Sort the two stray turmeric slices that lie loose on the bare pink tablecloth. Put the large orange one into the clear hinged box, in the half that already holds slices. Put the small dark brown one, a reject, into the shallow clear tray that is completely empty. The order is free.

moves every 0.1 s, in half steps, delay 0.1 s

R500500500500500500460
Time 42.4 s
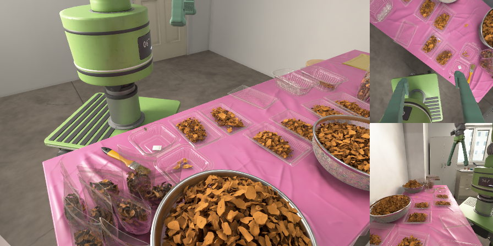C536 R498534428500600500480500402140e443393481

R497506497500496500460
R491518492500492500460
R481534482500488500500
R473550473500486500500
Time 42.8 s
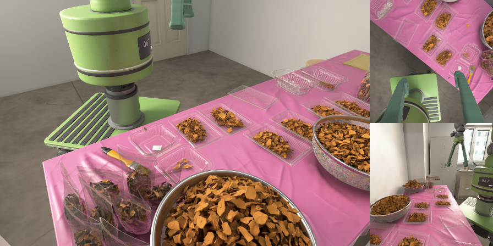C536 R497537427500600500484500401140e444393480

R464564468500486500460
R459574465497486500460
R456578462497486500460
R456578462497486500460
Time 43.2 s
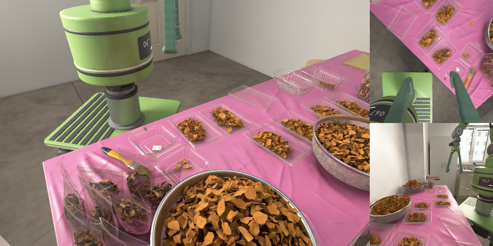C536 R489552420500600501495501400109e448396471

R457578461497484500460
R456578462497484500460
R455578461497484500460
R455578461497484500460
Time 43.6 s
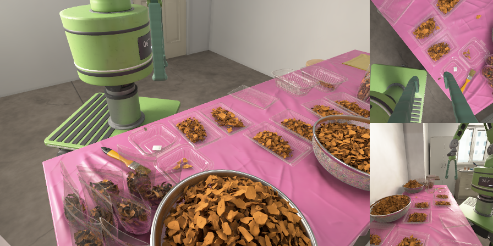C536 R479570411500600501507501400073e452403455

R459580462497486500463
R462582464497486500500
R467580471496486502500
R475574477496486502500
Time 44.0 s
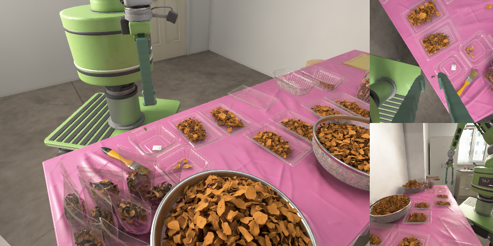C536 R470588403501600501519501402037e454414438

R486558486497486500500
R492542494497486500500
R497524497497490500500
hold
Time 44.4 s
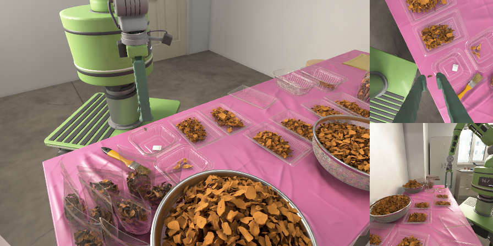C536 R466600401500600500529500404031e455424427

hold
hold
R499502502500502500490
R491510505
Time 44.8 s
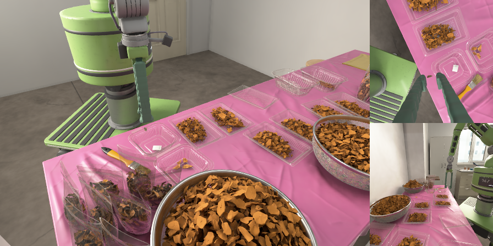C536 R467600400500600500530500405031e456425426

R482518509500504500500
R480530512500504500500
R484542510500504500500
R490542502
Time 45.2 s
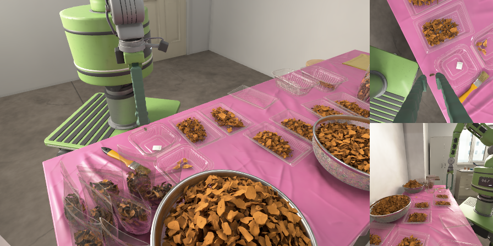C536 R463606403500600500527500404024e455428424

R498536496500502500500
R502528494
R501522496
R500518497
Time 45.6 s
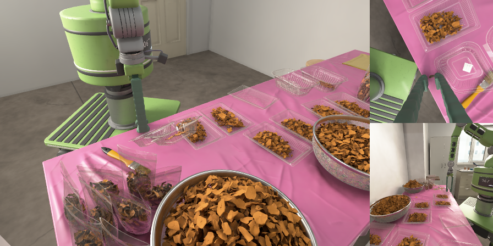C536 R462613402500600500526500403021e456435418

R500516497
R501516498
hold
hold
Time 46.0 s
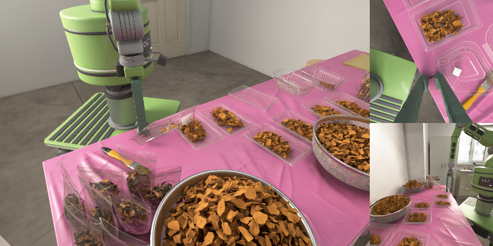C536 R462614402501600500526499403021e456436417

hold
R503508497
R503506497
R503502497
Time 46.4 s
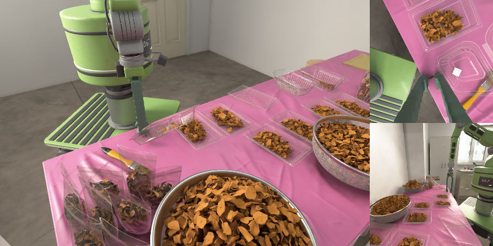C536 R462614402500600500526500403021e456436417

R503500497
R501500498
R501498498
R503496497
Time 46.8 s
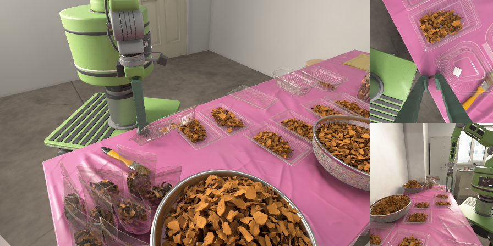C536 R462614402500600500526500403021e456436418

R503494497
R501494498
R501494498
R501494498
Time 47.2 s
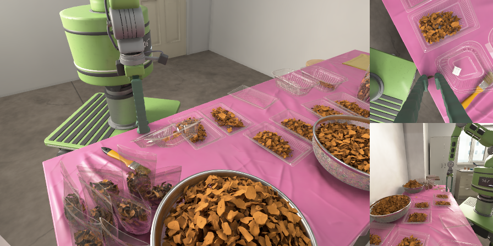C536 R463613402500600500526500403021e456435418

R501496498
R501496498
R501494498
R501494498
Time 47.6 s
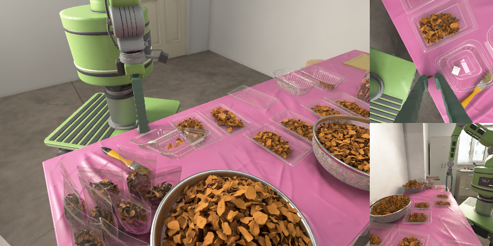C536 R463611401500600500526500403021e456434419

R501496498
hold
hold
hold
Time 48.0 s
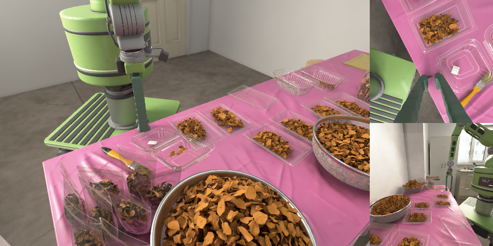C536 R463611401500600500526500403021e456433419

R501500498
R501498498
R503496497
R503496497
R503496497
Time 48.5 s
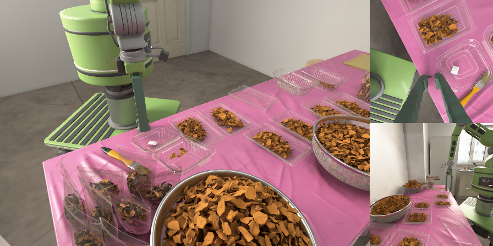C536 R464610400500600500526500403021e456433420

R503496497
R503496497
hold
R501498498
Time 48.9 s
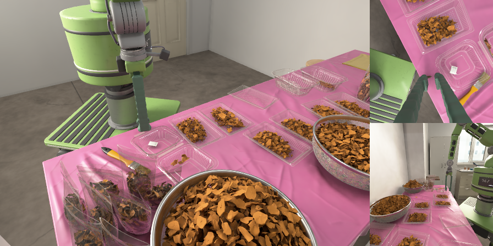C536 R464609400500600500526500403021e456432420

R501498498
R503498497
R501498498
R501496498
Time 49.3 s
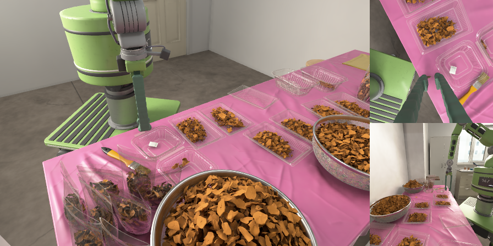C536 R465609399500600500526500403021e456432420

R500496500
R496496505
R494496508
R491496511
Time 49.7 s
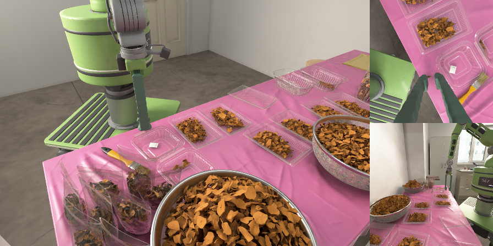C536 R465608399500600500526500403021e456431421

R489496514
hold
R497498503
hold
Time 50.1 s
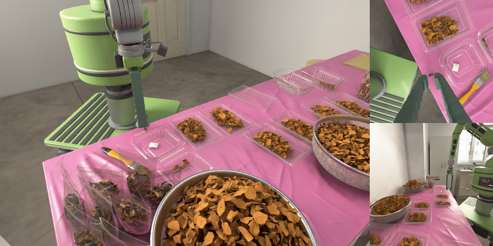C536 R463607402500600500526500403021e455430422

hold
R502514501
R502526504500498500500
R502530501500496500500
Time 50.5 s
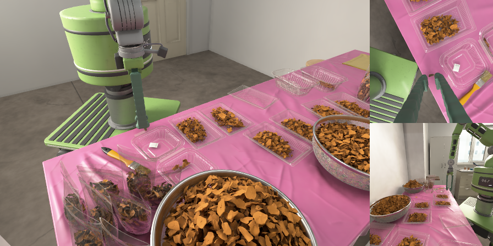C536 R463609402500600500526500403021e455431421

R502526501500496500500
R500522500
R500518500
hold
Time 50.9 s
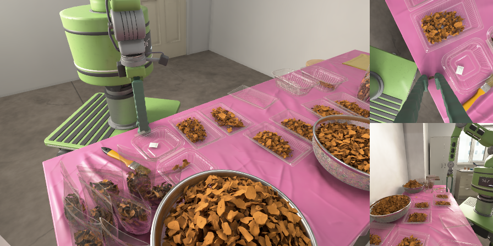C536 R463614402500600500528500404021e457436418

R500508500
hold
hold
hold
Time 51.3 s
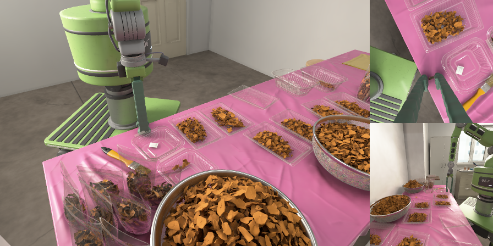C536 R463614402500600500528500404021e457436417

hold
R500504500500500500497
R500502500500500500493
R501502498
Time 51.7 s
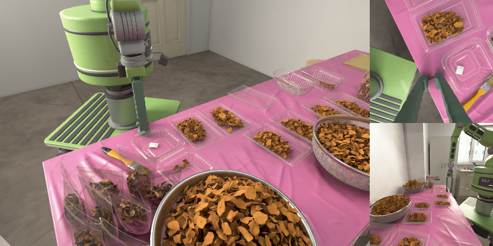C536 R463614402500600500528500404021e457436418

R501502496500500500490
hold
R501502496500500500491
hold
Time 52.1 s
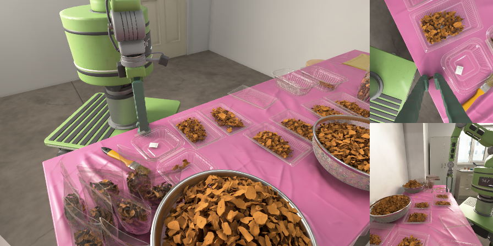C536 R463614402500600500528500404016e457436417

R502504494
R502506494
R502506491500500500495
hold
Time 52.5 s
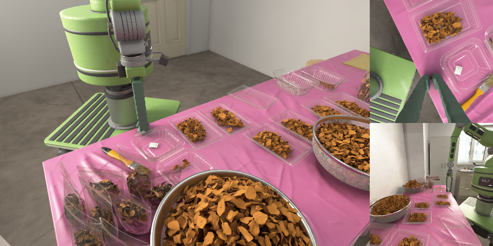C536 R463614401500600500528500404008e457436418

R502504494
R503506493499500502495
R502506494
R502504494
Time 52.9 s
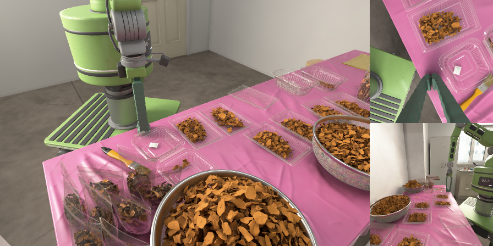C536 R463614401500600500528500404000e457436418

hold
hold
hold
R501500498498500499521
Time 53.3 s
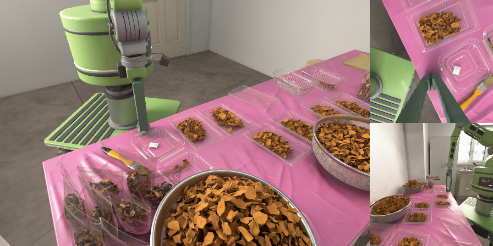C536 R464614400499600500528500404000e457436418

R501494498
R499484502
R498478506
R497478510
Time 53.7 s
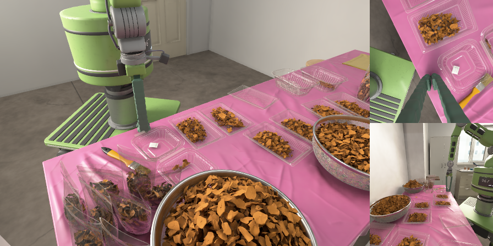C536 R464611400500600499528499404004e457435419

R498484512
R499490507
hold
hold
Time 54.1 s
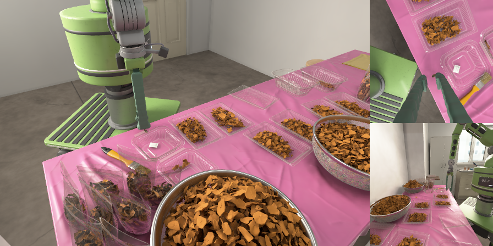C536 R463608402500600499528499404027e456431421

hold
R500510500500500500495
R500520500
R499522502
R499518502
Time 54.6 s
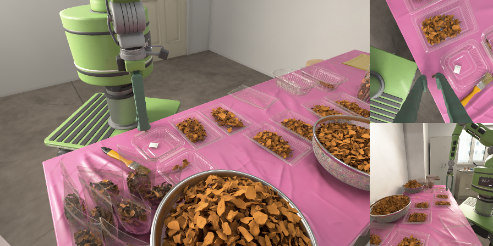C536 R463611402500600500528500404027e456433420

R500514500500500500500
R501512498
R499506502
R498504506
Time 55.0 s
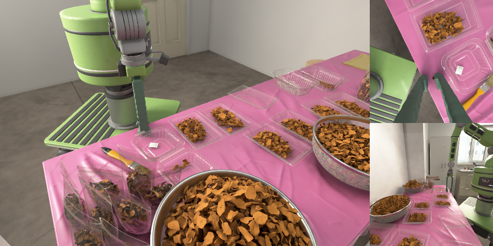C536 R463614402500600500528500404022e457436418

R497504510
R495502516
R495502519
R496502515
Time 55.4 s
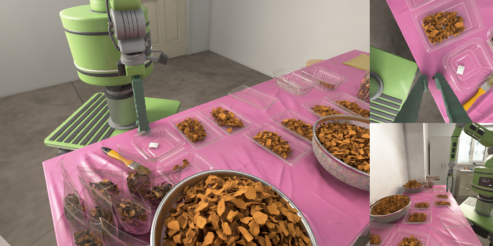C536 R463614404500600499528499404022e457436418

hold
R497500503
R500492500
R503486497
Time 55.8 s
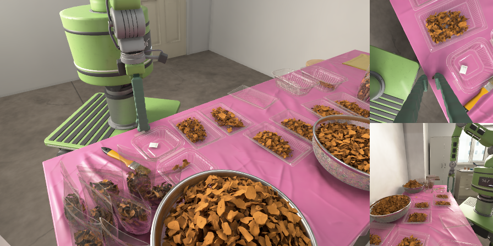C536 R462614406500600499528499404022e457435418

R503482490
R504484483
R503490487
hold
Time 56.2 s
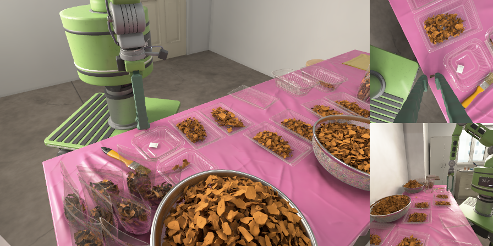C536 R463610404500600500528500404022e456433420

hold
hold
R503510503500486500500
R505522504500474500500
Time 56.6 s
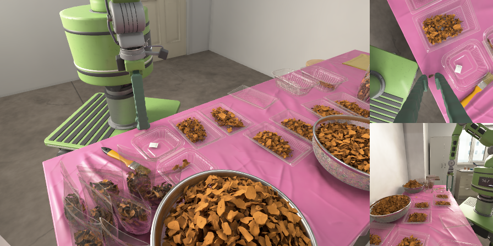C536 R463610403500600500530500405022e456432420

R503524503500476500500
R502518501500484500500
R500510500
R500504500500498500500
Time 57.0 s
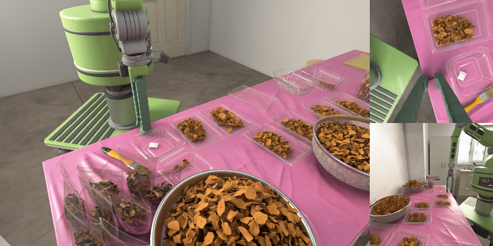C536 R463614403500600500544500410022e458436418

hold
hold
hold
hold
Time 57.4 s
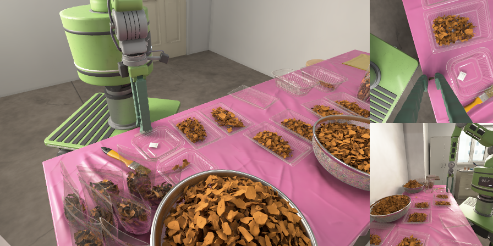C536 R463614403500600500544500410022e458436418

R500496500
R499490502
R499492504
R499498504
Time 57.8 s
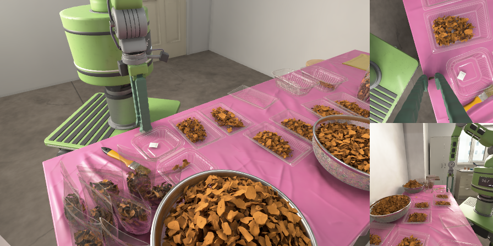C536 R463613404500600500544500410022e458435419

R499504502
R499508502
R499508502
R500506500
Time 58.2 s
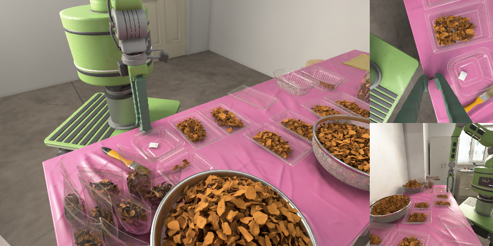C536 R463614404500600500544500410022e458436418

R500504500
hold
hold
hold
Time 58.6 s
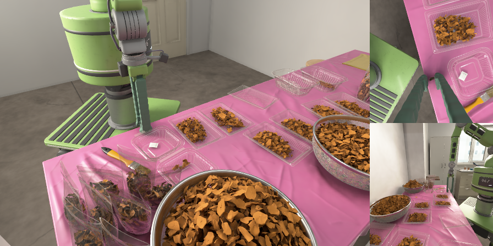C536 R463614404500600500544500410022e458436418

hold
R500504500500500500496
hold
R500502500500500500492
R501502498
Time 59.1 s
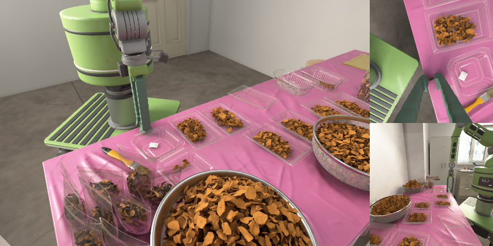C536 R463614404500600500544500410022e458436418

R503502497500500500490
R502502494
R502502494500500500492
R501502496500500500497
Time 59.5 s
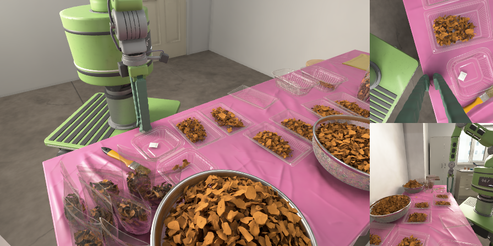C536 R463614404500600500545500410012e458436418

R503502497
R503502497
R504502495500500500495
R503502493
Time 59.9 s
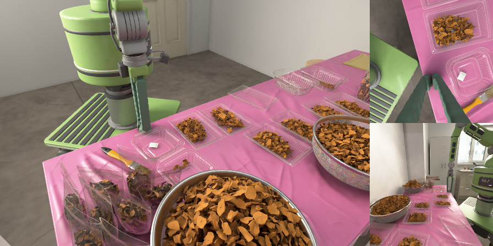C536 R464614403500600500545500410006e458436418

hold
R502502494
R503500493
hold
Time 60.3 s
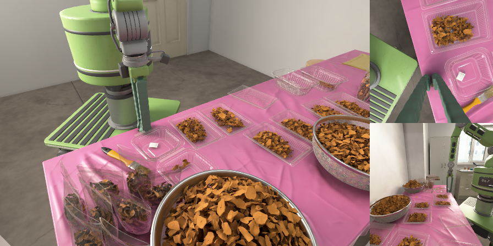C536 R464614402500600500544500410003e458437418

hold
hold
hold
hold
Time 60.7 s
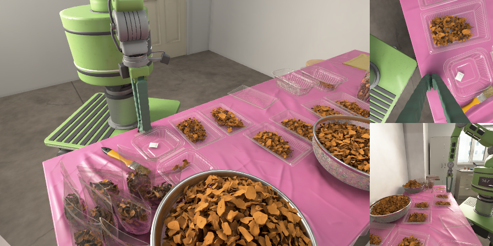C536 R464614402500600500544500410000e458436418

R499496502
R500490503
R504482501
R509478502
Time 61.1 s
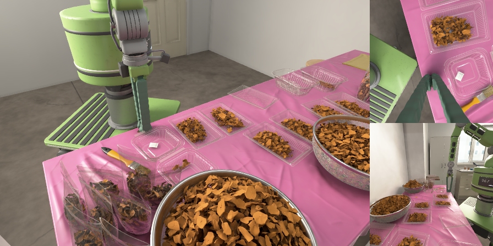C536 R464613402500600500544500410000e458435419

R509480505
R505488504
R502496501
hold
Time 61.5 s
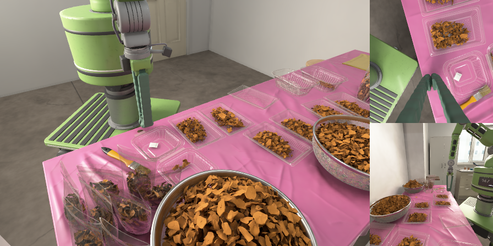C536 R466609403500600500545500410000e458432421

R500500500
R493504497
R483510489500502500500
R480514487500504500500
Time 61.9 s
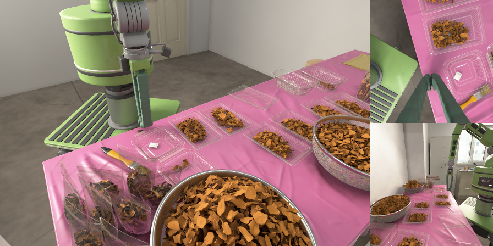C536 R465610402500600500544500410000e458432421

R485516490
R491516495500504500500
R498514499500504500500
R500508500500514500500
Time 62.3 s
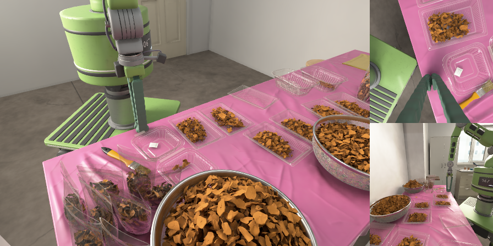C536 R462613400500600500542500409000e455435418

R499504502500528500500
R497502503500534500500
R496502505500536500500
R496502505500538500500
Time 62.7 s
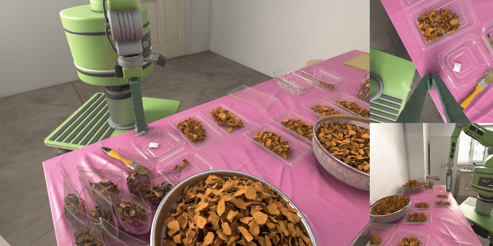C536 R462614401500600500522500402000e455436417

R497500503500538500500
R499502502500536500500
R497502500500536500500
R497500500500538500500
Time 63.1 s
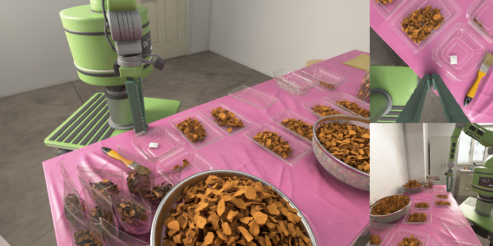C536 R461614401500600500493500400000e455436417

R497500500500538500500
R497500500500536500500
R497502500500536500500
R497502500500536500500
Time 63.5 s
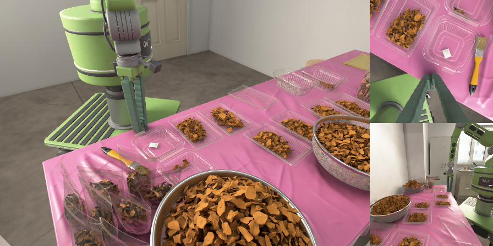C536 R461614401500600500465500406000e455436417

R497502503502536501500
R497502503502536501500
R497502500500536500500
R497502500500536500500
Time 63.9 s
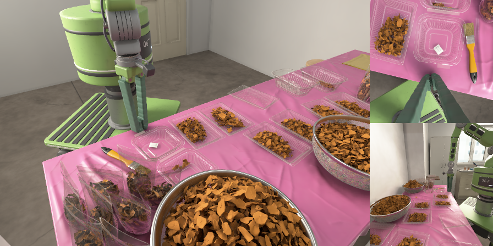C536 R460614402500600500440500420000e455436417

R497502500500538500500
R497502500500538500500
R497502500500536500500
R500502500500524500500
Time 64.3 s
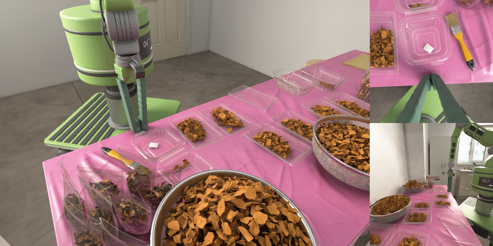C536 R459614402500600500420500440000e454436417

R500502500500510500500
hold
hold
R500496500
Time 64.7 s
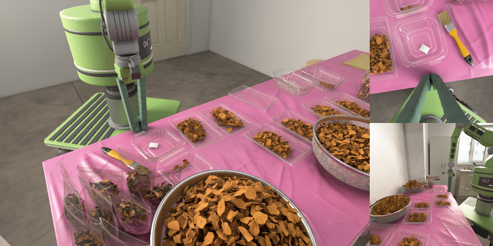C536 R459614402500600500415500447000e454436417

R501490498
R504484495
R506480492
R508482486
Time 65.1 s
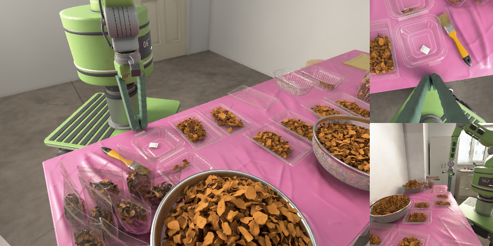C536 R460611401500600500415500447000e454434418

R510488485
R506494489
R503498497
hold
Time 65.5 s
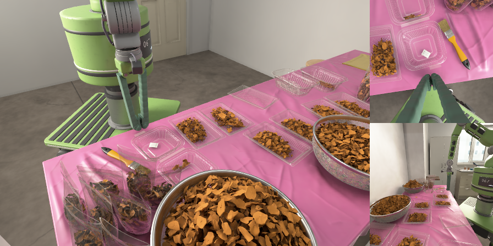C536 R461609398500600500415500447000e454432419

hold
R497502503500486500500
R496504505500474500500
R497504507500468500500
R494506511500466500500
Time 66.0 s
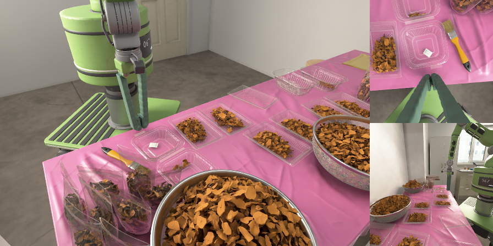C536 R461609399500600500421500438000e454432419

R493506512500464500500
R494506511500464500500
R497506510500462500500
R496508512500462500500
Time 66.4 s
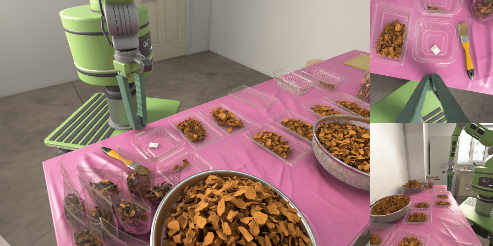C536 R460610401500600500441500419000e453433419

R497508507500464500500
R497506503500464500500
R499506502500464500500
R499506502500466500500
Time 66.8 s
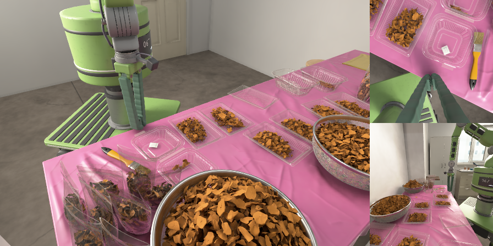C536 R459612403500600500467500406000e454434418

R500504500500472500500
R500504500500478500500
R500504500500488500500
R500504500
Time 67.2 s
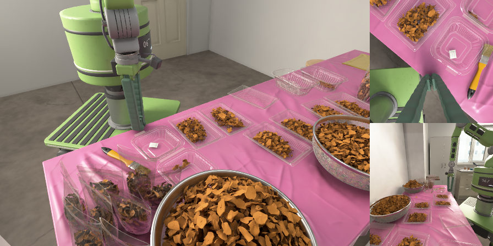C536 R459613403500600500489500401000e454435417

R500504500
R500504500500502500500
R500504500500516500500
R498504499500530500500
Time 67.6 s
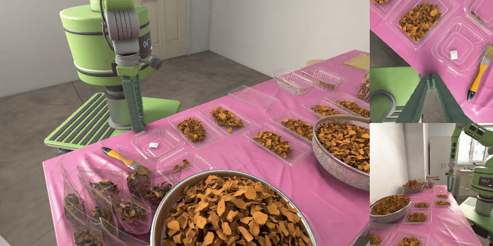C536 R459614403500600500490500401000e454436417

R498504499500536500500
R498504499500538500500
R498504499500540500500
R498504499500538500500
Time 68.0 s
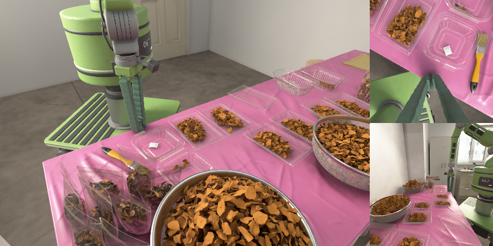C536 R459614403500600500465500406000e454436417

R498502499500538500500
R498502499500538500500
R500502500500538500500
R500504500500538500500
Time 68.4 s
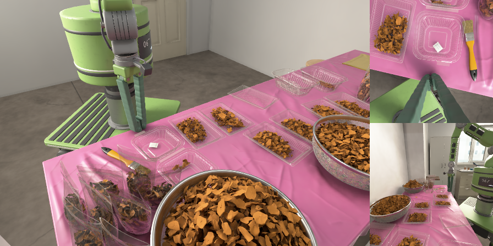C536 R459614403500600500439500420000e453436417

R499504502499538502500
R499502502502538501500
R500502500502538501500
R498502499500536500500
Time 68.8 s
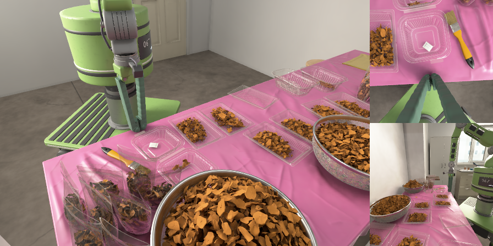C536 R458614403500600500419500441000e453436417

R500500500499522502500
R500498500
R500492500
R500488500
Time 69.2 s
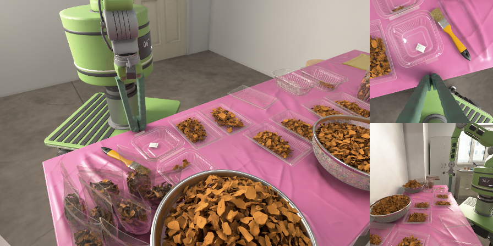C536 R458614403500600500410500455000e454436417

R500488503504500501500
R498488506511498506520
R493490512517496511500
R488492518522494515500
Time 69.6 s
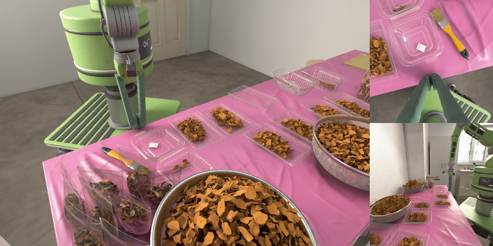C536 R458611403498600504411500455000e454434418

R487494520524494514500
R488498518526494516500
R489500517526494516500
R492500514527494514500
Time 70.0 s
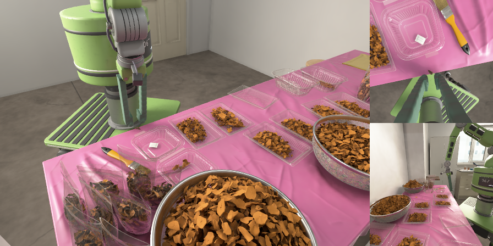C536 R455610407487597521413499451020e456437417

R492500509526494513500
R494500508521496512500
R498500506512498507500
hold
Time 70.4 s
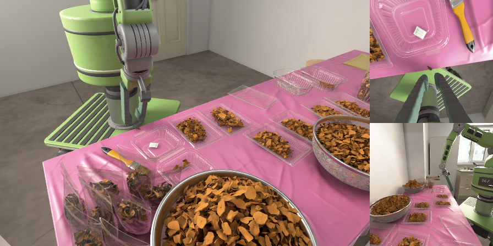C536 R454609410476589538415500447020e460446412

hold
R497514497500500500500
R494526498
R493532499
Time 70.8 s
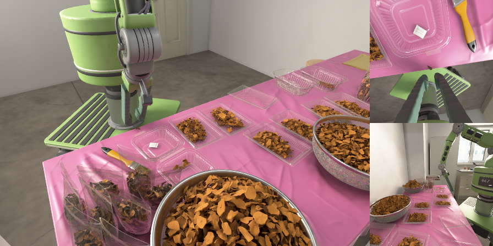C536 R453611410475588540415500447020e460448411

R496532499
R498528499
R501518498
R503508497
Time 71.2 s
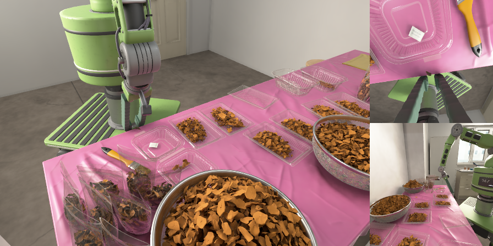C536 R452617410475588540415500447020e461454409

R504502495
hold
hold
R500494500
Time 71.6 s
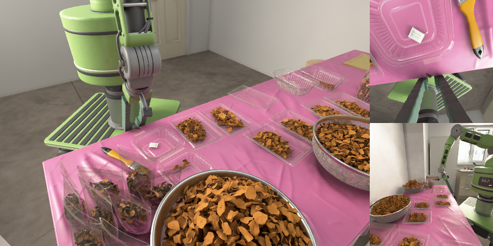C536 R453618410475588540415500447020e461455408

R497486503
R496474505
R499466502
R500468500
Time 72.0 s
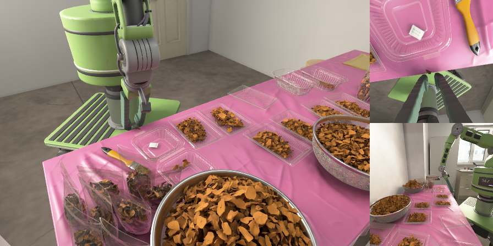C536 R452614410475589539415500447020e460452410

R500478500500498500480
R503488497498492493500
R504496495493484487500
R505500494488480483500
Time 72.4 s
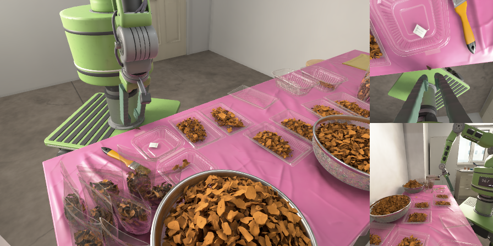C536 R453610410477590537418502443020e459446412

R508500491487478482500
R510498488485476480500
R510500488485474480500
R510500488485474483500
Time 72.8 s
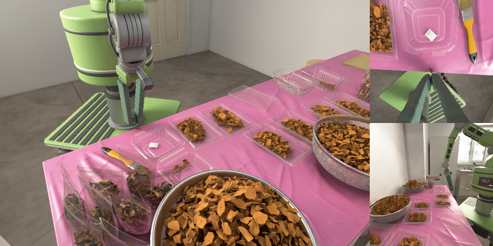C536 R454610407485596523430506429000e457439415

R511500486485476483500
R514502486484476485500
R513506487483476486500
R512510492483476486500
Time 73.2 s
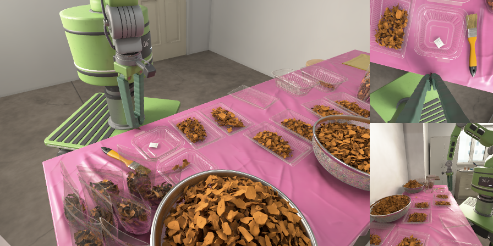C536 R457610404494599509446504416000e455435418

R509510495486480489500
R504508495492488494500
R501510498
R500512500
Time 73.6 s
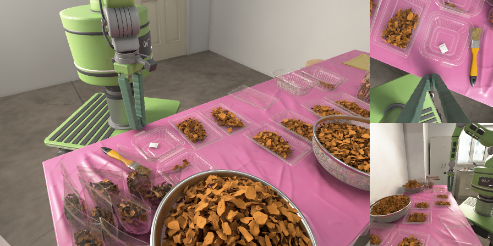C536 R459613403499600500457500410000e454434418

R500510500500504500500
R500504500498516499500
R500504500498528499500
R499504502500534500500
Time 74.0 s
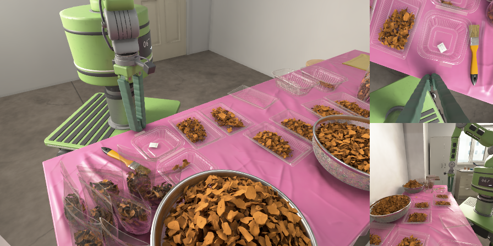C536 R458614403500600500450500414000e454436417

R499504502502536501500
R500504500500536500500
R498502499500534500500
R497502500500534500500
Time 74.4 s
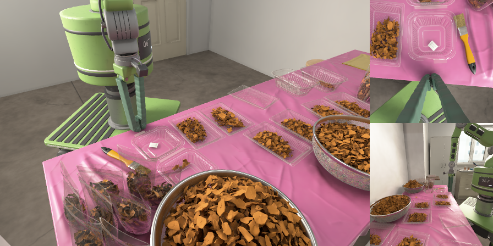C536 R458614403500600500429500430000e454436417

R497502500500536500500
R499502502500536500500
R499504502500534500500
R499504502500534500500
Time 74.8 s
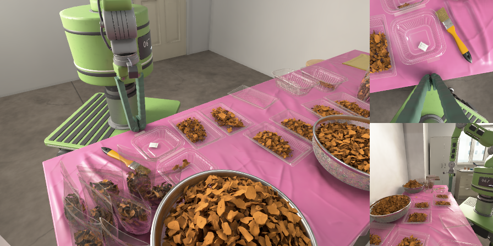C536 R458614403500600500413500451000e453436417

R499502502502534501500
R499500502502520501500
R499498502
R500494500
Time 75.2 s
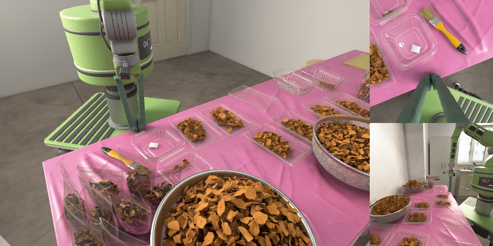C536 R458614403500600500405500468000e453436417

R500488500
R500488503503498503500
R498490506511496506520
R494490511517492511500
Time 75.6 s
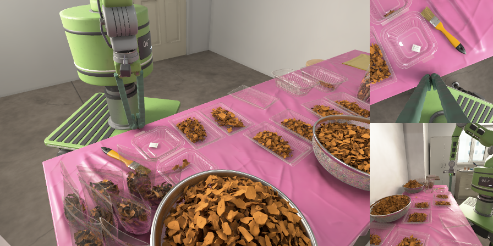C536 R457612404499600502406499467000e453434418

R489488517523488513500
R487492520526484513500
R485498519527484514500
R487500516527486514500
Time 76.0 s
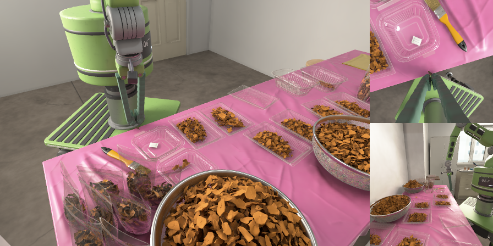C536 R455610408489598519409498458004e455435417

R490500512528486513500
R491500511527486511500
R494500508522488510500
R496500505513494506500
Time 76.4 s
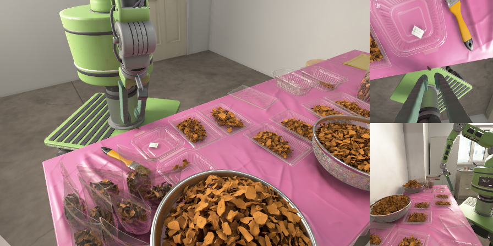C536 R453610410477590537415499448020e459444413

R499500502
hold
hold
R500514500
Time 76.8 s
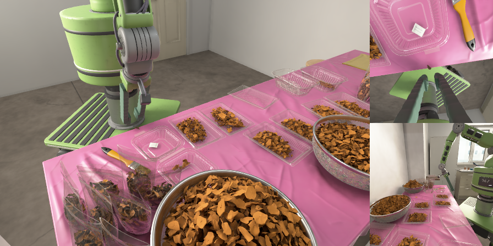C536 R453609411475588540415500447020e460447412

R498528499
R498534499
R500532500
R500526500
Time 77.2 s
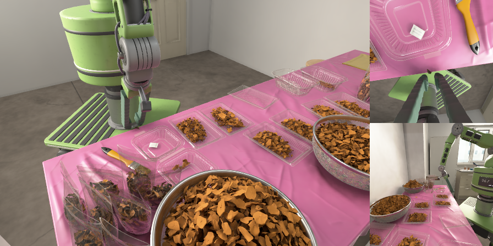C536 R452615410475588540415500447020e460451410

R501518498
R503508497
R503502497
hold
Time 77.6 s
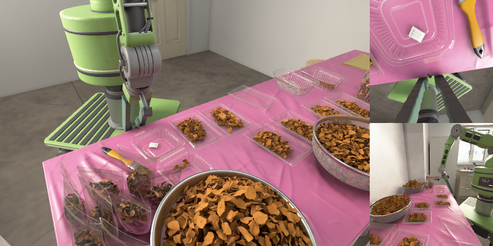C536 R453618410475588540415500447020e461455409

hold
R500500500500500500491
hold
hold
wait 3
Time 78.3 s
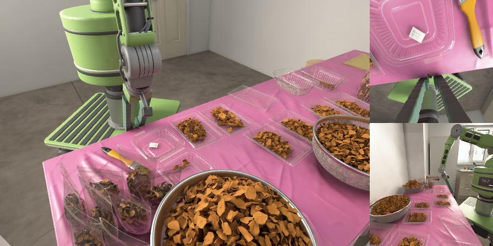C536 R453618410475588540415500447011e461455409

R500500500500500500489
hold
hold
hold
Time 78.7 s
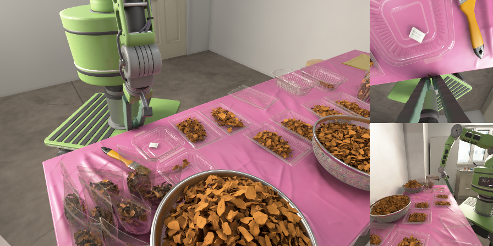C536 R453618410475588540415500447001e461455409

hold
hold
hold
hold
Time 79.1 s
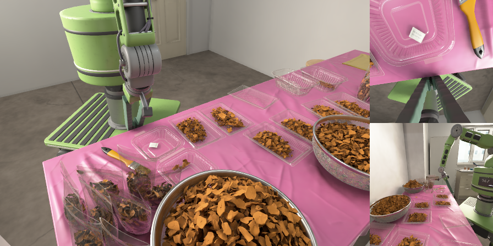C536 R453618410475588540415500447000e461455409

hold
R497488503500500500531
R496474505
R497452503
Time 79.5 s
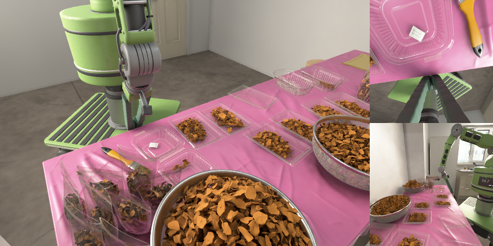C536 R452617410475588540415500447000e461454409

R497434497
R489434476497498497500
R476448450493496492500
R465470428489494488500
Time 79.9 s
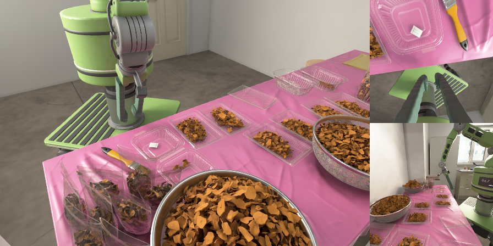C536 R451603407477590537416500446027e457443414

R460492416484492487500
R458502412483492486500
R457502409483492486500
R457502409480490487500
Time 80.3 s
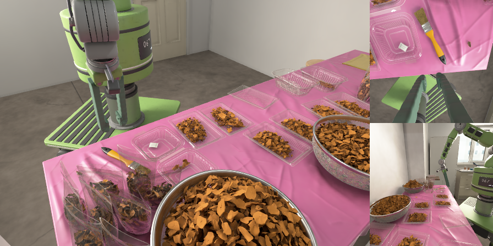C536 R441601388485596526419503441031e445438413

R459502411479490488500
R460502409479490488500
R463504409480490487500
R468510415482492488500
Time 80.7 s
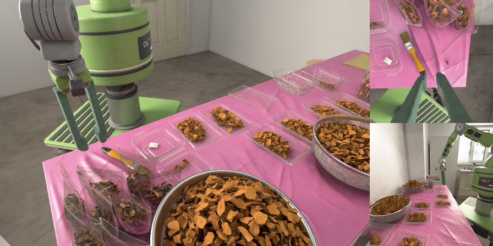C536 R432602368494599511424502435031e434438411

R475514426482494491500
R483518451488496496500
R490520474494498498500
R498514490
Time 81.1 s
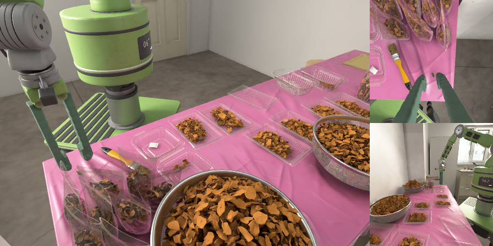C536 R427605354500600501427501432031e427442408

hold
hold
hold
R501500498500528500500
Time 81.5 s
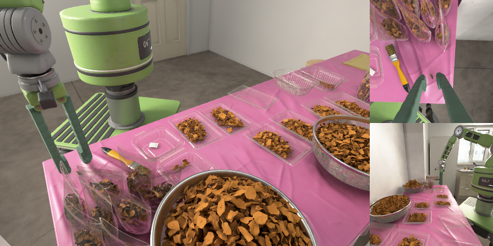C536 R427606354500600500427500432031e426444407

R500500500500560500500
R500500500500582500500
R500500500500594500500
R500500500500600500500
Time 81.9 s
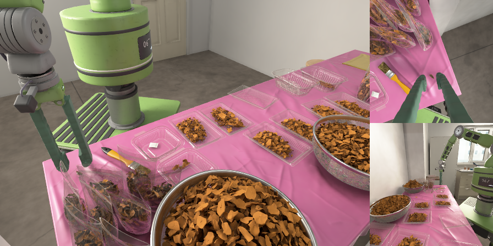C536 R427606354500600500403500474031e426443407

R500500500500598500495
R501506498500572500500
R501514496500546500500
R501516496500536500500
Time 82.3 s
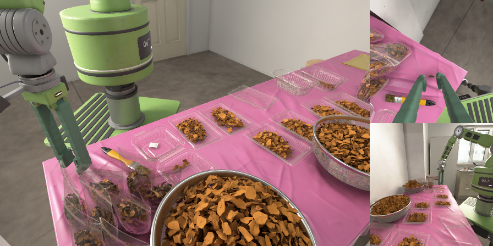C536 R427607353500600500407500536031e426444407

R501514498500532500500
R500508500500518500500
hold
R500500500
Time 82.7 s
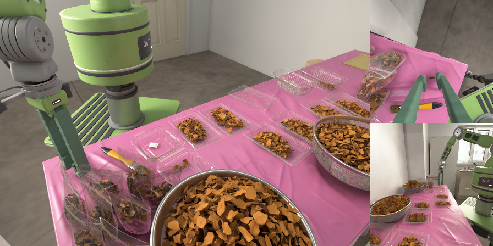C536 R427610353500600500415500552029e426446406

hold
hold
hold
R503510500500500500496
R506522499500498500500
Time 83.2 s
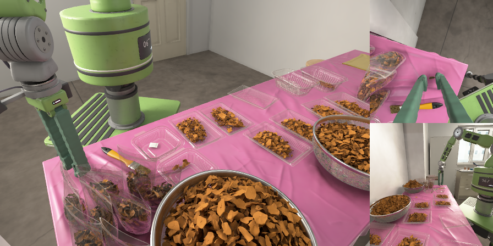C536 R427610353500600500415500552026e426446406

R504524498
R501518498
R500510500
hold
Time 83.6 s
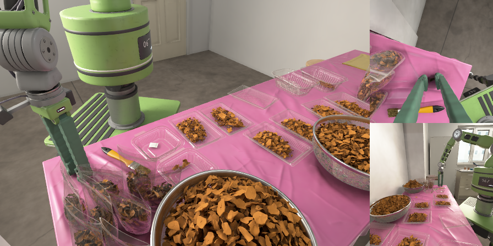C536 R428614353500600500414500551022e427450404

hold
hold
hold
R500502500500498500496
hold
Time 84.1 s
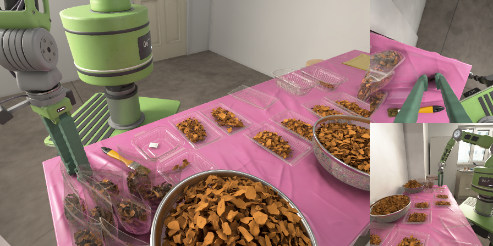C536 R428614353500600500414500551022e427450404

R500502500500500500500
hold
hold
hold
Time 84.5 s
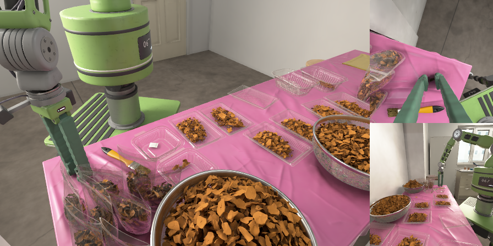C536 R428614353500600500414500551019e427450404

R499502502500500500496
hold
R497502503500500500497
R495502503
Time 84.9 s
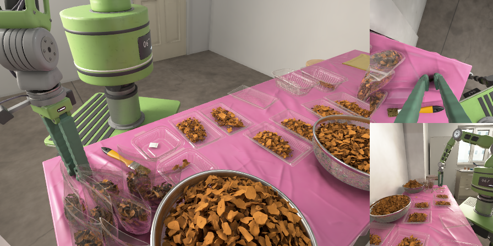C536 R428614353500600500414500551015e427450404

hold
R496502502
R495502503
R495502503
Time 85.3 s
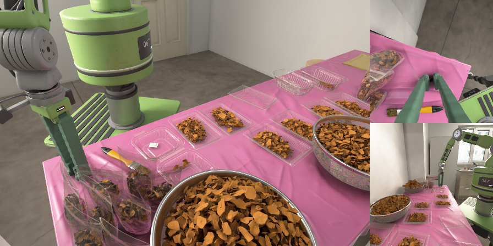C536 R427614353500600500414500551012e426450404

R496502502500500500497
hold
hold
hold
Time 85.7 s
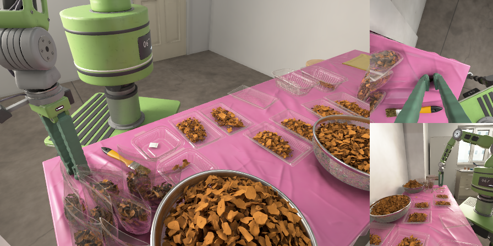C536 R426614354500600500414500551012e426449404

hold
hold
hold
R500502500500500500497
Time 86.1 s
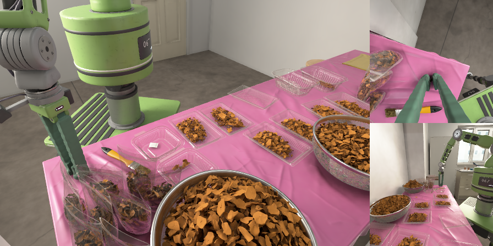C536 R426614354500600500414500551008e426449404

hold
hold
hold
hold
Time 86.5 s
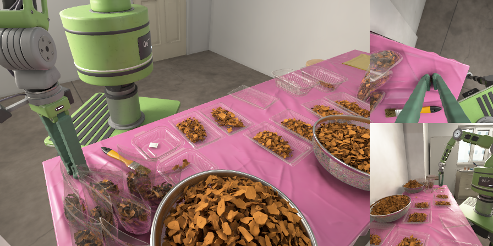C536 R426614354500600500414500551006e426449404

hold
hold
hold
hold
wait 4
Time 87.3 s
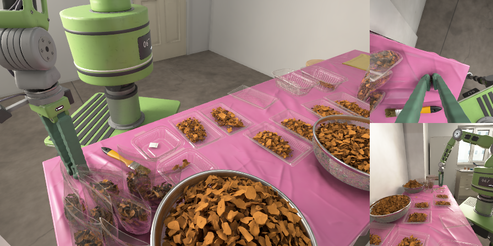C536 R426614354500600500414500551004e426449404

hold
hold
R500502500
hold
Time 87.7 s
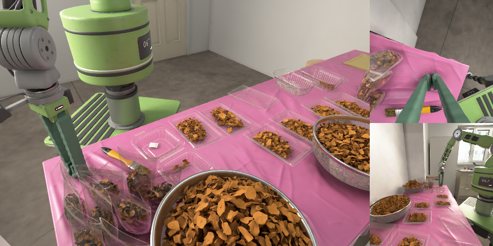C536 R426614354500600500414500551001e426449404

hold
R500490500
R500474500
R503450503
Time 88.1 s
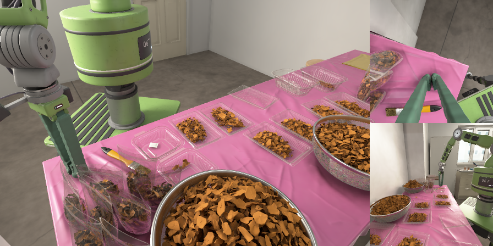C536 R426612354500600500414500551001e426448405

R512434510500498500500
R543446529500490500500
R571470549502480501500
R586488559503474500500
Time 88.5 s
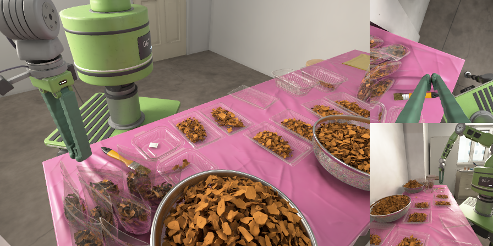C536 R432601358500600499411500546001e429438411

R589496561501470498500
R588498563501468498500
R588500563503466500500
R588502560501466498500
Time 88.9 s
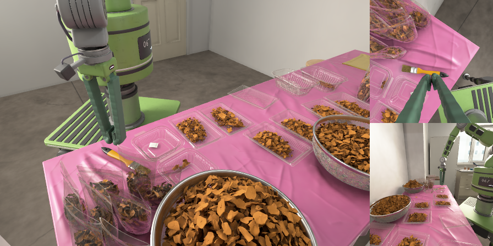C536 R452600372499600499403500524001e441432416

R589502561501464498500
R589500561501464498500
R589500561501464498500
R589500561503464497500
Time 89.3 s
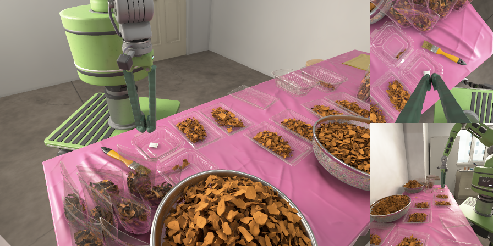C536 R472600385499600499400499497001e456430422

R588500563504462498500
R586500562501462498500
R589500561501464498500
R589500561501462498500
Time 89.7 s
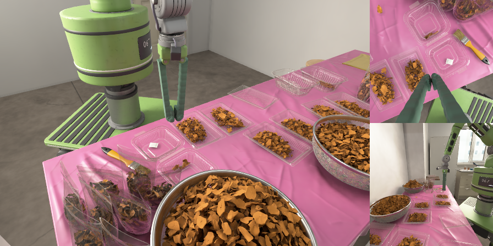C536 R492600399499600499405499468001e470429430

R589500561503462497500
R589500561503464497500
R589500561501464498500
R589500561501464498500
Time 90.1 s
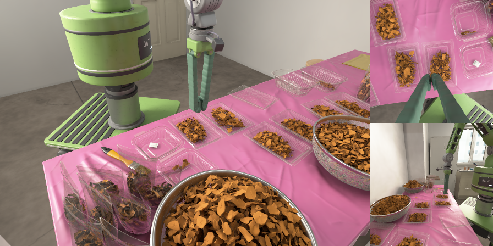C536 R513600413499600499418499442001e483429440

R589500561503464497500
R588500563503464497500
R589500561501466498500
R589500561503466500500
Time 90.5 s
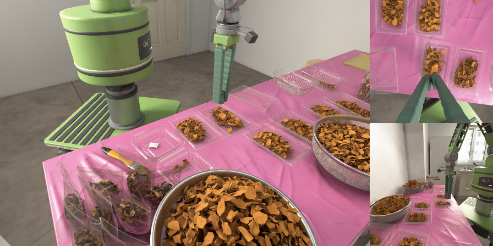C536 R533600426499600499438499422001e494431451

R588500560503468497500
R588500560503470497500
R588502563501472498500
R589508561501478498500
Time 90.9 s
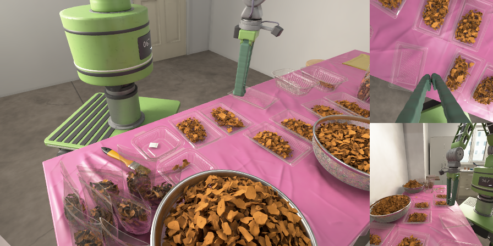C536 R552600440499600500458499409001e504436461

R581518555501488498500
R554538535
R525554517
R508548506501500496500
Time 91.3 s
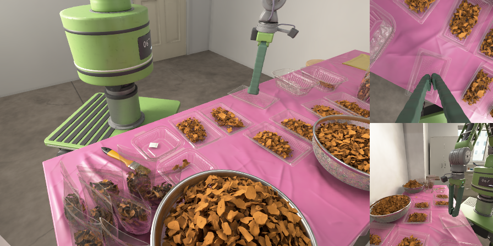C536 R567606450498600500466499406001e513445469

R502532501
R498516499
hold
hold
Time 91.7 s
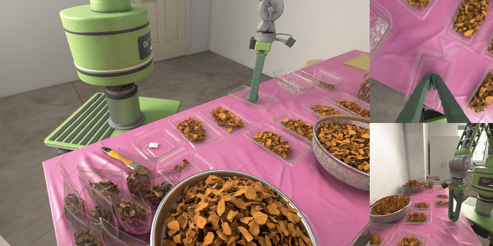C536 R568612450500600500466500406001e515450468

hold
R500500500500500500512
hold
hold
hold
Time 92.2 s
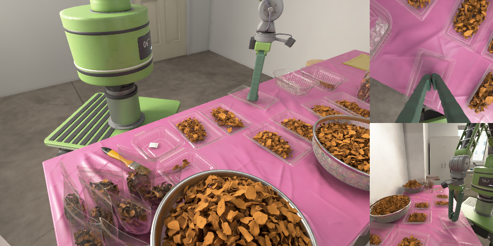C536 R568612450500600500466500406004e515450468

hold
hold
R500492500
R500476500
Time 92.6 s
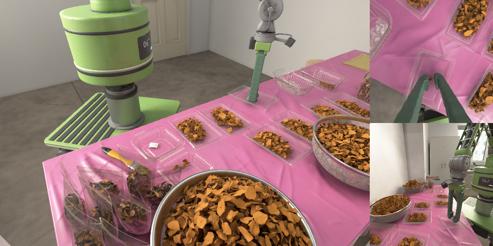C536 R568612450500600500466500406018e515450468

R499458494
R497440485500498500500
R493442458500494500500
R489462424501492498500
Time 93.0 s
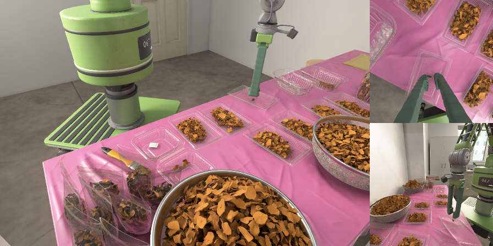C536 R567603449501600500466500406018e512444468

R484486402501490498519
R483496394501488498500
R483498397500488497500
R484500395498488496500
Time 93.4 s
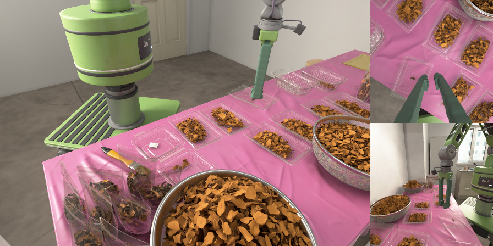C536 R564598429502600501474501403018e506442457

R483502394498486496500
R484500395498486496500
R483500397498486496500
R483500397498486496500
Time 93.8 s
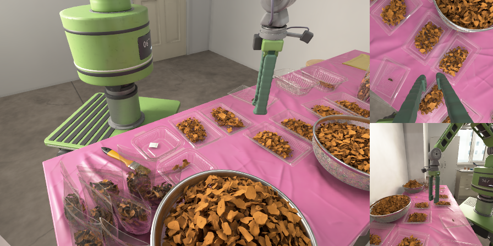C536 R560598405505600502484502401035e501447444

R484500395498488496500
R484500395498488496500
R485500398497486495500
R483500397497486495500
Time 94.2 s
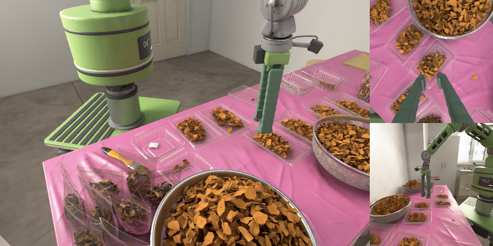C536 R556598382508600503495503400037e495455432

R483500397497486495500
R483502397497488495500
R485506403498488496500
R486514412498488496500
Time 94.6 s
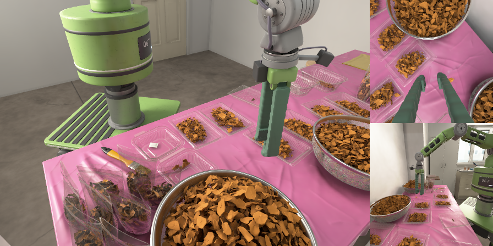C536 R552598359511599503505502400037e490467421

R490524433497490495500
R494530462497490495500
R498524486495492496500
R501512496497496497500
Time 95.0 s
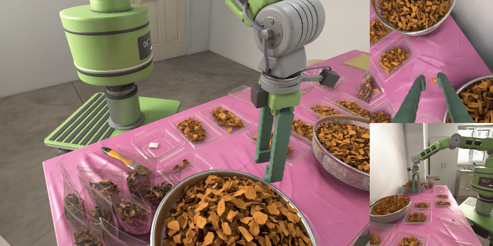C536 R549602345514599504514502401037e486483414

hold
hold
hold
hold
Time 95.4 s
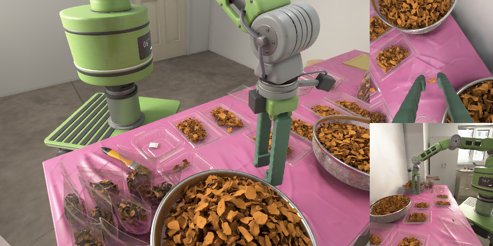C536 R549604344515599503516500401037e486483414

R496516502500500500489
R493532502500498497500
R496538502
R497534500500498497500
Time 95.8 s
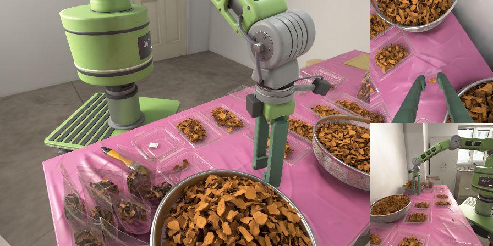C536 R549607345515599503517500401036e485485414

R499530502
R500522500501500498500
R500510500
R500504500
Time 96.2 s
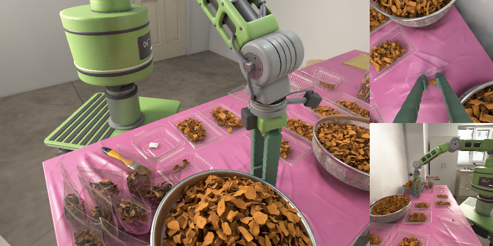C536 R548614345517599503518500402026e485489413

hold
hold
hold
R500504500500500500496
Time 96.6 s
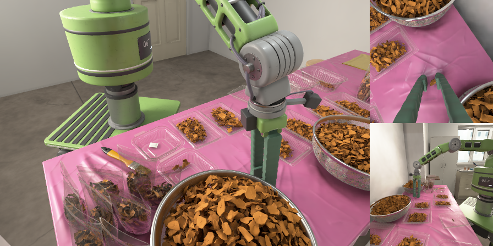C536 R548614345517598503518500402026e485489413

R500502500
hold
hold
hold
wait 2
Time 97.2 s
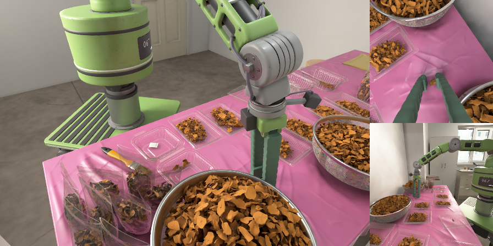C536 R548614345517598503518500402026e485489413

hold
hold
hold
R500502500500500500497
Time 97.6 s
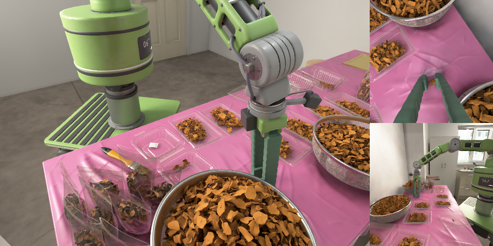C536 R548614345517598503518500402022e485489413

hold
R501502498500500500496
R501502496
R501502496500500500496
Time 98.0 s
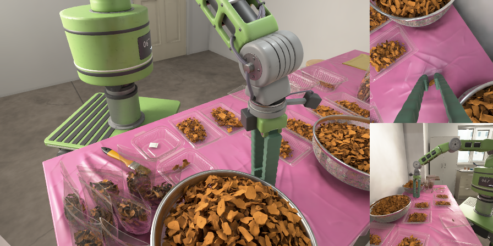C536 R548614344517599503518500402016e485489413

R502502494
R501502496500500500497
R501502496
R501502496500500500497
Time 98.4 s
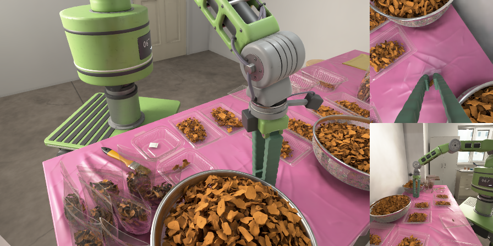C536 R548614343517599503518500402010e485491413

R501502496
R503504497
R501504498
R501504498
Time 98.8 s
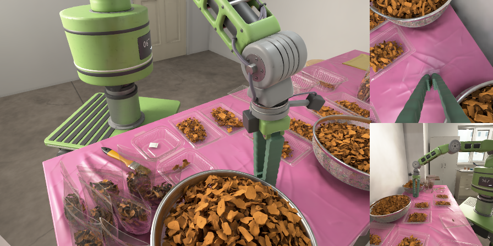C536 R549613342517599503518500402003e485493413

R501504496
hold
hold
hold
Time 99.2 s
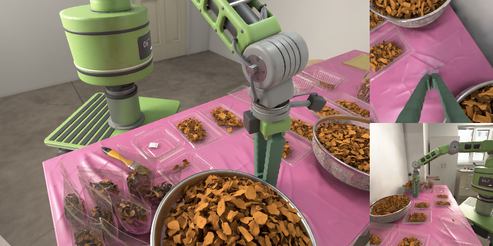C536 R549613342517599503518500402002e485494413

R500496500
R500488503
R502476504502506501500
R502466504503514503500
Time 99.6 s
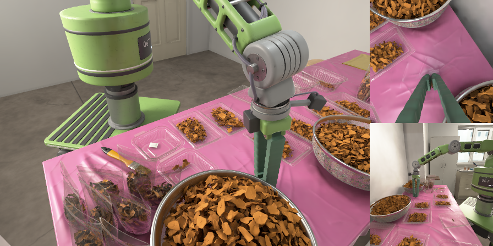C536 R549612342517599503518500402002e485492413

R499458507502522504500
R492450509503528505500
R473456517505532507500
R451470522505534507500
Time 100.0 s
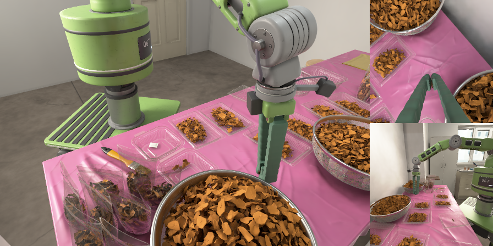C536 R548603344515599502502502400002e485482414

R436484525504534508500
R429492525504534508500
R428500519504536508500
R427500514504536508500
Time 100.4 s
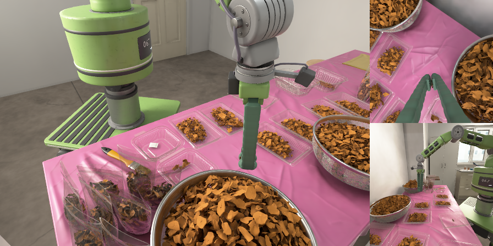C536 R535599349511599501475504403002e481465415

R426500509504536508500
R423502503504536508500
R424502498502536507500
R428504496501534508500
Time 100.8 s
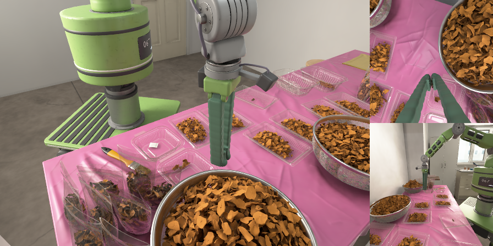C536 R519599351506600501448504414002e475456415

R431510496501532508500
R440522495501530506500
R461534497501524506500
R486540502501518506500
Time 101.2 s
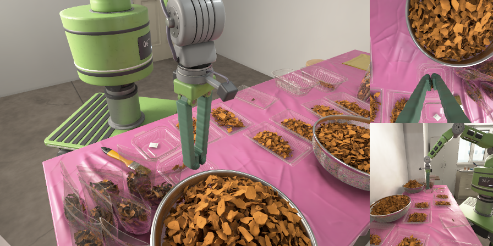C536 R504602350502600500428502430002e469454413

R499538502499510504500
R500526500
R500520500
R501516498
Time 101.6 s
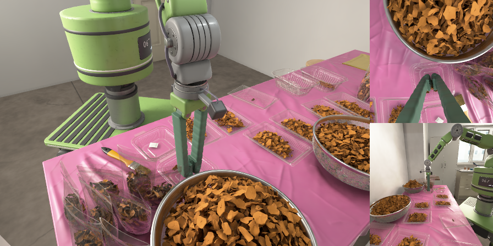C536 R502610351500600500423500437002e471459411

R500510500
hold
hold
hold
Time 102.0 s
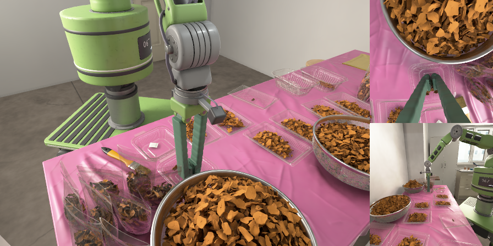C536 R502612350500600500423500437002e471461411

R500500500500500500512
hold
hold
hold
hold
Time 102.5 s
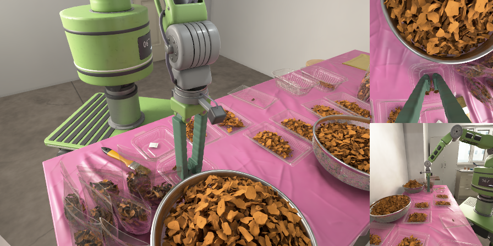C536 R502612350500600500423500437013e471461411

hold
R500494500
R500484500
R500466500
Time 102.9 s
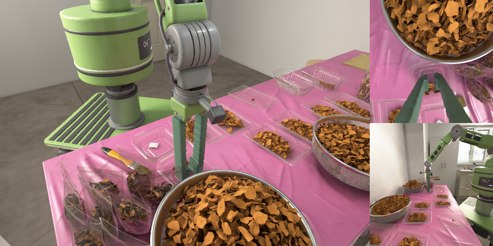C536 R502611350500600500423500437018e471460411

R500450500
R500434500500500500538
R500420500
R500418500
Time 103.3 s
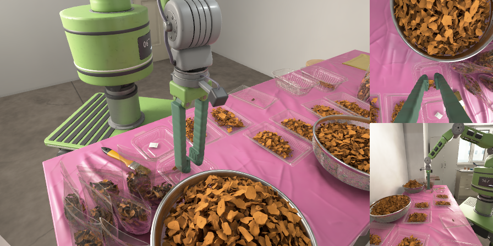C536 R502601350500600499423500437018e469452414

R500428500
R500444500
R500460500
R500478500
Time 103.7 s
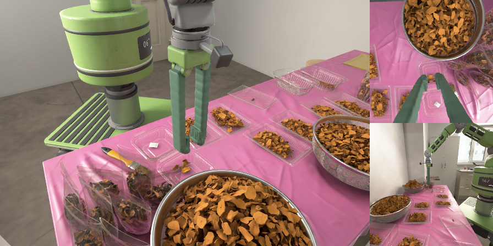C536 R502585350500600499423500437028e467442418

R500492500
hold
hold
hold
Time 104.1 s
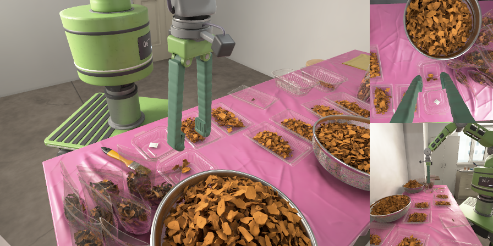C536 R502582350500600500423500437056e467441419

hold
hold
hold
hold
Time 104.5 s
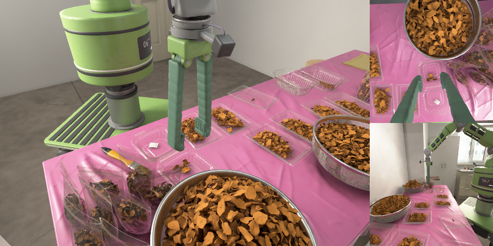C536 R502582350500600500423500437056e467441419

hold
hold
hold
hold
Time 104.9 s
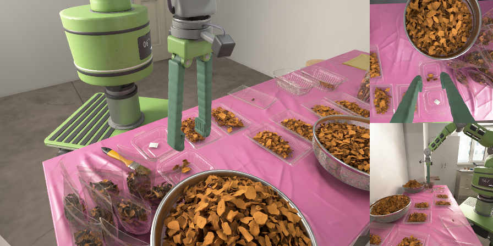C536 R502582350500600500423500437056e467441419

done
